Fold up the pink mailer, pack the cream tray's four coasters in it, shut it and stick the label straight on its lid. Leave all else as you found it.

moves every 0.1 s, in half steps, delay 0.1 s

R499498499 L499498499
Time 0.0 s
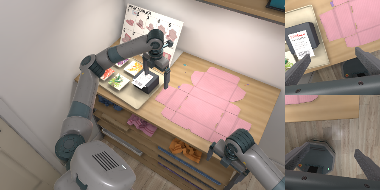C552 R576745337500600500569500428128e617702267 L510723448500600500569500428128e433691446

E508501
E525503
E540505
E541505
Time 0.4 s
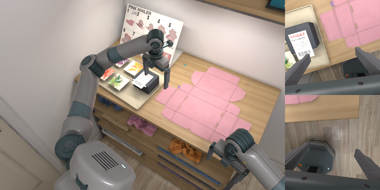C552 R576745337500600500569500428128e617702267 L510723448500600500569500428128e433691446

hold
hold
hold
hold
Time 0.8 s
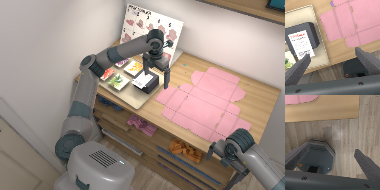C552 R576745337500600500569500428128e617702267 L510723448500600500569500428128e433691446

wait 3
R499496498 L499494496
R499484498e500488500 L499484496e504486499
R499466498e500470500 L501466497e504468499
R501448497e500452500 L499446498e504450499
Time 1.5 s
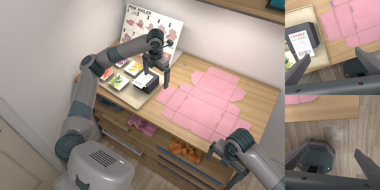C552 R576744337500600500569500428128e617701267 L510722448500600500569500428128e433691446

R498434497e501442502 L498434497e507444500
R498436497e499444503 L498436497e507446500
R499438498e499444503 L499438498e507446500
R499442498e498446501 L499442498e506446501
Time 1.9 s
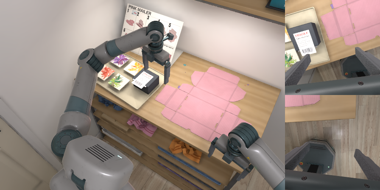C552 R576733337500600500569500428128e617692267 L510712448500600500569500428128e433682446

R501442497e500446500 L499442498e504444499
R499448498e500452500 L499448496e504450499
R499462498e501460497 L498462497e502458499
R499480498e501478497
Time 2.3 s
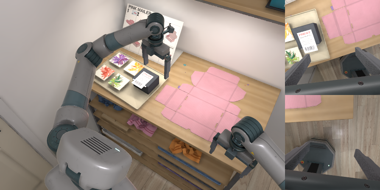C552 R576724337500600500569500428128e617683267 L510703448500600500569500428128e433673446

L499492498
hold
hold
hold
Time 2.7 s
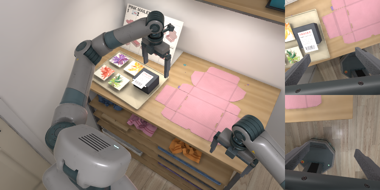C552 R576723337500600500569500428128e617680267 L510702448500600500569500428128e433670446

hold
R526520502500498500468e503492483 L511526471500498500479e504492502
R552542509500496500460e505488468 L526554446500498500460e503482498
R576562512500494500460e505496461 L538578424500496500466e511478498
R583566512502494499460 L541584417500496500475e523492499
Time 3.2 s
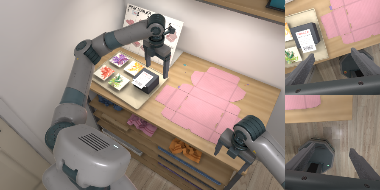C552 R579726338500600499570500429088e618679265 L512705445500600500570500428089e433668446

R583568512502494499460 L541586414500496500500e531514499
R582566514502494499460 L539586415499496498478
R581568516502492499467 L539588415499496498500
R578562515 L541586417499496498479
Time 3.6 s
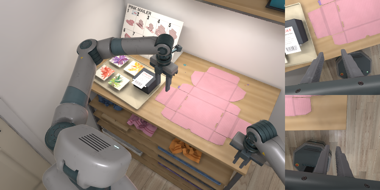C552 R593737340499600499573500431006e618682260 L519720431499600500571501430042e437669445

R554544509 L541586414499496498500
R528524503502498499500 L539586415499496498479
R509506499 L539586415499496498500
L538580421499496498500
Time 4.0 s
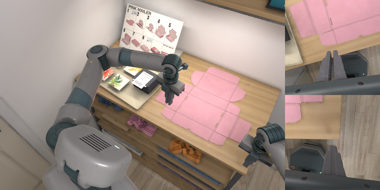C552 R603746342499600500574500433000e618686259 L526735418500600500573500432000e446677444

L525558444
L513530469
hold
hold
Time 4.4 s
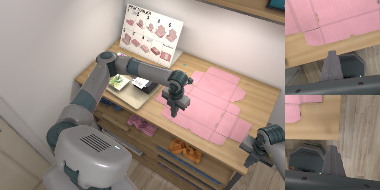C552 R604746342499600500575500433000e618686258 L531746407500600500574500433000e453684442

hold
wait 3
R497496499
R494496499 L496496498
hold
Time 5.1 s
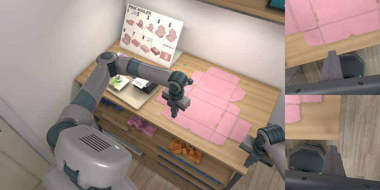C552 R604746342500600500575500433000e618686258 L531746407500600500574500433000e453684442

hold
hold
B501501501
B508505509
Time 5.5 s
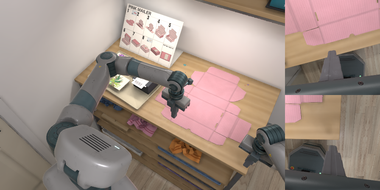C552 R603746342500600500575500433000e618686259 L531746407500600500574500433000e453684442

B519513524
B529522537
B534526542
B531523538
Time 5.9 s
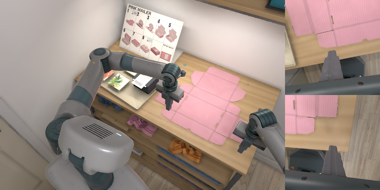C552 R601746364499600501580501439000e620686277 L523746423500600500579500439000e445684450

B522516527
R501492484502500499500
L502488481504500500500
hold
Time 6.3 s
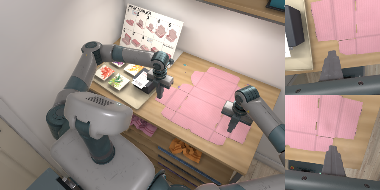C552 R596746384500600499583500445000e622685302 L515746438501600499583499444000e433684460

hold
R498504510 L498506510
hold
hold
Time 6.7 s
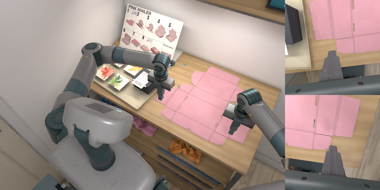C552 R597746382500600500583500445000e622686301 L515746436500600500583500444000e434684460

hold
hold
hold
hold
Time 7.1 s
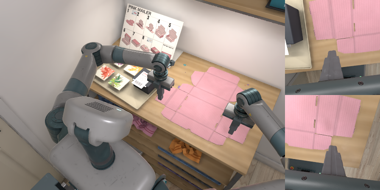C552 R596746382500600500583500445000e622686301 L515746436500600501583500444000e434684460

hold
hold
R517508539501496502519 L527506523499504498515
R534518579503494501537 L557516548499506498531
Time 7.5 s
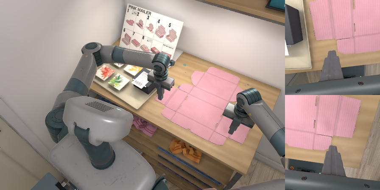C552 R597746382500600500583500445000e622686301 L515746436500600500583500444000e434684460

R548528612504492503500 L581524570498508496500
R551532624504490503522 L589528577498510496515
R554532625504490503500 L589526577498510496500
R551530624504490503518 L586524576500510496516
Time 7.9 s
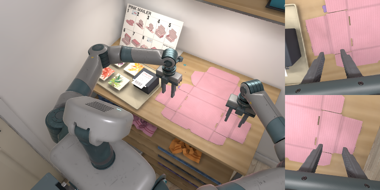C552 R604751400497600501586503449056e619687313 L528750447501600499580498440046e441686459

R553528623505490502500 L586524576499510494500e582504480
R551534620505490502506 L589524577499510494515
R540554596504492500500 L589526577499510494500
R528574566 L584530572500510496503
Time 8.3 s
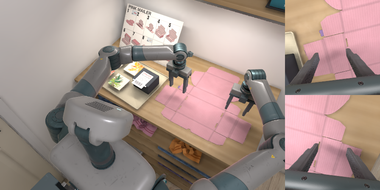C552 R613757421494600502588506454080e611688332 L543755460503600496577495436077e454687455

R514572533 L563550556
R506554513 L542568535503506496500
R501532502 L519566517
R499518498 L507552505
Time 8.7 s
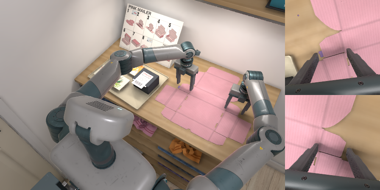C552 R616768427494600503589506455080e603693341 L554764469504600495574494433080e467690450

R498508501 L501530502
R497504499 L497520499
L500510500
hold
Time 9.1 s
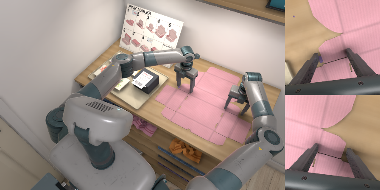C552 R616769427495600503589506455080e603694341 L554769470505600496573494432080e469694448

hold
hold
R498502501 L501502497
R496500502 L505500496
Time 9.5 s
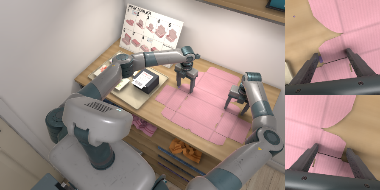C552 R616769427496600503589505455080e603694342 L554769470504600497574495433080e469694448

R491498504 L510500493
R486498509 L515500490
R485498510 L514500489499500498500
R487498506503500496500 L511498490504500498500
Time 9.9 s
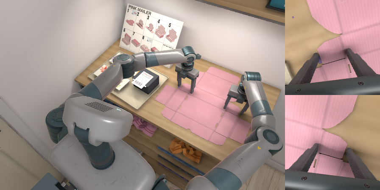C552 R615769428495600503589505455081e602694342 L555769469504600497574495433080e470694448

R491496504514500491500 L507498492513500489500e478498511
R493494504525500483500 L505494493523500480500
R492490502536502478500 L505492493532498474500
R490488503537504475500 L507490492535494476500
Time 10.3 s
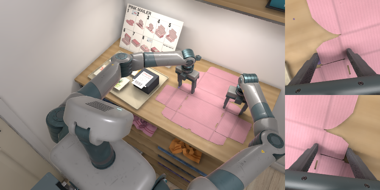C552 R615769429502599510589502455081e605694338 L556769469509599506574497433081e468693449

R490488507524514475500 L511488495532484489500
R492484515507526479500 L516484497522474500500
R492478520501530493500 L518478500507470501500
R490470520503526510500 L519470498492474493500
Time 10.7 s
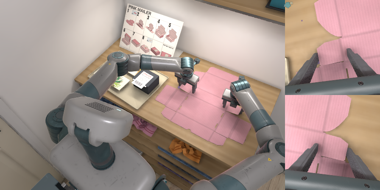C552 R615767429519596520584495446081e610695330 L557767469512596525581505441081e463693451

R482462518506514526500 L522462489479486484500
R472456516509504538500 L523456480469496477500
R468462516508498539500 L526462476467504478500
R468476516506494535500 L524476477467506483500
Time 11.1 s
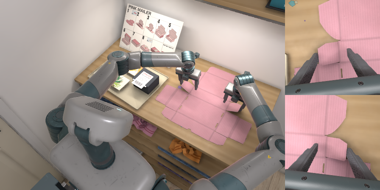C552 R614761432508597521579506439082e609693332 L560761469517597516585494448082e464691451

R473488513502494532500 L523486478471506485500
R480488510501494529496 L518486482472506489496
R478484509500494527500 L515484481475508490500
R474480510498492523495 L517480481477510493495
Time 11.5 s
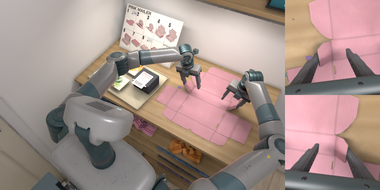C552 R610758434490597522578522442077e608693334 L563758466524597498582479448077e463693451

R474478510496490524500 L517478481477510493500
R474478510498488523488 L520478481477510493488
R469480518502492523500 L525482479479506488500
R462486523509496522488 L535488472481504485488e521510488
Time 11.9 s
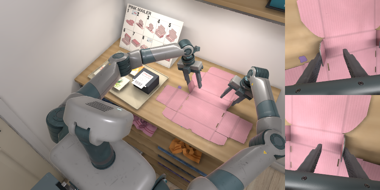C552 R606755436475595520578532446060e605693338 L567755463527595484578468447060e466693450

R453504527 L542504466489502486500
R453522527506500508488 L542522466494500492488
R457544525 L539542470
R466556521501500502488 L531556476499500498488
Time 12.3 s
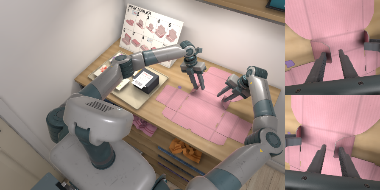C552 R599757441467592523575540448036e603695341 L574757458533591477575460448036e469695448

R476558514 L521558483
R483550506 L512552488
R491532495 L505532488
R497516484502502499500 L503516483502502499500
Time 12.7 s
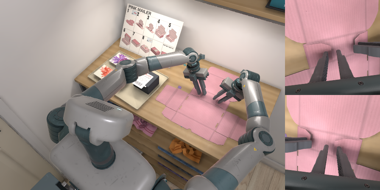C552 R595765444466591523575541448024e599699345 L577765456534591477575459448024e473700444

R499514470500504500500 L507516468500504500500
R502514454498506501500 L509514455498506501500
R503514443498508501500 L512514443498508501500
R506514435499508503500 L513514436498508501500
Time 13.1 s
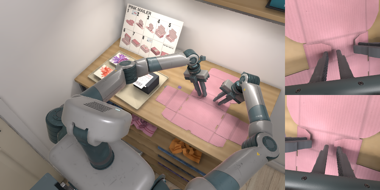C552 R595765440468591525574540447023e602701340 L578765452533592477574460446024e474701444

R506514435497508504500 L515514435497508499500
R505512437497506504500 L512514438497508499500e513510489
R502514450497506504500 L510514448
R500510462 L508510461496506500500
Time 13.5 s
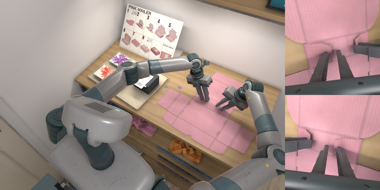C552 R597765430469591526572541443023e608703329 L580765444532592476572460443024e475702443

R499490476 L505490473
R497464486 L503466483
R497438495498500501500 L502438490
R494418492 L491418491499500498500
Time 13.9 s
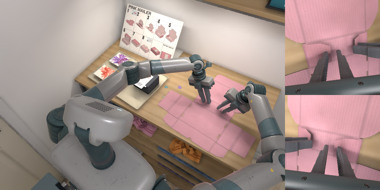C552 R597763426468591526570541442024e611703324 L581763440531592474571460442024e476701443

R479436457 L458436474
R464468417499500498508 L423468451500500500508e425500537
R457496385496502495500 L394498438503498505500
R459510371492504493524 L380510436505496511522
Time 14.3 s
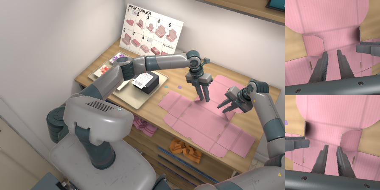C552 R594754419470592526571540442032e614698318 L574754435532592475571460442032e470697447

R467518365485508487500 L374516441511492517500
R473522362478510482516 L368522449514490524516
R479524361476512478500 L366524454517488530500
R481524360475512476516 L365526455518488531516e462488514
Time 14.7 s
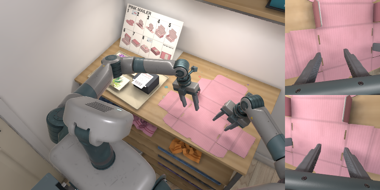C552 R589757397479596520571529436064e619698302 L554757426524596483577471443064e455698453

R481524360473512476500 L364524457519488531500e469484513
R482522367473512477500 L371522458518488529500e478488509
R487514404481510483500 L406514470513492523500e487496504
L447508483
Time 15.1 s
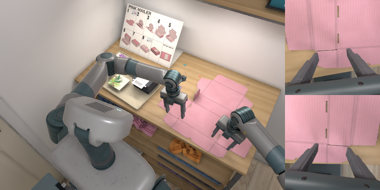C552 R586761374493599507568510428080e622697291 L532761418509599494584490447080e448696455

hold
hold
hold
hold
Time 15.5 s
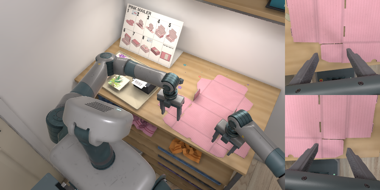C552 R586762370495600504567506426080e622696289 L528762417505600496585494448080e448696455

R496498497
hold
R496500497 L497498499
R496500497
hold
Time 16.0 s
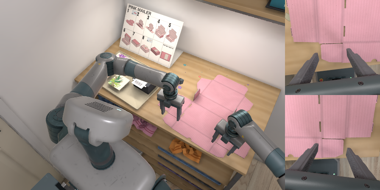C552 R586762370495600504567506426080e622696289 L528762417504600496585494448080e448696455

hold
hold
R497506499 L497508499
R497516499 L498516501
R497522499 L498524501
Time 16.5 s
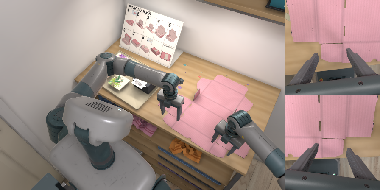C552 R585762370495600504567506426080e622696289 L528762417504600496585494448080e448696455

R500526500 L498526501
R500526500 L498528501
R498526501 L499526498
R497520499 L499520498
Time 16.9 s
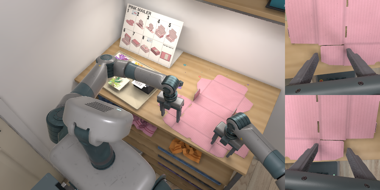C552 R586767370495600504567506426080e621698289 L528767418504600496585494448080e447699454

R496512500 L499512498
R493504504 L502504495
R488500508 L507500492
R486500509 L508500489500500500500
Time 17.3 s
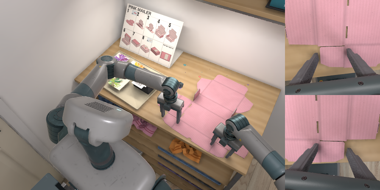C552 R585769370496600504567506426080e621700289 L528769417504600496585495448080e448700454

R488498508498500501500 L509500491499500503500
R491498504487500511500 L505498493489500510500
R491496504477498520500 L505496493475502517500
R491492504469496528500 L505492493467502523500
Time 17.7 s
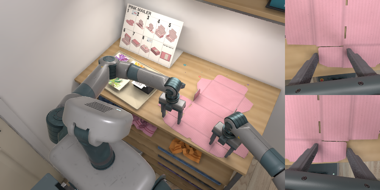C552 R584769371494600499567504426081e621700292 L529769417500600494585497448081e450700453

R489490505467494527500 L505490491467506527500
R485488501469484515500 L502488486480516528500
R479484499478472500500 L501486479495528522500
R477476498493468499500 L500478478499532507500
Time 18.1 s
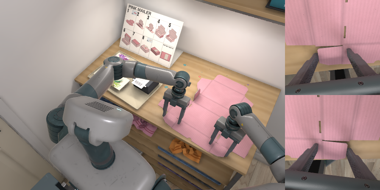C552 R584768371483596480571498430081e619700301 L529768416483596480582503443082e457700451

R476468501509472505500 L505468478496528491500
R476460510525484515500 L511460477490516474500e469490515
R472458516534496519500 L520458477488504461500e443498521
R472464520536502518500 L523464478490498461500e443502519
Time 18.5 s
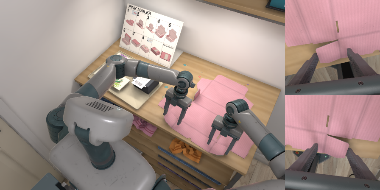C552 R582763371485597481581501441082e619698304 L530763414484597481574499432082e460697451

R472476520534504515500 L524476477491496464500
R476486519530504512500 L521486479493496468500
R481486516527506509496 L517486485495494471495
R481482516526508507500 L517482485498492472500
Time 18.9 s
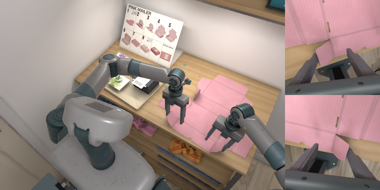C552 R578759374477597500579518441080e621698295 L533759411504597478573482434080e452698454

R479480517525510506495 L517480485498490474492
R479480517526510503500 L519480484501490475500
R478480519524510504488 L522480485501490475488
R471484523522508509500 L527482478495492476500
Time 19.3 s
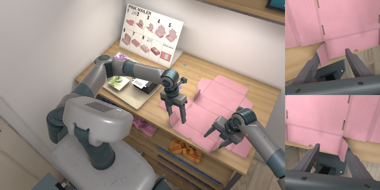C552 R575756377475596515575529440060e621698288 L537756408519596478573471438061e446700455

R466488530520504515488 L533488473489496477487
R458504534516502514500 L537504466
R457522534509500509488 L539524466493500490488
R459542531 L535544467
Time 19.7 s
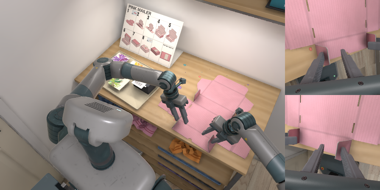C552 R570755381470592525571540442037e621701285 L542755404530592475571461441036e444703454

R467556523501500502488 L529558473499500498488
R477556516500500500500 L518556482
R485542510 L512542488
R491506504 L505506493
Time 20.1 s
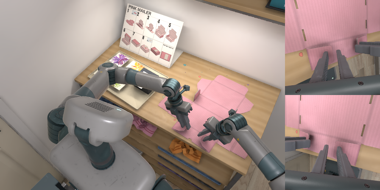C552 R565764386468591526570541442024e619707290 L547764400531591474570459442024e448709451

R494470501 L500470496
R494440501 L501440497e510466511
R499422498499500498503 L501422502500500500505e511452514
R504422489498502492500 L507422523502500504500
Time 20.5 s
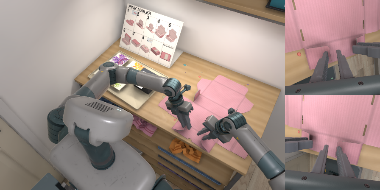C552 R564759386469591526570541442024e619706291 L548759399532591474570459442027e450709451

R509434478497502484506 L516432546502500508500
R518460464494502474500 L527456578503502514500
R525480455492502466507 L537476600504502518505
R529494446490504461500 L542490613505502520500
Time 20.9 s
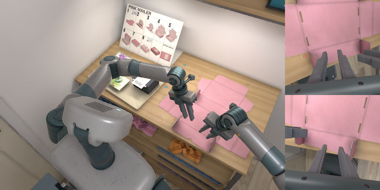C552 R566750382478595524574532440040e621699292 L551749408526593475572464441034e453700453

R530498443491504458506 L543496619508502521504
R530498443491504458500 L543498619508502521500
R527498447491504460500 L543498621510502520504
R521498461492504470500 L543498621510502520500
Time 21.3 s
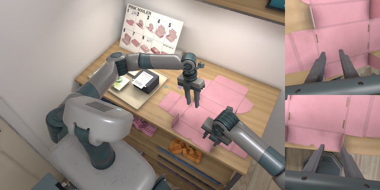C552 R571750373502598520577511438046e622695293 L559749428514596478575475439042e463693451

R510498480 L543498619510502520504
L537498609509502518500
R499498498499500498500 L532498593508500516500
L528498580507500514500
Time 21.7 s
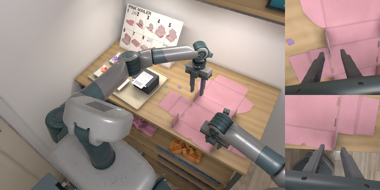C552 R574750370512598517577502436046e622694295 L566749447503598481576485437046e478686445

L518498556
hold
L499498512
hold
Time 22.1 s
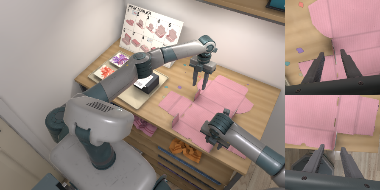C552 R574750369512598517577502436046e622694296 L570749456498598482577490437046e491682436

hold
hold
hold
hold
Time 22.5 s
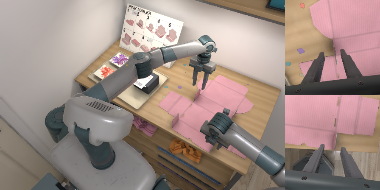C552 R574750369512598517577502436046e622694296 L570749456498599483577491437046e491682436

R498498501
hold
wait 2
R503524501 L497542488
R508546503 L498582479e507542488
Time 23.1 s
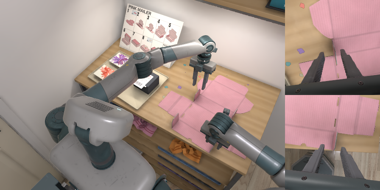C552 R574750370512598517577502436046e622694295 L570749456498599483577491437046e491682436

R508550503 L498586477
R505534502 L498552487
L497518495
hold
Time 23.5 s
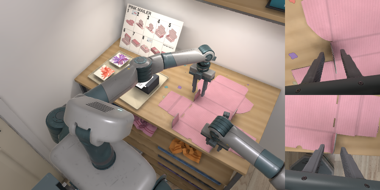C552 R576757370512598517577502436046e621698294 L570761453498599483577491437046e491688435

hold
R496498500500500500460 L496498500502500499460
R498500501500500500460 L497498499500500500460
R498498501500500500460 L497498499500500500466
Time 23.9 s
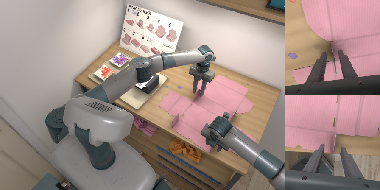C552 R576757370512598517577502436031e621698293 L570761453498599484577491437019e491688436

R497498499500500500484 L496498497
hold
hold
hold
hold
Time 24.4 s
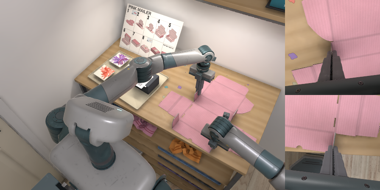C552 R576757370512598517577502436002e621698293 L570761453498599484577491437002e491688435

hold
R500494504492500506506 L492494497510500493506
R503490510482500513500 L489490496521500488500
R503486516473500522500 L486486494531500481500
R505486520468500526500 L481486494533500477500
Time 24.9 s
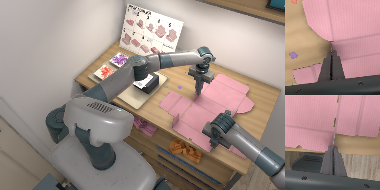C552 R576757371507599511577502437002e621697295 L570761453502600491577493436002e487688439

R509484522465500528500 L481486489537498475500
R511484522466500530500 L484486486539498474500
R513486523466502530500 L486486480541500474500
R515488522466502530500e486486562 L487486477539500474500
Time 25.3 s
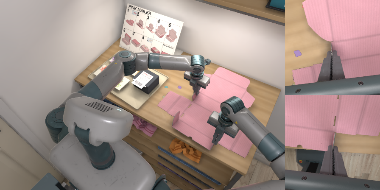C552 R578754374490599490578501437002e620695303 L567758452515598514577497436002e473688448

R517490525468502526500e486474567 L486488476540498476500
R521494530475502521500e487466564 L486490476540496478500
R525500537484504512500e489462554 L488492475540496478500
R532506542496504502500e491468540 L489494472540496478500
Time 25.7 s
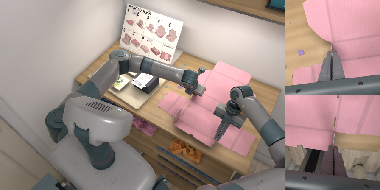C552 R581752378475592470578501437002e618691314 L565756449528588538579502439002e466689451

R533514546508504494500e493478528 L490496469538496477500
R536524547513504489506 L489498468538496477500
R533534544514506487500 L489502468536494478500
R530542539514504487500 L489504468534494479500
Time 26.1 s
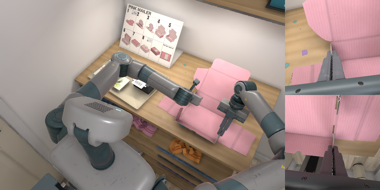C552 R586754385475592471577501436003e616687320 L563755446537572559582505443002e467693450

R523548533510504488500 L489508468529492482500e526540476
R516550523 L486512467519492484500e523536478
R510544515 L486516467514490487500e523534478
R505536511 L485520469509492487500
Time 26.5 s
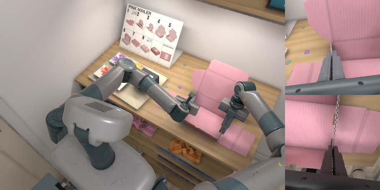C552 R590760390479594475577500436003e615688322 L561756442540555574586506449003e470699446

R500526504 L487520473509494487500
L490518478511498486500
R496506500 L492516484513500485500
R496502500 L496512487517500485500
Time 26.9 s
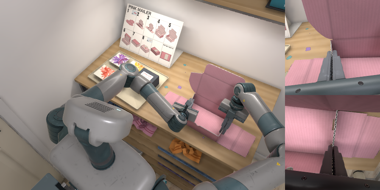C552 R591763391479595476576500435003e614690323 L559758439541545580588503453003e473704443

R497502499502500499506 L497510488515498486500
hold
R497502499502502499514
R497502499502502499512 L499506494505500496500
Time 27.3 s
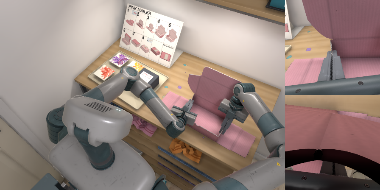C552 R591762391480595476577500436003e615690323 L558758438543537583589501454002e474708441

hold
hold
R504480503
R512444512
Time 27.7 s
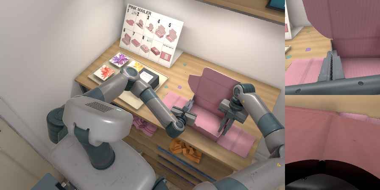C552 R591763391480595477576500435014e615690322 L559758438543537582588501453002e474709441

R529424510501498497497
R549436492505494493507
R572470465511490486497
R589502441515488481500
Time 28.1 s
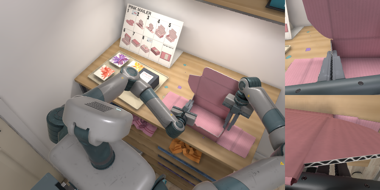C552 R597753391482596478577500437011e616685322 L559758438543537582588501453002e474709441

R599522429517486481500
R603530423519486480500
R605532422518484478500
R605532422518484478500
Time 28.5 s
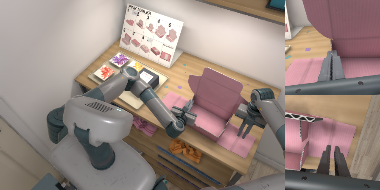C552 R613756380495599487582497443007e621684306 L559758438544537582588500453002e474709441

R588526435515486481497
R555516458
R523506480
hold
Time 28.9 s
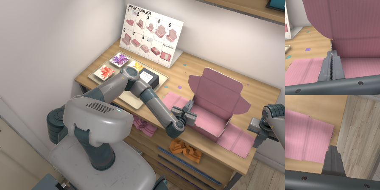C552 R627761370504600495585494448000e624684289 L559758438544537582588501453002e473709441

hold
L497506499
R497500499 L497506499505498497490
R498508501
R500520500
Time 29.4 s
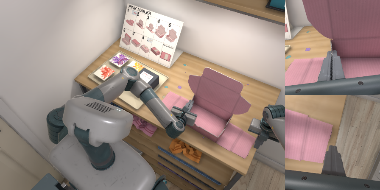C552 R627761370505600495585493448000e624685288 L559758438544537582588501453002e474709441

R500528500502498499500
R500532500
R500532500
R500530500499498498500
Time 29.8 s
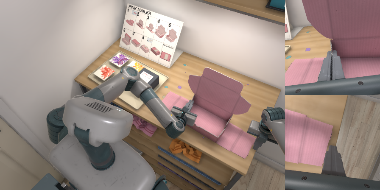C552 R628766370505600496586494449000e624686288 L559758438543537582588501453002e474709441

R498522501
hold
R493504504500500500500
R487500506
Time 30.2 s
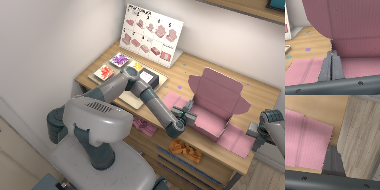C552 R628770370506600496586493450000e624688289 L559758438543537582588501453002e474709441

R486498509
R488496508502500499500
R492496506512498492500
R492492506524498486500
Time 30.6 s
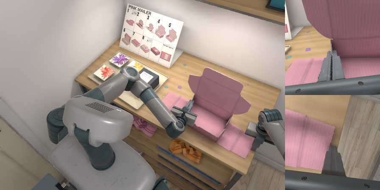C552 R627770371506600496586492449000e623689290 L559758438543537582588501453002e474708441

R491490504537498480500
R491486504540500478500
R489486505533506486500e500500440
R489486505522514496500e499498467
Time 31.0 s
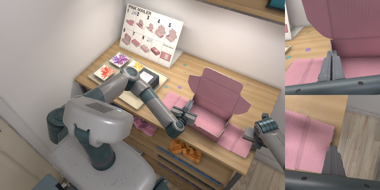C552 R627768371518597514585492448000e624689279 L559758438543537582588501453002e474708441

R487488506513520505500
R488488508511522508500
R487486506511518513500
R487482506511514517500
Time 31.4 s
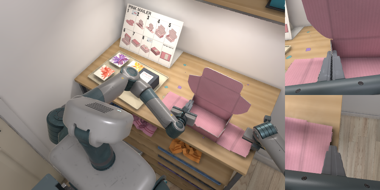C552 R626767371520596520578497438000e624689275 L559758438543537582588501453002e474708441

R489480505512512521500
R489478505513512523500
R486476509512508525500
R483472511512502525500
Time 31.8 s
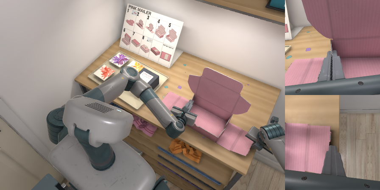C552 R626764371511596525573509432000e624688271 L559758438543537582588501453002e474709441

R482470513510498526500
R480466514510494526500
R468454522511490532500
R454438533512486539500
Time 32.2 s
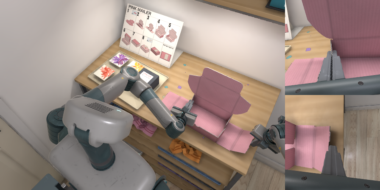C552 R623759373497595530572523434000e624687268 L559758438543537582588501453002e474709441

R438426546510482539500
R429422555508482539514
R429438555508482539500
R437462548508484540530
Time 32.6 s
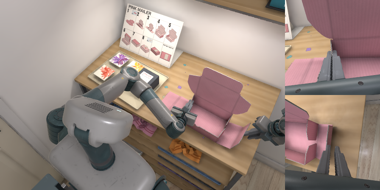C552 R614748380473591533570542442014e624686272 L558758438543537583589501454002e474709441

R447492541513490536500
R453514536518496531526e495534518
R455528535519500526500 Le506504495
R453532536518500523504
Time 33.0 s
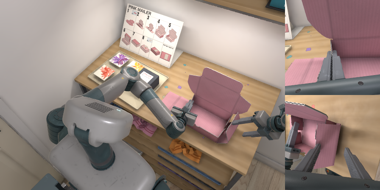C552 R605746387453580537563560450068e624690278 L558758438543537583589501454002e474709441

R448526539517500521500
R447514541516500519493
R449504538
R457500534504500505482
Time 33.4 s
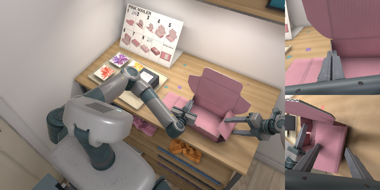C552 R597750393444570544555571457065e622696279 L559758438543537583588501453002e474708441

R466504526493500490500
R477510516481500476500
R486514509473500467500
R492518506470500461500
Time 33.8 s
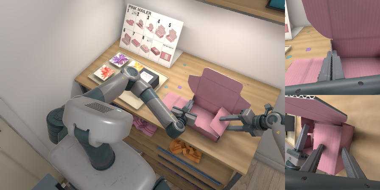C552 R592751397449575541559566453054e622697284 L559758438543537583588501453002e474708441

R496518502472500465500
R498516501476500469496
R500514500478500473500
R500514500479500475494
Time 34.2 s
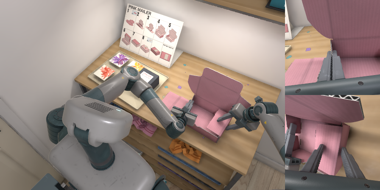C552 R592754398465589528570545445050e623691293 L559758438543537583588501453002e474708441

R499518498477500471500
R499522498476500469494
R501526497476500469500
R501530497477500471490e486486562
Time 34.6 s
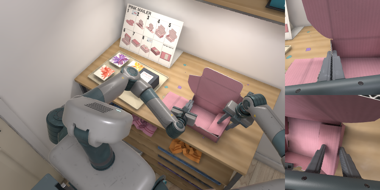C552 R592757398480597516576525440039e622687302 L559758438543537583588501453002e474708441

R505532496479500475494e485486561
R500532496482500477497e484494554
R505524493485500483500
R505512493489500486500
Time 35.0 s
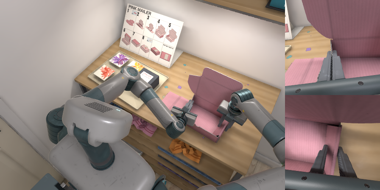C552 R593761397495600504578507438028e620684312 L558758438543537583589501454002e474708441

R505504493
hold
hold
hold
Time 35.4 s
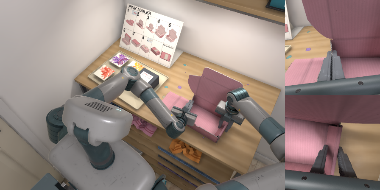C552 R594762396500600500578500438027e619684315 L559758438543537582588501453002e474708441

hold
hold
R503496496500500500490
R506492495500500500473 L500506500505498496518
hold
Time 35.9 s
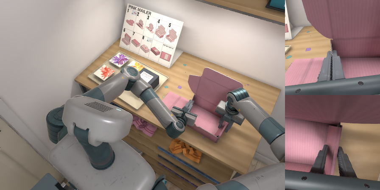C552 R594762396500600500578500438020e619684315 L559758438543537582588501453002e474708441

hold
hold
L496498500
L492462493
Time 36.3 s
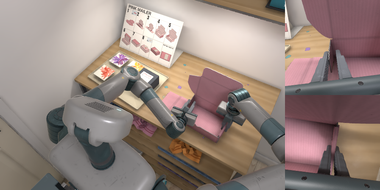C552 R595762395500600500578500438008e619683314 L559758437543537582588500453020e474708441

L492422484e514466506
L505408469
L521424456502502499495
L527456438495512504500
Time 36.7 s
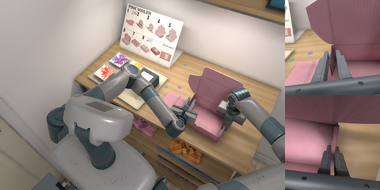C552 R595762396500600500578500438008e619683314 L558749435543535583589500454020e476704441

L529476426491526509495e520478495
L523486415486536511500e508474503
L521490410484540512500e504470507
L520490408482542513500e500472509
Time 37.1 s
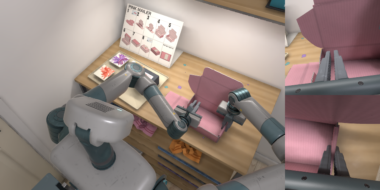C552 R595762395500600500578500438008e619683314 L563744424551540576583502444010e480700440

L522490407482542513490e501474506
L526492407484538512500e506478504
L536494409487534511500e522482489
R497498499 L558500409490522507500e549494467
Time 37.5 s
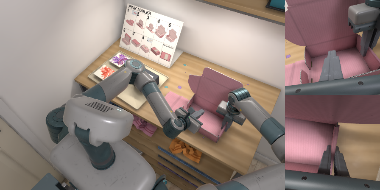C552 R595762395500600500578500438008e619683314 L567743409563552558567501426000e481696441

L580508412e572508443
L594518414e586516425
L591526422500502500500
L562526445
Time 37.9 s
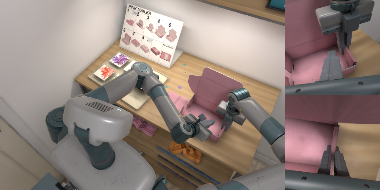C552 R595762395500600500578500438008e619683314 L579744394566556550560500420000e492696433

L529526473
L504526494
L495528503
L493532504
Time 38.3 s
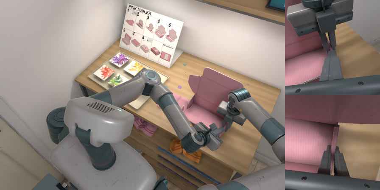C552 R595762395500600500578500438008e619683314 L588748387567556550560500420000e499700425

L493540503e492516502
L493542504e492516502
R496494500500500500514
R496494500500500500505
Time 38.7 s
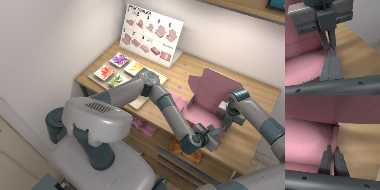C552 R595762395500600500578500438008e619683315 L587749387569552550559499420000e498701425

L493540504
hold
R503500501500500500487
hold
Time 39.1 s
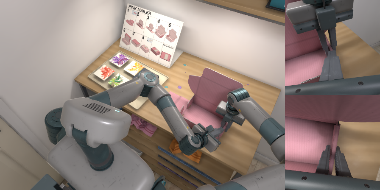C552 R595761395500600500578500438013e619683315 L587749387569551550559499420000e498701425

R499500503501500502504
hold
hold
hold
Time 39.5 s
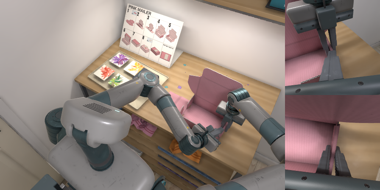C552 R595762395500600500578500438013e619683315 L587749387569551550559499420000e498701425

hold
R500500500500500500487
hold
hold
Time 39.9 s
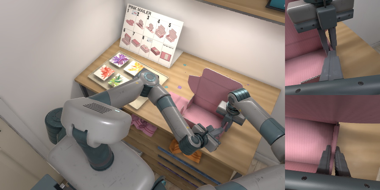C552 R595762395500600500578500438009e619683314 L587749387569552550559499420000e498701425

hold
R498498501500500500500 L495520503
L495488503
L477468518492494515500e494470519
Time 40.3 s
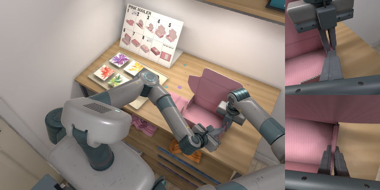C552 R595762395500600500578500438008e619683315 L587749387569552550559499420000e498701425

L446462544485486519500e474466537
L417464567478476524500e455470553
L401476579475472526500e440478560
L398482583474470528500e437484557
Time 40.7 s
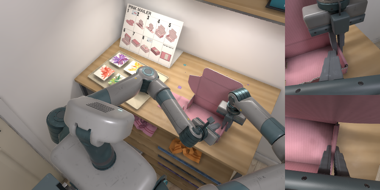C552 R595762395500600500578500438008e619683314 L581745393560562550564499424000e494697430

L399484585474470528500e431478560
L401490588474476528500e423452566
L401498595471484527500e403448574
L402504601470492526500
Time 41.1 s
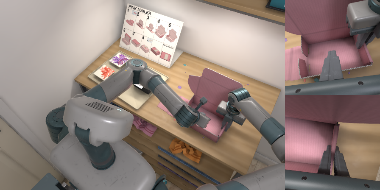C552 R595762395500600500578500438008e619683314 L565742407541578548576499435000e483693440

L401508604468496526500
L404508605468498525500
L406508604468500525500
L406508604468500525500e385488538
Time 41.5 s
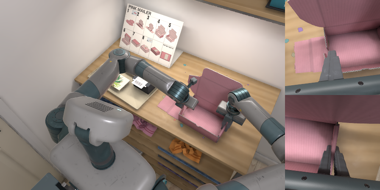C552 R595762395500600500578500438008e619683314 L549744424527590534578500438000e463687452

L407508601468500526500e395484531
L408512598468500526500e413486522
L410522595469500524500
L415544586473498522500
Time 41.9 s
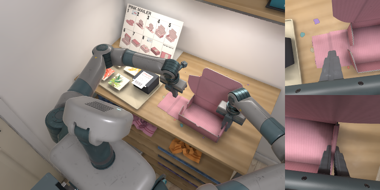C552 R595762395500600500578500438008e619683314 L534745441513598516578500437000e445685458

L420570572476498519500
L436572551483500515500
L460550528
R499500498
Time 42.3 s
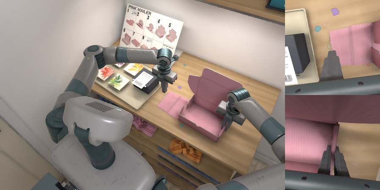C552 R595762395500600500578500438008e619683314 L520755455502600501578499438000e434688459

hold
hold
hold
hold
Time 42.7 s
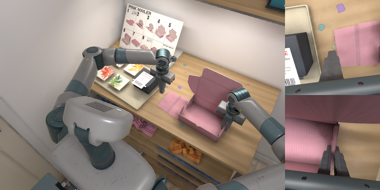C552 R595762395500600500578500438008e619683314 L518758456500600500578500438000e433690459

hold
hold
L502498499
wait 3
R499498498502500504500 L497520499
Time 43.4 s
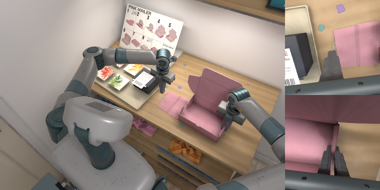C552 R595762395500600500578500438008e619683314 L519758456500600500578500438000e434690459

R500498496504500505500 L496542497
R500498496506500508500 L496562497
L500560496
R501498497504500505500 L506542490
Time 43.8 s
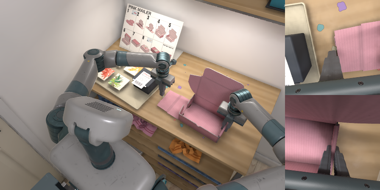C552 R595762395497600502578504438008e620684312 L519765456500600500578500438000e433693458

L514518487499500498500e513508496
R499498498 L515490486492500488500
L515470486485500478500
R494498501501500502500 L518452482476500469500
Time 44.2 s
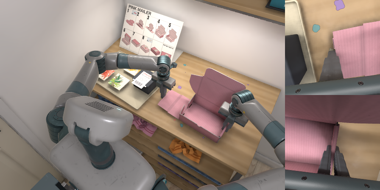C552 R596762395496600503578505438008e620684311 L520768455502600498578497438000e434695458

L524442477474500466500
L536430469472500465500
L547422459474500466500
R493498504501500502500 L560414449475500468500
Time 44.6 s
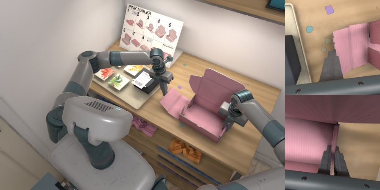C552 R596762395498600502578503438008e620684311 L524758451521596484576474440000e426695458

R493498504500500500500 L566412443476500469514
R493498504496500497500 L563432447476500469500
R495500503496500495500 L557460452476500469529e502524495
L549492458477500471500
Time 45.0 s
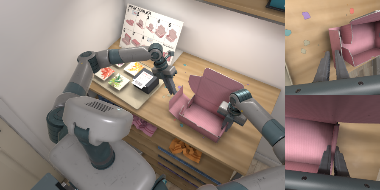C552 R595762395499600501578502438008e619683312 L535746443537589471569454445029e426696458

L544516463478500473526
L543528461479500475500
L545532460481500476504
L547526459482500477500
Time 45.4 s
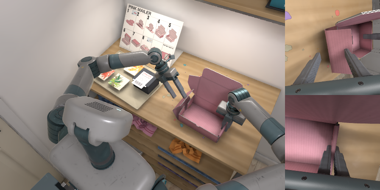C552 R595762395500600500579500438008e619683314 L543748437550577461561437452072e425703456

L549516458486500480492
L545506460
L541502465498500496482
L529504473511500513500
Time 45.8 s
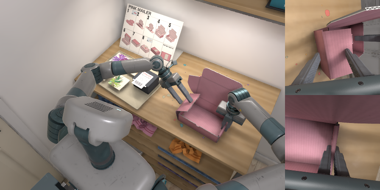C552 R595762395500600500579500438008e619683314 L551750431557569455554427457072e427711453

L518510482519500526500
L510516488528502535500
L505520496529500537500e580442508
L501518497528500535500
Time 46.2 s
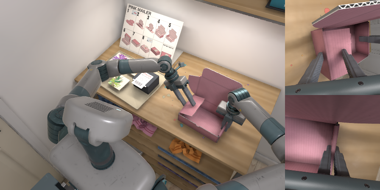C552 R595762395500600500579500438008e619683314 L554752428547580463563440450054e436707454

L499514498524500531496
L497512499522500527500
L497514499521500525495
L497516499523500529500
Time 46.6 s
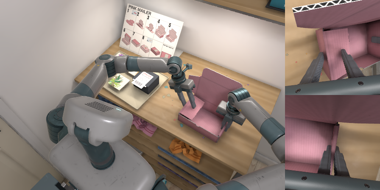C552 R595762395500600500579500438008e619683314 L554755428531592475572460443046e447699455

L496520500524500531493
L495524503524500531500
L495530503522500527491
L493534504521500525500
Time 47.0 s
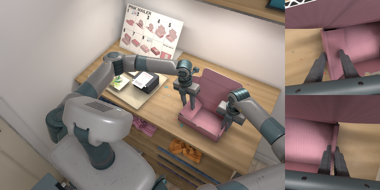C552 R595762395500600500578500438008e619683314 L553758428515598488577481439032e458694453

L495534503518502523494
L491524504515500517500
L491514504511500513490
L487502506506500508492
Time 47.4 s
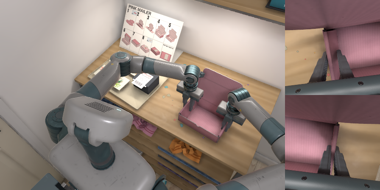C552 R595762395500600500578500438008e619683314 L552762429502600498578497438021e467692450

L487498506502500504495
L487498506
hold
hold
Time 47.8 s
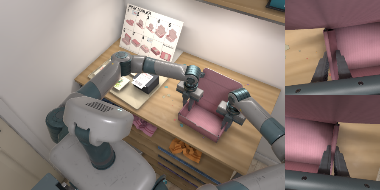C552 R595762395500600500578500438008e619683314 L552762430502600499578498438020e468691449

R500498496500500500536 L494498501502500504490
hold
L496500500502500504492
R498498501 L496500500502500504493
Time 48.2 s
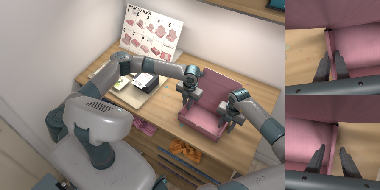C552 R595762395500600500578501438044e619683314 L551761430501600499579498438014e467691450

R498490501 L496502500501500502493
R498452501 L497500499501500502494
R495408498501500497500 L497500499
R483392493513500489500
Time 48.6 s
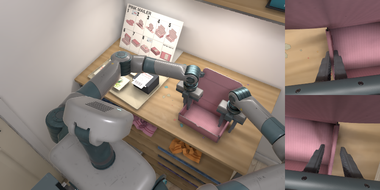C552 R595758395500600501578501438044e619682314 L551761430500600500579500438008e468691450

R471404485523500482500
R472440484519500484500
R484470490511500490500
R494490496
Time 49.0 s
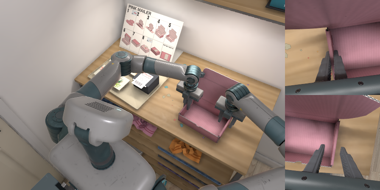C552 R591744393508599510579500438044e621675309 L551761430500600500579500438008e468691449

hold
hold
R477496511513494494491
R453496523524490486482
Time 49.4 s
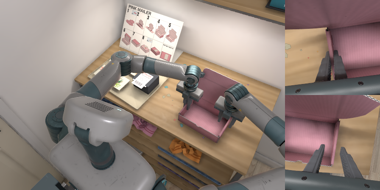C552 R591743393509599511578500438044e621674309 L551761430500600500579500438008e468691449

R433496532534484479500
R428494535538482477491e494514519
R426494536538482477500e491516527
R426494536538482477492
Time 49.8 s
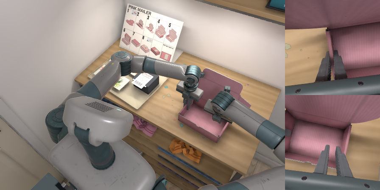C552 R582743398518594530584501445017e621676310 L551761430500600500579500438008e468691449

R426492536537482480500
R425492534537482480491
R424490537539482479500
R423494538538484477500
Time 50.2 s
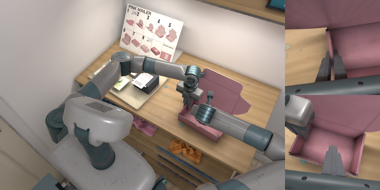C552 R570742405525582551589501454000e619680316 L551761430500600500578500438008e468691449

R412500552539488479500
R404510562536494482500
R408516563531498487500
R422520554524500490500e439534590
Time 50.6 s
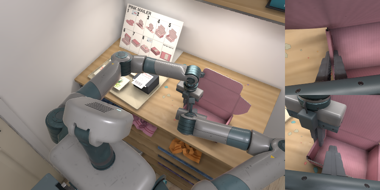C552 R556743413530566569592500460000e612689328 L551761430500600500579500438008e468691449

R431522545519500493500e441446607
R450522533515500495500e442392609
R474520519509500496500e451388586
R492524506e465416552 Le500500500
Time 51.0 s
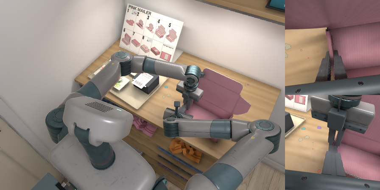C552 R545746421533556576592501460000e601686346 L551761430500600500578500438008e468691449

R501526497e472432538
R504530494e467434538
R503538492e457428545
R505544491e458444538 L499500498500500500500
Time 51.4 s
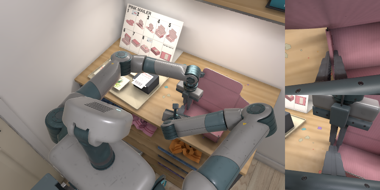C552 R545748422533554578592501460000e595673354 L551761430500600500578500438009e468690449

Re470470526
L499500498500500500514
L499500498500500500504
hold
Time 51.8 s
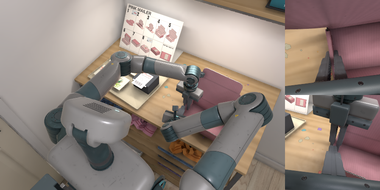C552 R545749422534551579592501460000e590664360 L551762430500600500578500438009e469690449

hold
hold
hold
hold
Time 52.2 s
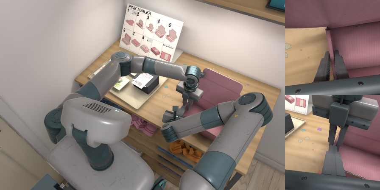C552 R545749422534551579592501460000e589664360 L551762430500600500578500438013e469690449

L501498502
L501498502500500500487
hold
L501498502500500500504
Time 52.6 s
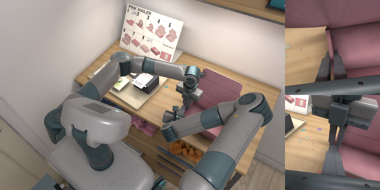C552 R545749421534551579592501460000e589664360 L551762430500600500579500438009e468691449

hold
hold
L500500500500500500487
hold
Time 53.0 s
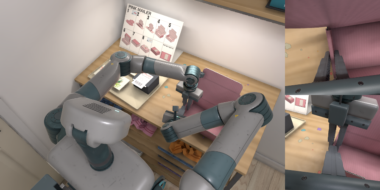C552 R545749421534551579592501460000e590664360 L551761430500600500579500438013e468690449

hold
hold
R499522494
R499490494
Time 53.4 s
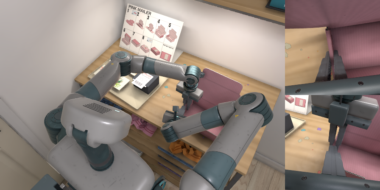C552 R545749421534551579592501460000e590664360 L551761430500600501579500438009e469690449

R515464481483504506500
R541444460477514511500
R564434435472524516500
R575440421469530519500
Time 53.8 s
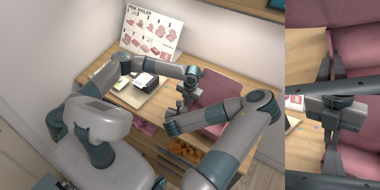C552 R549744418535560572590501456000e592657356 L551761431500600500578500438009e468690449

R579442419469532519500e550404407 L497500495
R578442427469532519500 L494500492500502500500
R574430442469526518500 L488500488
R568414467471516518500 L482500482
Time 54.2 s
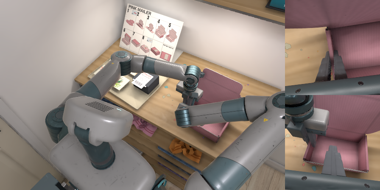C552 R563734405539575554580501441000e601640341 L551761430500600500578500438009e468690450

R562396490474508519500 L480500481500502500500
R557386508477502520500 L482500482
R556380515477500520500 L487500486
R554380520477500520500
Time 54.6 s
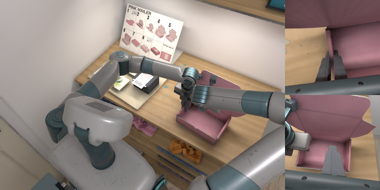C552 R574717404533586540577500437000e605625323 L548761427500600500578500437009e466691450

R558392532479500517500
R563410552484500512500e490484498
R572430570489500510500e488500526
R578446587492500506500
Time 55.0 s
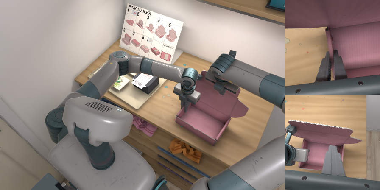C552 R584700410524593529577500437000e605619315 L547761426500600500578500437009e466691450

R564462578
R540478550498500501500
hold
hold
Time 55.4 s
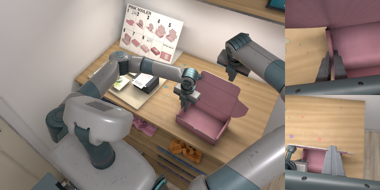C552 R594694422521594526577500437000e603620322 L547761426500600500578500437009e466691450

hold
R499500498
hold
hold
L497502499
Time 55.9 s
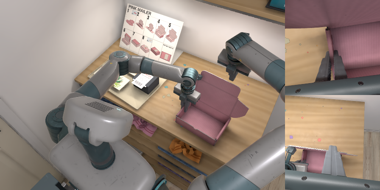C552 R594694422521594527577500437000e603620322 L547761426500600500578500437009e466691450

R498500501
hold
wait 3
R496516495
R494530492
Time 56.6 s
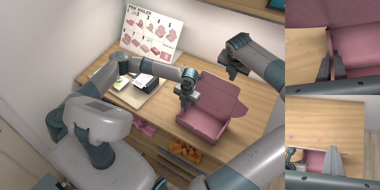C552 R595694422522594527577500437000e603620322 L547761426500600500578500437009e466691450

R493536490
R490528489
R485518483
R479514475502500499500
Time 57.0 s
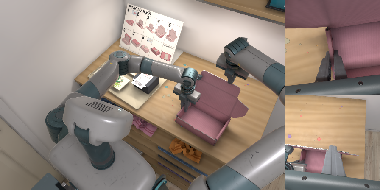C552 R594699421522594527577500437000e604622322 L547761426500600500578500437009e466691450

R474518468e502496490
R473524467496500502500
R474532470492500506500
R480542477486500509500
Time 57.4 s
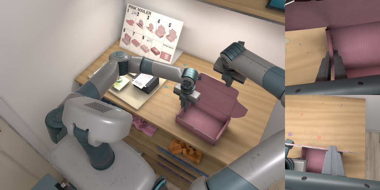C552 R590699417523593528577500436000e604620319 L547761426500600500578500437009e466691450

R486554485484500512500
R491566491483500515500
R496570497483500515500
R498570501486500511500
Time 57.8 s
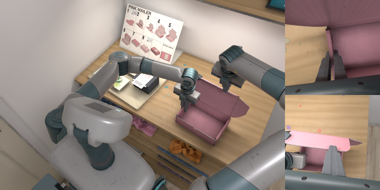C552 R588706414518596521577500436000e605623321 L547761426500600500578500437009e466691450

R501568502488500508500
R502562504494500505500
R502542504
R498520501
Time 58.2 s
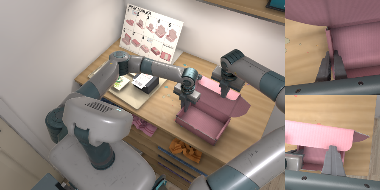C552 R588716414512598514577500436000e606630326 L547761426500600500578500437009e466691450

R494482496505500496500e496486495 L497502499500502500500
R490450489509500491500e493464481 L497502499500502500515
R487426486513500489500e493452468 L497502499500502500508
R487418482514500489500e495452462
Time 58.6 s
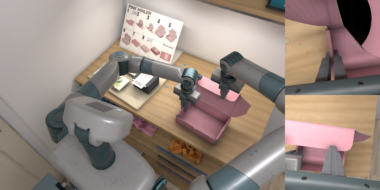C552 R588716413513598516577500436000e606629325 L547761426500600500578500437014e466691450

R496414473514498493500e501458448
R508422461513498500527
R525460441503500514500
R539508425491504527538 L500494500500500500507
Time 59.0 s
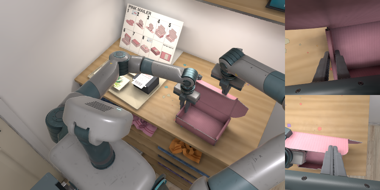C552 R587703410518595524578502437016e606621316 L547762426500600500577500437017e466691450

R549544414482508536500 L501472502
R553558412477508540527 L502446504500500500509
R549560409475508541500e541568447 L502424504
R547558410475508541528e535566452 L496420506500498500508
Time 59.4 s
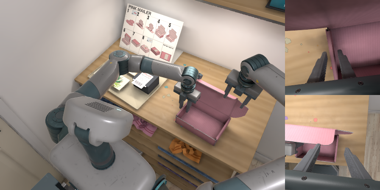C552 R594706397501599517574511434080e614629303 L547758427500600500577500437030e466689451

R547556415477510540500e530564461 L464432526500486500500e469458519
R549552427477510540510e524564477 L428448548500472500509
R552540457480508532500 L398462570500462500500
R554526496485504523500 L389470578498458501509
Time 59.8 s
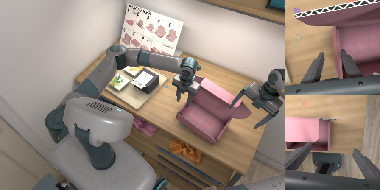C552 R603716383478597505567519429118e620640295 L544747430500600501581500442048e461682454

R557504544 L396476579498456501500
R561492579 L410482580498456501508
R564482604 L424488577500454500500
R563482607e458516643 L434494579500454500509
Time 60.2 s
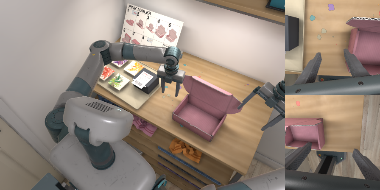C552 R613718386467594499564521426118e620646303 L527742444500600500593500464065e443680459

R543484579e464512609 L439496581501452502500
R521490543501502497500e476506565 L440498583501452502508
L441498580500452500500
L443496579500452500509e450496502
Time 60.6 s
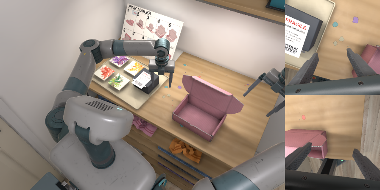C552 R622716401467594498564521426118e614647321 L516742457500600500600500490082e431680460

L442496582500452500500e452492501
L443498583501452502508
L443500583503452501500
L443498583502452499509
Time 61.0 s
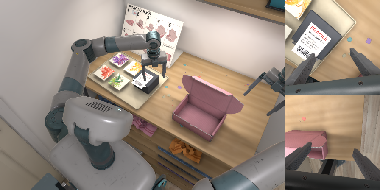C552 R622716401468595499564521426118e614647321 L507742471500600499598500518099e422679461

L444498581502454499500
L441498580502454499507
L439504581501454502500
L436510582501454502500
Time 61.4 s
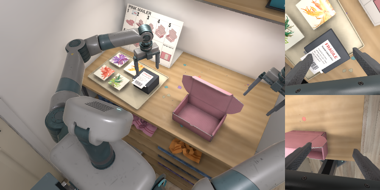C552 R622716401468595499564521426118e614647321 L497742485500600500590500544115e415679460

L431522587500458500500e479506497
L422532591502460499500e477506498
L415540595502462499500
L417542589503466501500
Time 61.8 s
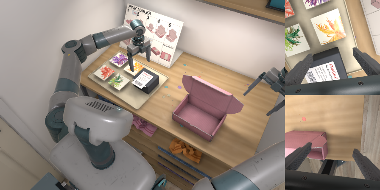C552 R622716401468595499564521426118e614647321 L486745500500600499576500566115e410680460

L439532563503476501500
hold
L491504509
hold
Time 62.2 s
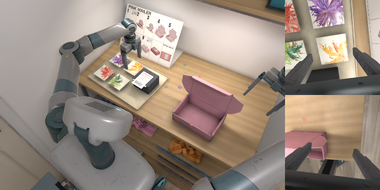C552 R622716401468595499564521426118e614647321 L475751512500600500564500577115e408682459

hold
L498498496500500500500
hold
hold
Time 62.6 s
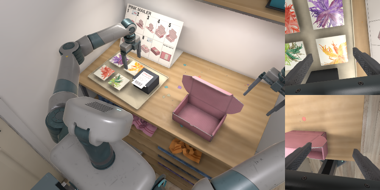C552 R622716401468595499564521426118e614647321 L475751512500600500564500577115e408682459

R498498496 L501496497
L501496497
hold
R500498496
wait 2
R498498496 L502534495
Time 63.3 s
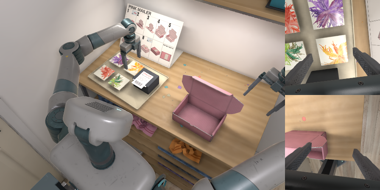C552 R622716401468595499564521426118e614647321 L475751512500600500564500577115e408682459

L505566493
L505578493
L505562496
L501536497
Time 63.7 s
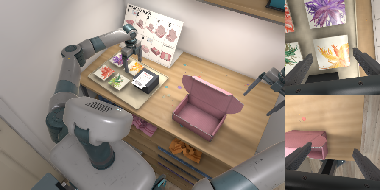C552 R622716401468595499564521426118e614647321 L476761512500600500564500577115e409686459

hold
hold
hold
L499498498500500500474
hold
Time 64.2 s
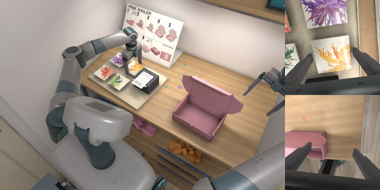C552 R622716401468595499564521426118e614647321 L476764512500600500564500577115e409688459

hold
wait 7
L500496496
L500494496
hold
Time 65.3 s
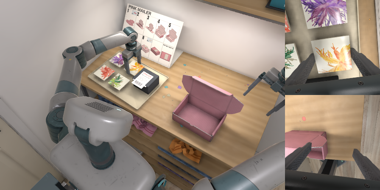C552 R622716401468595499564521426118e614647321 L476764512500600500564500577099e409688459

hold
hold
hold
L486478509
L472462520e496480500
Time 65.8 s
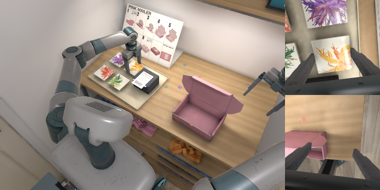C552 R622716401468595499564521426118e614647321 L476764512500600500564500577099e409688459

L449460541e491476500
L431474554e494482501
L418488564
L416494570
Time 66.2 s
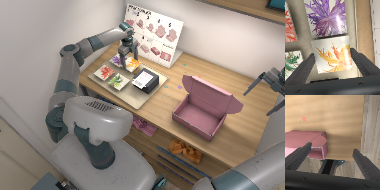C552 R622716401468595499564521426118e614647321 L469759517500600500564500577099e407685459

L414494571
L418496564503500501500
L441506544
L468514522
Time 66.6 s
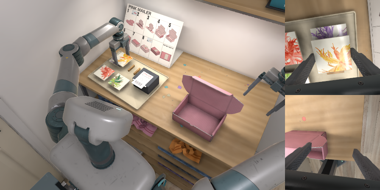C552 R622716401468595499564521426118e614647321 L455759529500600499564501577099e407684459

L489518505
L497512499
hold
L503500496500500500515
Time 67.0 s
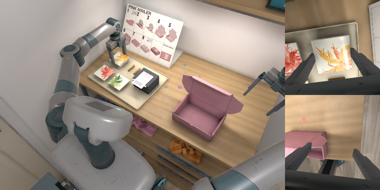C552 R622716401468595499564521426118e614647321 L451762533500600500564500577099e407685459

hold
hold
hold
L498498496
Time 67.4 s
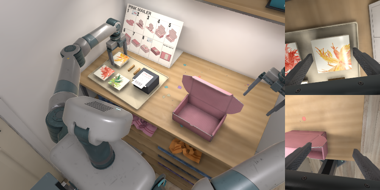C552 R622716401468595499564521426118e614647321 L451762533500600500564500577114e408686459

L498504496
L498510496
L500510496
hold
hold
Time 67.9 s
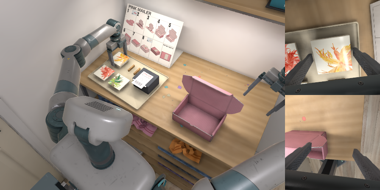C552 R622716401468595499564521426118e614647321 L451764532500600500564500577114e408686459

hold
L498496496500500500474
hold
hold
hold
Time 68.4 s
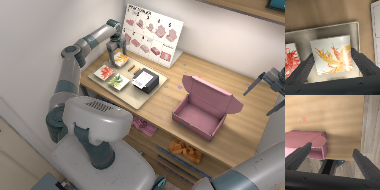C552 R622716401468595499564521426118e614647321 L451764532500600500564500577099e408687459

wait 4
L487478482
L472462465
L451460440e401478479
L436470418e384480472
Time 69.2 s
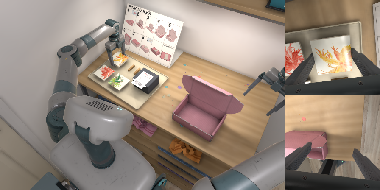C552 R622716401468595499564521426118e614647321 L448761530499600500564500577100e404686458

L425484405e377484462
L423492402e380488454
L423494402e390488453
L428498406e401486452
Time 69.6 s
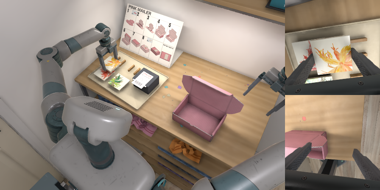C552 R621716401468595499564521426118e614647321 L436759515500600501564499577100e382682452

L448506430
L471516459
L490516485
L498512496
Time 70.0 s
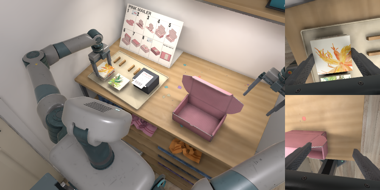C552 R621716401468595499564521426118e614647321 L428761505500600500564500577100e368681445

hold
L500500496502500499515
hold
hold
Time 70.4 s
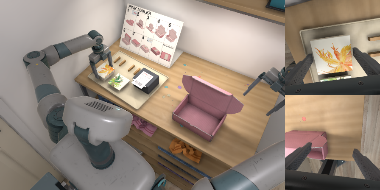C552 R622716401468595499564521426118e614647321 L428762505500600500564500577115e368681445

hold
L501500497
L501506497
L501512497
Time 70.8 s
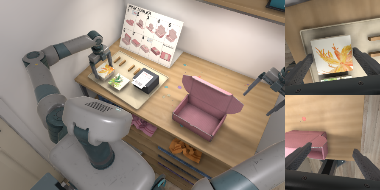C552 R622716401468595499564521426118e614647321 L428762505500600500564500577115e368681445

L499510498
hold
hold
hold
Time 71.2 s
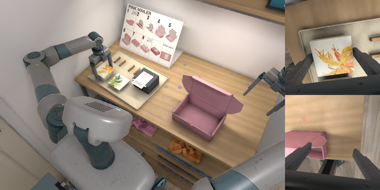C552 R621716401468595499564521426118e614647321 L428764505500600500564500577115e368682445

L500496496500500500474
hold
hold
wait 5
L514478487
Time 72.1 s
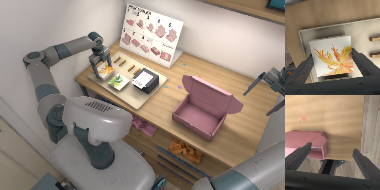C552 R622716401468595499564521426118e614647321 L428764505500600500564500577100e368682445

L530462474
L552458457
L570468439
L581484429
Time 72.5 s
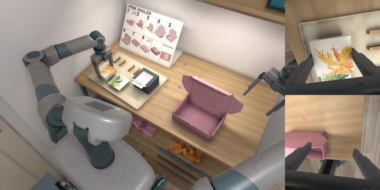C552 R621716401468595499564521426118e614647321 L433760501500600500564500577100e368681445

L587492427
L587494427498502501500
L581496429e542504522
L557504448e532508516
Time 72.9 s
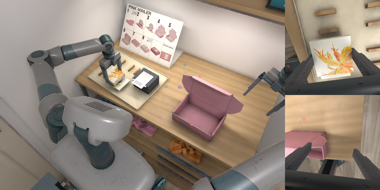C552 R622716401468595499564521426118e614647321 L447759489500600500564500577100e372682447

L530514470e520510508
L510516488e511510504
L503512496e505506502
Le509502505
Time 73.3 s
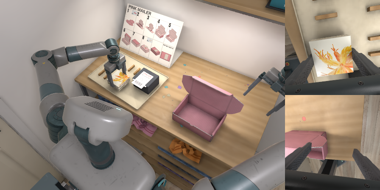C552 R622716401468595499564521426118e614647321 L453762484500600500565500576100e376683449

L501500497502500499514
hold
hold
hold
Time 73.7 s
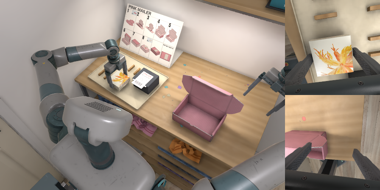C552 R622716401468595499564521426118e614647321 L453762484500600500565499576114e376683449

L499500498
L499506498
L499512498
hold
hold
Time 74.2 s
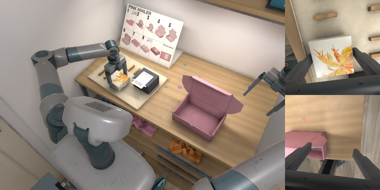C552 R622716401468595499564521426118e614647321 L453764484500600500565500576114e376684449

L500500496
L500498496500500500474
hold
hold
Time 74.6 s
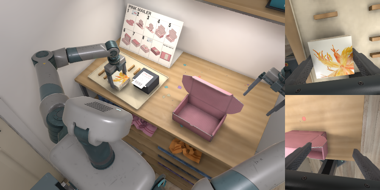C552 R622716401468595499564521426118e614647321 L453764484500600500565500576100e376684449

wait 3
L499492498500502500500
L499468498500508500500
L499438498500518500500
L501412497500524500500
L501404497500524500500
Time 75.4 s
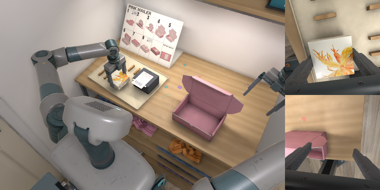C552 R622716401468595499564521426118e614647321 L453761484500600500568500574100e375683449

L503428496500518500500
L501458497
hold
hold
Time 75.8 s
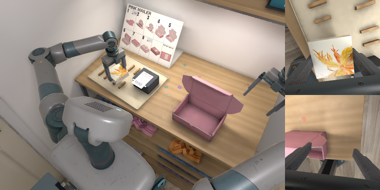C552 R622716401468595499564521426118e614647321 L453749484500600500576500565100e375680449

hold
hold
R486496516502498499500 L526478476500516500500
R472496534504496498500 L552464457500530500500
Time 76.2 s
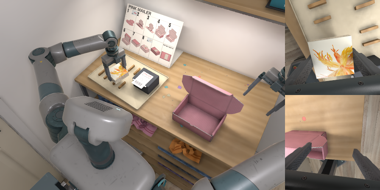C552 R621716401468595499564521426118e614647321 L453749484500600500576500565100e375679449

R472498534 L581460438500544500500e558490527
R485500519 L596468431501546502500
L609480427500548500500
L616488423500548500500
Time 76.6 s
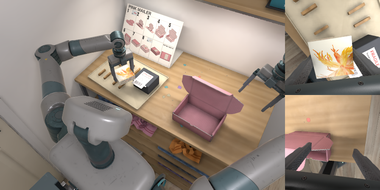C552 R618716406469595499565521427118e613647325 L466744475500600500589500545100e382678452

L620494422500548500500
L622496421500548500500
L622498423499546498500e623510525
L622498423499548498500e625508519
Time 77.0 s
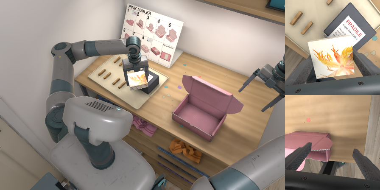C552 R618716406469595500565521427118e613647325 L486743462499600500598501519100e399680458

L621498423499546498500e629508513
L620498422502548499500e631504508
L620498422502548499500
L622498423502548499500
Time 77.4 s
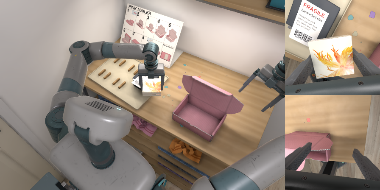C552 R618716406469595500565521427118e613647325 L506744450500600500600500491100e420681460

L622496423499546498500
L621498423499546498500
L620498422499546498500
L617500421500542500500e636498465
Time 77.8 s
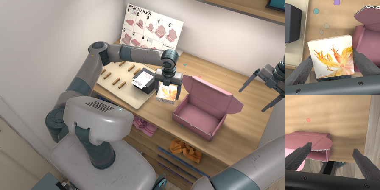C552 R618716406469595500565521427118e613647325 L527744438500600500594500465100e442682459

L616502419502536499500e631498458
L616502419501528497500e626502452
L615504417501524497500e624506444
L610510420499520498500e621506439
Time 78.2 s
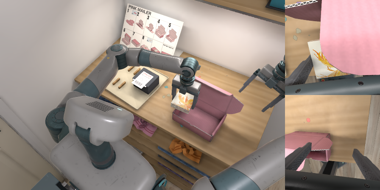C552 R618716406469595500565521427118e613647325 L547745424500600500584500446100e464682452

L595528429499516498500
L573552444501512497500
L542586466501508497500
L517608485
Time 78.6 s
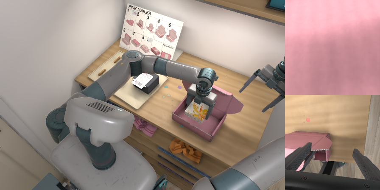C552 R618716406468595500565521427118e613647325 L563752413500600500579500439100e482684443

L501596497
L496566500
L496532500
L497516499
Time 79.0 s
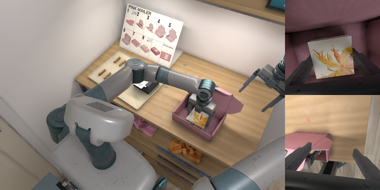C552 R618716406468595500565521427118e612647325 L565767412500600500578500438100e484694440

L497504499
L497502499500500500514
L496498500500500500512
hold
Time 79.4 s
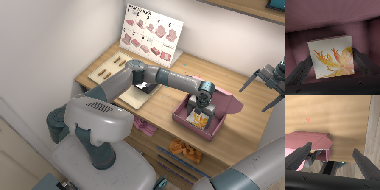C552 R618716406468595500565521427118e613647324 L565768412500600500578500438114e484696439

hold
L498492501
L495454503e501470506
L489412505e498444514
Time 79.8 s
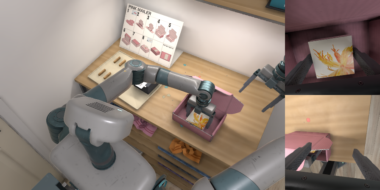C552 R618716406468595500565521427118e613647325 L564768412500600500578500438112e484696439

L469384515
L447380524500500500504
L430390539494498501500
L420402550488496499503
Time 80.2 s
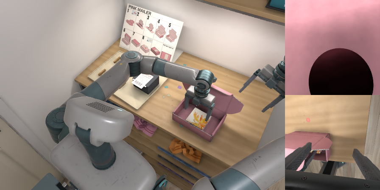C552 R618716406468595500565521427118e613647325 L560750415501600500578500438112e480686444

L413414564481492498500
L408424571477490498504
L408428576474488497500
L408430576472488498503
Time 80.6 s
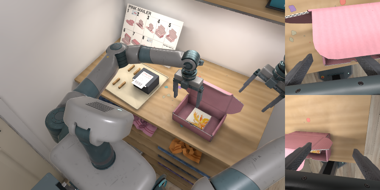C552 R618716406468595500565521427118e613647325 L546736425502599490581492442116e465680452

L411432577472488498500e395484531
L418434578474488497500
L443438579477490498500
L477448580482492500500
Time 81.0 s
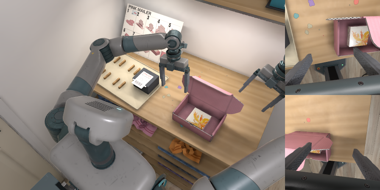C552 R618716406468595500565521427118e613647325 L532725439506597475584482449118e446677458

L524458586
L563468587
L588472589500500500500
L594476583
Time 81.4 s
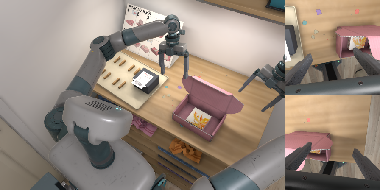C552 R618716406469595500565521427118e613647325 L536718453506595468586478453118e448674458

L569484560
hold
hold
hold
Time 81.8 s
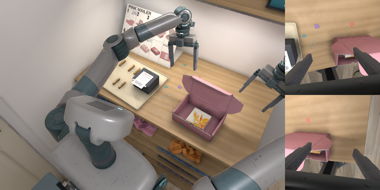C552 R618716406468595500565521427118e613647325 L546716463506595468586479453118e464669453

hold
hold
R473512518504496498504 L523512478505504496505
R448524534509490496503 L543524457507510492503e526512490
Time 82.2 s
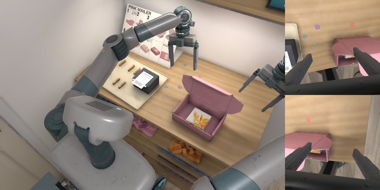C552 R618716406469595500565521427118e613647325 L547716463507595469586479453118e464669453

R424534550512486492500 L561534439510514488500
R423534547514484491496 L561536437510514488495
R432524524514488491500 L534526441510510488500
R445512498513494494489e507490479 L506514448509504491490
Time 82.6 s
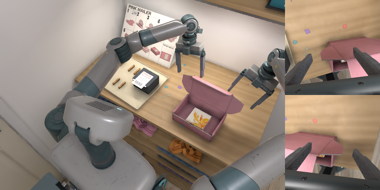C552 R607722414472596503571523434117e612648327 L556721454510596474581477446117e467672452

R463502487509500496500e507488479 L492502461
R472498489504504498500 L494498474503496496500
R478500491498516501500 L497500479500484500500
R481502489496528502500 L494502478496472502500
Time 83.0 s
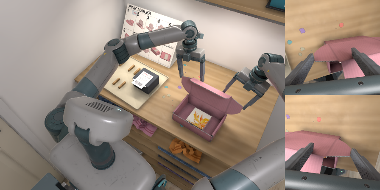C552 R601723412475597507572523435107e613645323 L556723448513597478580477445107e464674453

R475500485498540505500 L491502473494462501500e478506509
R472498483500546509500 L489500468491456500503
R467498483500548513500 L490498465488452497500
R466496485501546515500 L491498464485452496495
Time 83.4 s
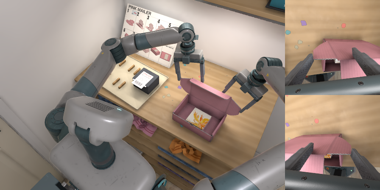C552 R598723410476596511556523420107e614643319 L554723445516596479590477464112e461675454

R465496488501544515500 L494498465484454494500
R464498491502542517497e510498471 L497498466484458494493
R463498493503540516506 L500498464485462492500
R463498498504538518490 L504498462483464493495
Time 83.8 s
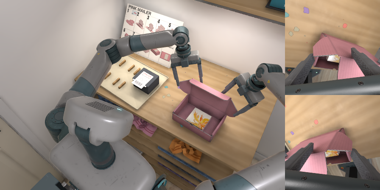C552 R594723407472594517531526409106e616642312 L553723441523595477596474491105e454677456

R464500500504536518495 L508500463482464491500
R462500503502534519490 L511502463480464492490
R465504506502534519490 L515504466480466492500
R467504509503534521483 L513506467481468494490
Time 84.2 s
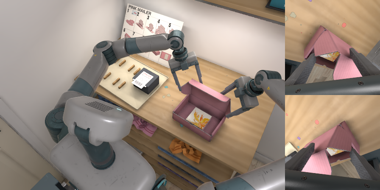C552 R590724407468592525506528404098e618642307 L553724436532591475594471516096e449680457

R466506508500532518500 L516508468485468496490
R465510506497530512490e495494509 L516512468488468497490
R466514503498528505490 L511514468492470497490e497512499
R468518498502524499490 L504516471500474496490
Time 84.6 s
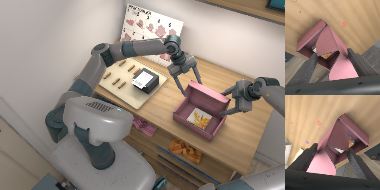C552 R586725408466588534480529406083e619642304 L556725432540588476587471540083e446684458

R473520491509516491490 L496520473509484491490
R476522483514508487500e500488482 L489522472516492488500
R478524477518500482500e506504475 L483524475522500485500
R480524477521496479500e511518472 L482524477525502483496
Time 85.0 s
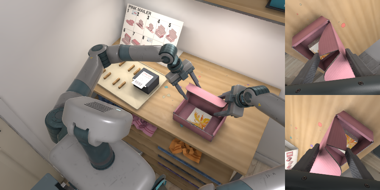C552 R581728407475586544471537412073e618637301 L555727428549586485579463549073e442686458

R482524477523494478500e515528471 L482524477527504482500
R481524476524494477500e519546466 L481526478529506482500
R481526476525492474500e523568464 L479526479531508482500
R482524477525492474500e525584461 L480524481531510482503
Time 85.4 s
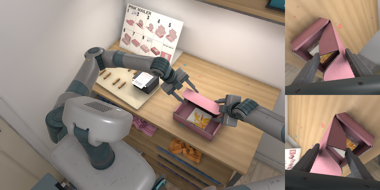C552 R579732403485581556477553418074e620641295 L552731424559581498574447541073e436690458

R488516484517494481500 L485518487523508489490
L492506493513506496496
L496502495
hold
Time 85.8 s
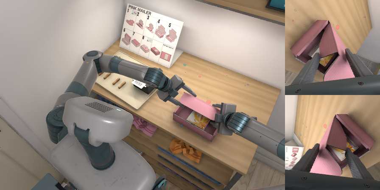C552 R577734401491576564484563424074e623653289 L550734422565576506571437532073e433695458

hold
hold
L499498498500500500500
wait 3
R503504496496486493505 L497502499504508505503
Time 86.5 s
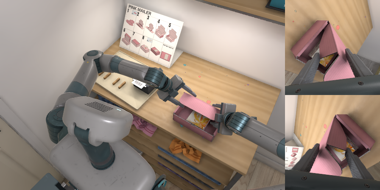C552 R577734401491576564484563424074e623653289 L550734422564576506571437531073e433694458

R508508494494478487500 L496508500508514507507
R513510494492470484500e495480512 L495510503512520510500
R516512492492470484507e495488509 L494512505512522512506
R521510488489470486500e500498500 L488512508512524516500
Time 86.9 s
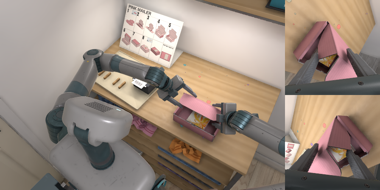C552 R579735401488578561497561421086e623650290 L550736423562579504576439523086e434693458

R528502480488470490511e500500491 L484510508510528522513
R554490460486476494500e501494462 L478512509508530525500
R580474445486480498491e502496437 L477510507504532527513
R600456445487480500500e501496433 L476512505502532528500
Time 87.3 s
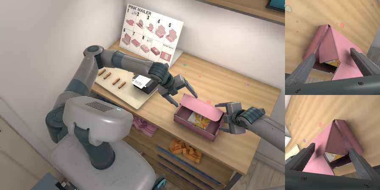C552 R585736397484583554512556418093e623650287 L548738424552585500585448507113e435688459

R602444453486476498486e501500451 L478510504500530527506
R576446456488470497500e499500471 L481514502499528525500
R542456453487466495476 L486516503497528521500
R491476440489462492500 L487518500494526516500
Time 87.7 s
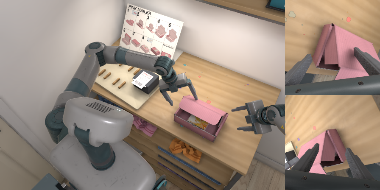C552 R601728388478587545524549416060e623649276 L545739425539592492591460492120e438683459

R451492426492460488476 L487518495491524513500
R419506415494460487500 L488518495490522512500
R403510411497460488482e496500469 L490516494491520509500
R397514426497460488500e497494486
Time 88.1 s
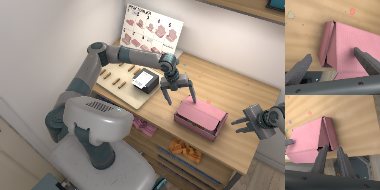C552 R594727376474590535546544422013e623649271 L543743425530594482592467481120e440683459

R394518447497462490500e499490512
R389522483496466493500e502486555
R384522514497472495491e501482593
R381524540496474497500e498478623
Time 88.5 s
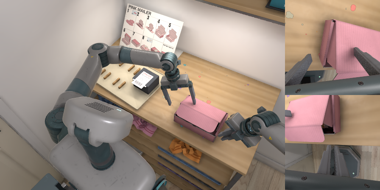C552 R577730369473592528563540433000e622648270 L543743424528594479592467478120e441684459

R380526550499476498500
R386532558499480498500
R392538561500484500500
R401550566500490500500e473512646
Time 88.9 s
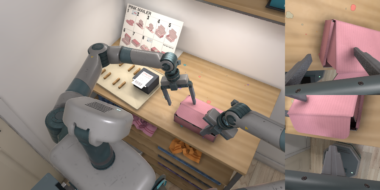C552 R557735377471593523572537442000e621645291 L543744424528594479592467478120e441684459

R413554567e470518635
R440542549
R468522527
hold
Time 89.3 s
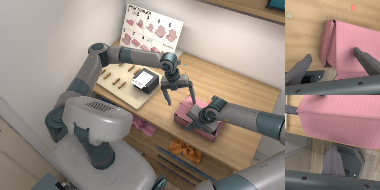C552 R544743388470593522574537444000e617646313 L543744425528594479592467478120e441684459

hold
R498498496
hold
R508504503500498500500
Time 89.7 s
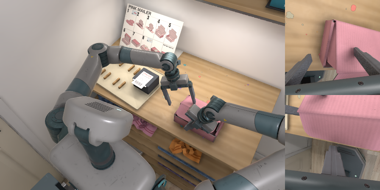C552 R544743388470593523574538444000e617647315 L543744425528594480592467478120e441684459

R528512511500496500500
R539522521500494500500
R537532526
R530532530
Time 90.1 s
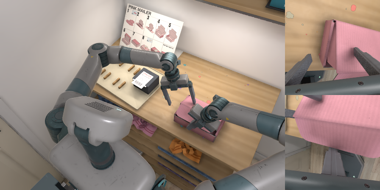C552 R548746390469593522575538446000e617649314 L543744425528594480592467478120e441684459

R526522534
R525510537e495510518
R524500535
R518496529 L494512487500500504500
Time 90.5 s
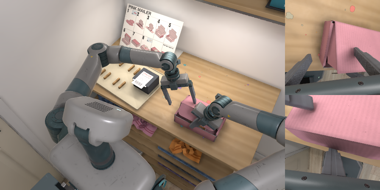C552 R552750395469593521576538446000e617654316 L543743425530593480592466479120e441684459

R511494519 L492522475500498504500
R504494507 L491534467500496504500
R496494497 L491542469e509518496
R486490480 L491544478e509518496
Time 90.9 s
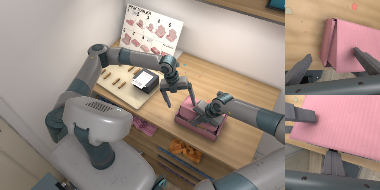C552 R554750398469593521576537446000e617654318 L542746422529593480592467481120e441686459

R470482457 L492542484
R447478459501504506500 L492544488
R421484483501510520500 L496538491
R401492512498518532514e497532526 L497528495
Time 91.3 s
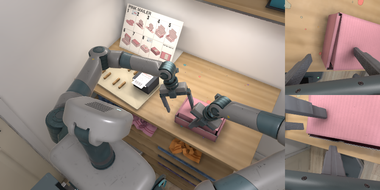C552 R549748393468592522574539446000e617652316 L542753420529594480593467481120e441689458

R392496530498522541506e493546537 L498520496501502502500
R396494537497524544504 L499488498501502502474
R398492536497524544500 L502440499
R401488535494524543500 L521414503504506505472
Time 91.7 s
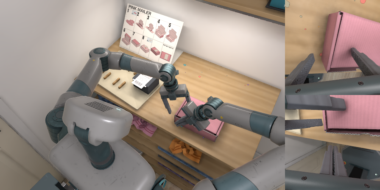C552 R532747398451584526557552437005e616657320 L541755419528594480593468481094e441691458

R403486534494524543500 L553416508511514508500
R408484534494524543504e490560529 L586444512516524514484
R415486535492524542500e488556530 L613468516520530519500
R419484535492524542500e485560529 L625482519521532521484
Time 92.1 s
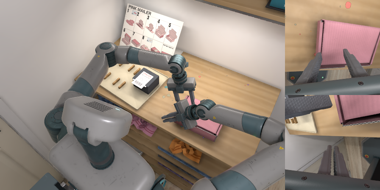C552 R516745404437571531533561428007e615666326 L551743421522596483592474471061e452682457

R421484534490524543500e485564528 L630488521524532522500
R425482534491522540500 L628488520523532520485
R432480533490522538500 L623488520525532519500
R435480532489520537504 L607488519521528516500
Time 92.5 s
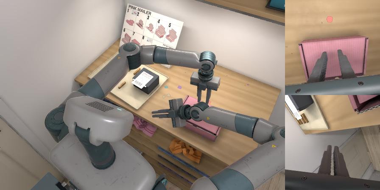C552 R503743410426557536509561421007e612675331 L572741425506599492587490451030e480675445

R438482532487522537500 L569492513516518510500
R441482533486522540500 L532494507
R442480537486524540500
R443480539484522541500
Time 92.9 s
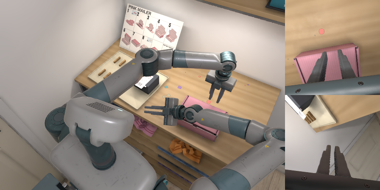C552 R494740416419542541486554417011e609683335 L584740426499600499582500442030e499672430

R449480538483522539500
R455480535483522539503
R459480535483522539500
R462482536482522540500
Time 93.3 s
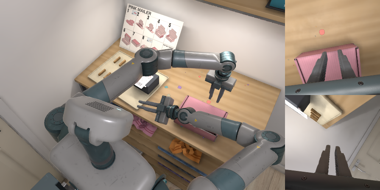C552 R486737422417528548464540415014e605693338 L584740427500600500582500442030e499671430

R465482537482522540500
R469484537482522540503
R473484535482522540500
R475486535481522538500
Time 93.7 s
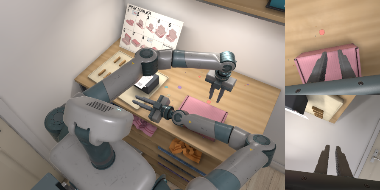C552 R481734429419515556447520418017e601703340 L584740427500600500582500442030e499671430

R480486536479520539500
R482486536479520539500
R486490536479520539500
R488490535479520539504
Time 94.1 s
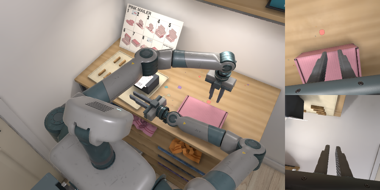C552 R477732435423504564436497424017e596714341 L584740427500600500582500442030e499671431

R492492535479520539500
R492492533479520539500
R496494533478520537500
R498498532478520537500
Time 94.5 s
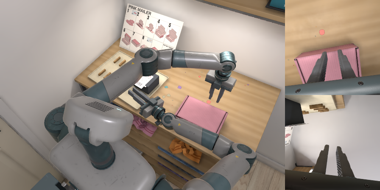C552 R476731441431496573431472433021e590723340 L584740427500600500582500442030e499671430

R498500532476520538500
R500502531476520538503
R501502529476518538500
R502504528478518537505
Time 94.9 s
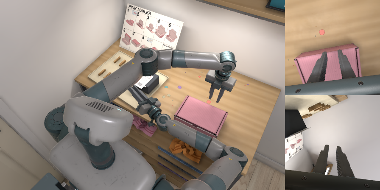C552 R476731447441493580433449446024e583731340 L584740427500600500582500442030e499671430

R504506527478520537500
R505508524476520538500
R505510524476520538500
R506512522476518538500
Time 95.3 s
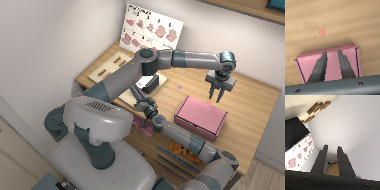C552 R477732451452492587442429461026e576738340 L584740427500600500582500442030e499671430

R505514520476518538500
R506514517476518538503
R505516515476518538500
R503518514475518536500
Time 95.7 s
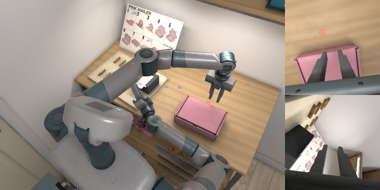C552 R478735455462495593456413478029e569745338 L584740427500600500582500442030e499671430

R503520512474520537500
R501520511474520537503
R501524506474518537500
R500524504475518536500
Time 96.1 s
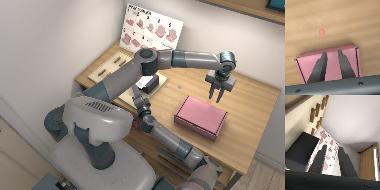C552 R479739457473502596475403495032e561750338 L584740427500600500582500442030e499671430

R498524501475518536500
R496526500474518537500
R492526497474518537500
R488528495474518537504
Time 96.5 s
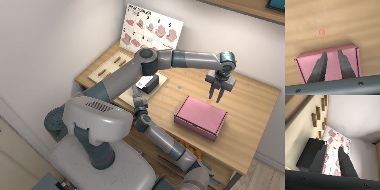C552 R479743458481512597497401511032e553755337 L584740427500600500582500442030e499671430

R485528492474518537500
R484526490476516534500
R488516493484510521500
R493508495
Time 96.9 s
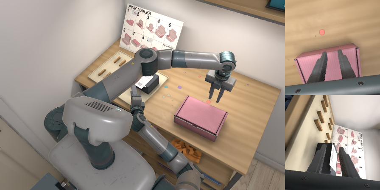C552 R477748457487523596519405525036e543760335 L584740427500600500582500442030e499671430

hold
hold
hold
R499498498
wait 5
R500498500
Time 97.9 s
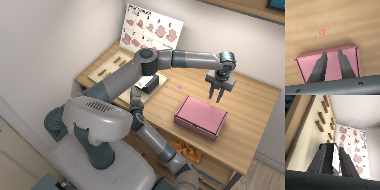C552 R476749457487524596521406527036e541760335 L584740427500600500582500442030e499671430

hold
hold
hold
R519500522e520486515
R536502542e529476524
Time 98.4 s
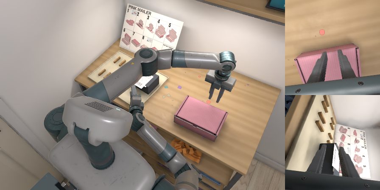C552 R476749457487524596521406527036e541760335 L584740427500600500582500442030e499671430

R545504551e533472526
R537504544
R522502527
R510498511
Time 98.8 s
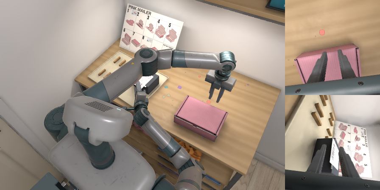C552 R483750465487524596521406527036e545757339 L584740427500600500582500442030e499671430

hold
hold
R499498498500500500464
hold
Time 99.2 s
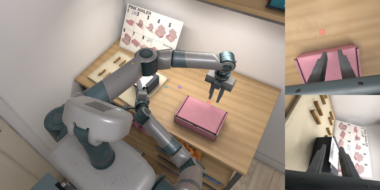C552 R484749466487524596521406527036e546756339 L584740427500600500582500442030e499671430

hold
R498508496498500501500
hold
R498502496495500503500
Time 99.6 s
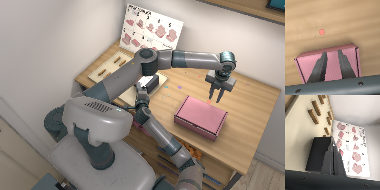C552 R484748466487523597521405525000e546756340 L584740427500600500582500442030e499671430

R496492497493500504500
R496478497490500507500
R496460495490500507500
R496442493490500507500
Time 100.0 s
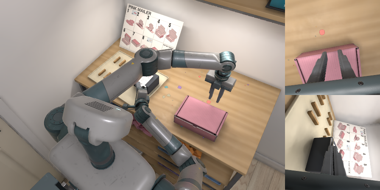C552 R483746466487526596523407528000e546755341 L584740427500600500582500442030e499672430

R492430488490500507500
R490422485
R492418479
R519436453498496501500 L495498504500496500500
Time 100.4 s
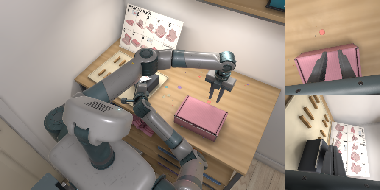C552 R483735464486530594526409533000e547750346 L584740427500600500582500442030e499671430

R553458425500492500500 L495498507500492500500
R582478402500488500500 L494498505500492500500
R591484394500486500500 L498500501500494500500
R592486393500486500500
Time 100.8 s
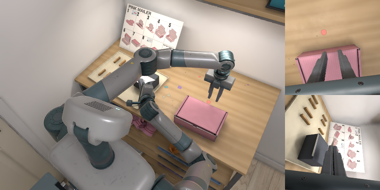C552 R491728452482530594525409534000e557749343 L583740428500600500584500445030e498671431

R594488396500488500500
R600492404
R609496414500494500500
R617500421
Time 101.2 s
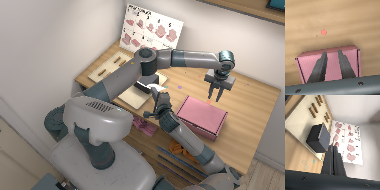C552 R507726436476530592523410536000e577747327 L583740428500600500584500446030e498672431

R622504425
R623504429
R624506431
R622504432
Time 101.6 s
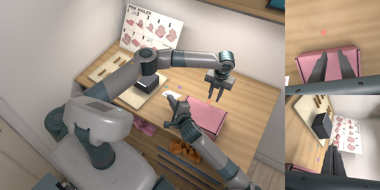C552 R528727423475530592523410536000e595741307 L584740428500600500584500446030e498672431

R622506432
R622508432
R621516434
R621524439
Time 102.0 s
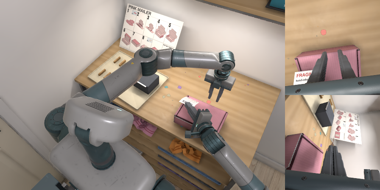C552 R549729412475530592523410536000e608729283 L584740428500600500584500446030e498672431

R616530446
R582524462
R543512479
hold
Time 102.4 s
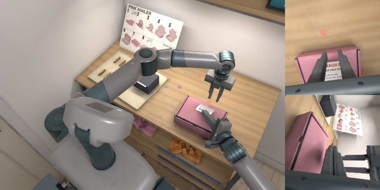C552 R567733404475530592523410536000e614716264 L584740428500600500584500446030e498672431

hold
hold
R497498499
hold
hold
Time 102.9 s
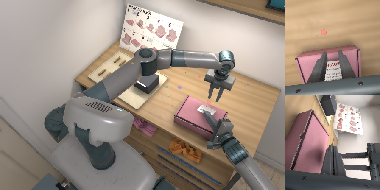C552 R568733403475530592523410536000e615714262 L584740428500600500584500446030e498672431

R494500501 L494498501
hold
hold
hold
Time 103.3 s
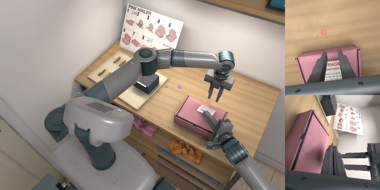C552 R567734403475530592523410536000e614714262 L583740428500600500584500446030e498672431

hold
R496522497500498500500
R497546495502496499500 L495500494
R496562493502496499500 L482512477e495502507
R494562492505496497500 L470528457
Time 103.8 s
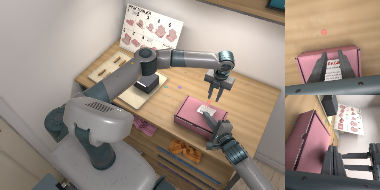C552 R567737403474530592523409536000e614715262 L583740428500600500584500446030e497672432

R491554491510498493500 L466542452500498500500
R492544493514500491500 L471550459
R493530495512500492500 L481550474
L489544487
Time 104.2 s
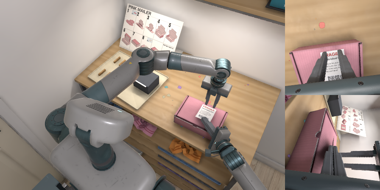C552 R567746402473526593519407532000e611722259 L579746421500600500585500447030e494674434

L495528494
R497500499500500500514 L496514497
R497500499500500500510
hold
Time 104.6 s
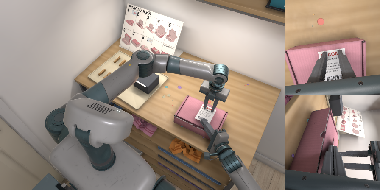C552 R566748402474524593518406529000e609724258 L578751420500600500585500447030e494677435

hold
hold
R496502497
R495502494
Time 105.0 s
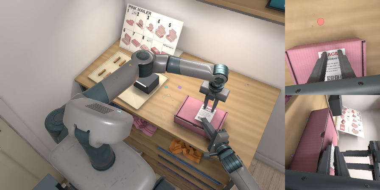C552 R567748402474523594517406529009e609724258 L578751420500600500585500447030e494677435

R481498476495502503500
R467494451491504504500
R455500426484496508503
R457508416479490512490
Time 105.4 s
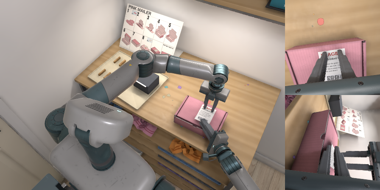C552 R565748399474525593519407530010e608725255 L578751420500600500585500447030e494677435

R466530434472492516500 L497508499
R474552459470498517500 L496508500
R483556488472506516500 L488508490
R492554506475508512500 L480508477
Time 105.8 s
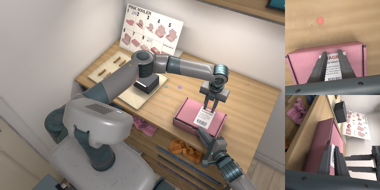C552 R559749389470532590524412540008e610718250 L578751419500600500585500447030e494678434

R495546512479506508500 L470508461
L466510454
L467510456
L467510456
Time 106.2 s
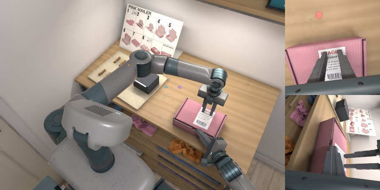C552 R559750388471536589530415544000e610719251 L575751414501600501585500447030e492678436

L469510455e494500505
L467510451e495502503
L466510448
R495542507 L468508453
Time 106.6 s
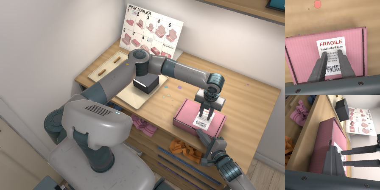C552 R559750388471536589530416544000e610719251 L570752407501600501585500447030e490678438

R505538491491494500500 L476494469
R516532474492486497500 L487476486
R531526458496482495500e539408483 L497460499496500502506
R540522454496486495500e537402484 L501454506
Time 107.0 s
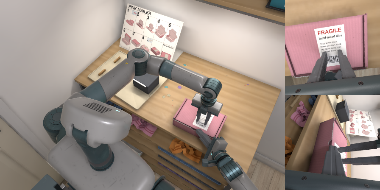C552 R559751388468535588528415544000e611715251 L566751401500600501585500447030e489678438

R543520459493492495500e530414492 L495464507499500498500
R538516473493496495500e526426503 L487476506499500498500
R530514483493496495500 L485484510498500496500
R525512488 L482486509
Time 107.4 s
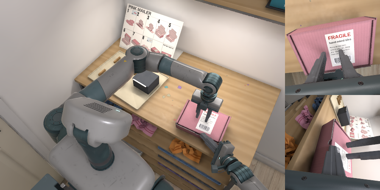C552 R564751382461534586524414545000e617700249 L565745403501600500585499447036e488675439

R529510486493498495500 L481486511496500497500
R528510484493498495500 L480486510
R529508482496498495500e519426526 L480486510498500496500e476492514
R525508483496498495500e514438524 L481486507498500496500e479492517
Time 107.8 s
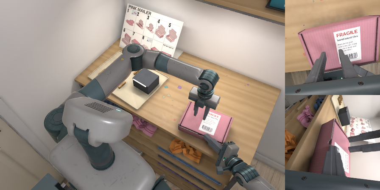C552 R567750381459534585523414546000e620689252 L563743404502600499585497447036e484674442

R525506483496498495500e511446522 L480486510e477490516
R522506485496496495500e508456516 L480486510496500497500
R527502482496494495514e507452514 L475482512496500497507
R543492479498490496509e507438514 L463470520496500493500
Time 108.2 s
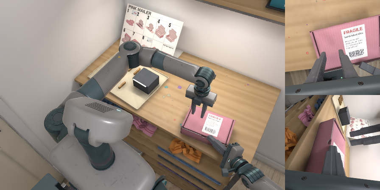C552 R571750379458534584521414546000e622679255 L560741406504600498585495447036e480672445

R560488473497488495500e503432510 L449460527496500491500
R575478470500486496512e501430502 L435448536492500488507
R583458473502482495500e498436496 L421438543491500486500
R592448471503478496517e496454493 L421440543491500486500
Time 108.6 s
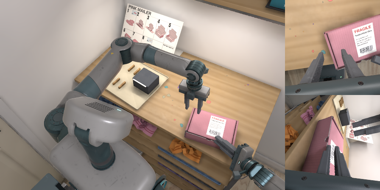C552 R580747375453533582517413546023e623670256 L553735410509599495584490447050e470670450

R598436472503476496500e496466491 L443458530
R590444474501478497500e497482495 L471480514
R560464482e499494498 L490494503
R531482490
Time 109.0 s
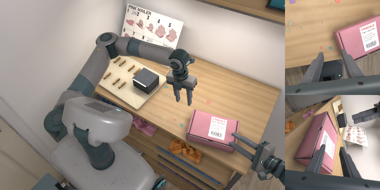C552 R595738371444533576510412546040e622663253 L543727415515598491583482447050e455668456

hold
hold
hold
hold
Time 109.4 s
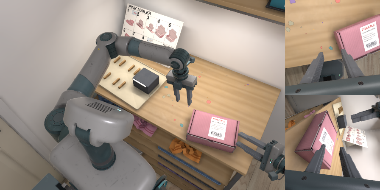C552 R599736369442533574509412547040e621663252 L543727416515598491583483447050e455668456

hold
R500498500
L500500500
R498498501
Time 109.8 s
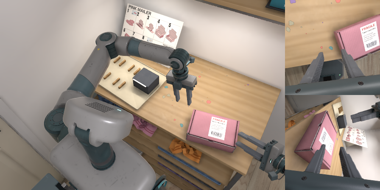C552 R599736370442533574509412546040e621663252 L543727416515599491583483448050e455668456

hold
hold
hold
R520486481e496508482 L525510474504512503495
R542472462e490516461 L554520451506526504490
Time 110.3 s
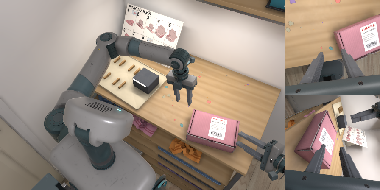C552 R600736370442533574509412546040e622663253 L543727416515599491583483448050e455668456

R561464448e485520447 L577528429508536507500
R564464444e485522452 L585528423511538508495
R545474460e491520469 L585528423511538508500
R521484479e495514485 L584530426512538505495
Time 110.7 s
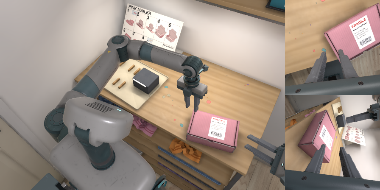C552 R608731363442533574509412546040e619666244 L554731406510599493574488434035e471669450

Re501504502 L583528428512538505500
L582530427512538505495
L584530426510538506500
L580534428509536505500
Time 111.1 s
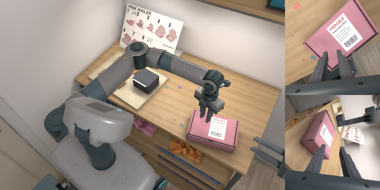C552 R611730360442534574509412547040e618667242 L568736394504600498558496418025e491669437

L563554443508526503500
L540572463505518502500
L519568484
L505554496501504497503
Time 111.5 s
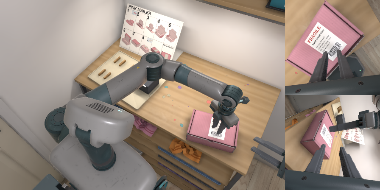C552 R611730360442533574509412546040e618667242 L580745384500600502543501410025e505673424

L500534500501500497500
L496522500501500497496
L500512504
L503510512
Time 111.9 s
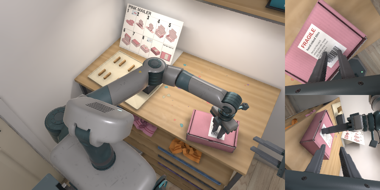C552 R611730360442533574509412546040e618667242 L581752384501600502541502409026e506678422

L509510522
L513510536e502504499
L517510543e502504499
L516510548e502504499
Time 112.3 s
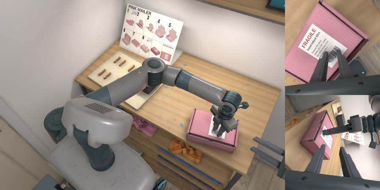C552 R611730360442533574509412546040e618667242 L582752386501600503541502409024e506678422

L515510548e502506499
L512510548e500506500
L509510540
L504506531
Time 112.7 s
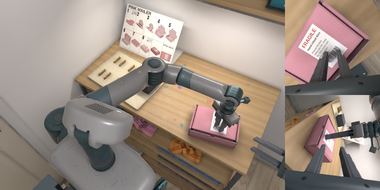C552 R611730360442533574509412546040e618667242 L585752393501600502541502409024e506677423

L502492521
L499470512
L495436507
L484408503500500500508
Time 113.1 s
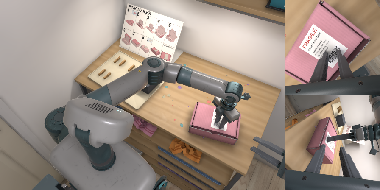C552 R611730360442533574509412547040e618667242 L587751397501600502541502409024e505677423

L465400510e480440523
L443406519500500500508
L428414526
L424422526
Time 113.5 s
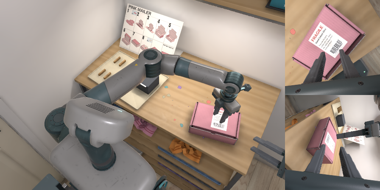C552 R611730360442533574509412546040e618667242 L582736398501600503541502409040e501668428

L443446519
L467470509
hold
hold
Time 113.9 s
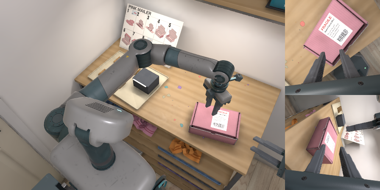C552 R611730360442533574509412546040e618667242 L573726402502600502541501409040e493662435

hold
hold
hold
hold
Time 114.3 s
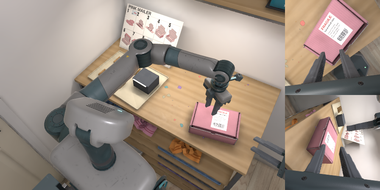C552 R611730360442533574509412546040e618667241 L573726402501600502541502409040e493662435

R496496500 L494498501
hold
hold
hold
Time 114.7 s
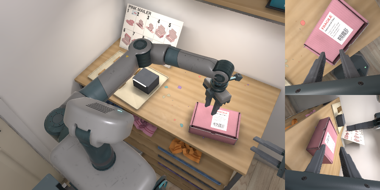C552 R611730360442533574509412546040e618667241 L572726402501600502541502409040e493662435

hold
hold
hold
hold
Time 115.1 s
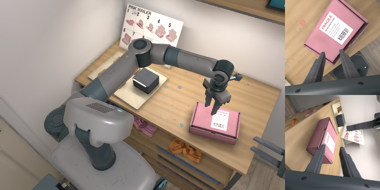C552 R611730360442533574509412546040e618667241 L572726402501600502541502409040e493662435

hold
hold
hold
hold
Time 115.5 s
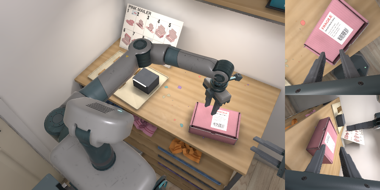C552 R611730360442533574509412546040e618667241 L572726402501600502541502409040e493662435

done
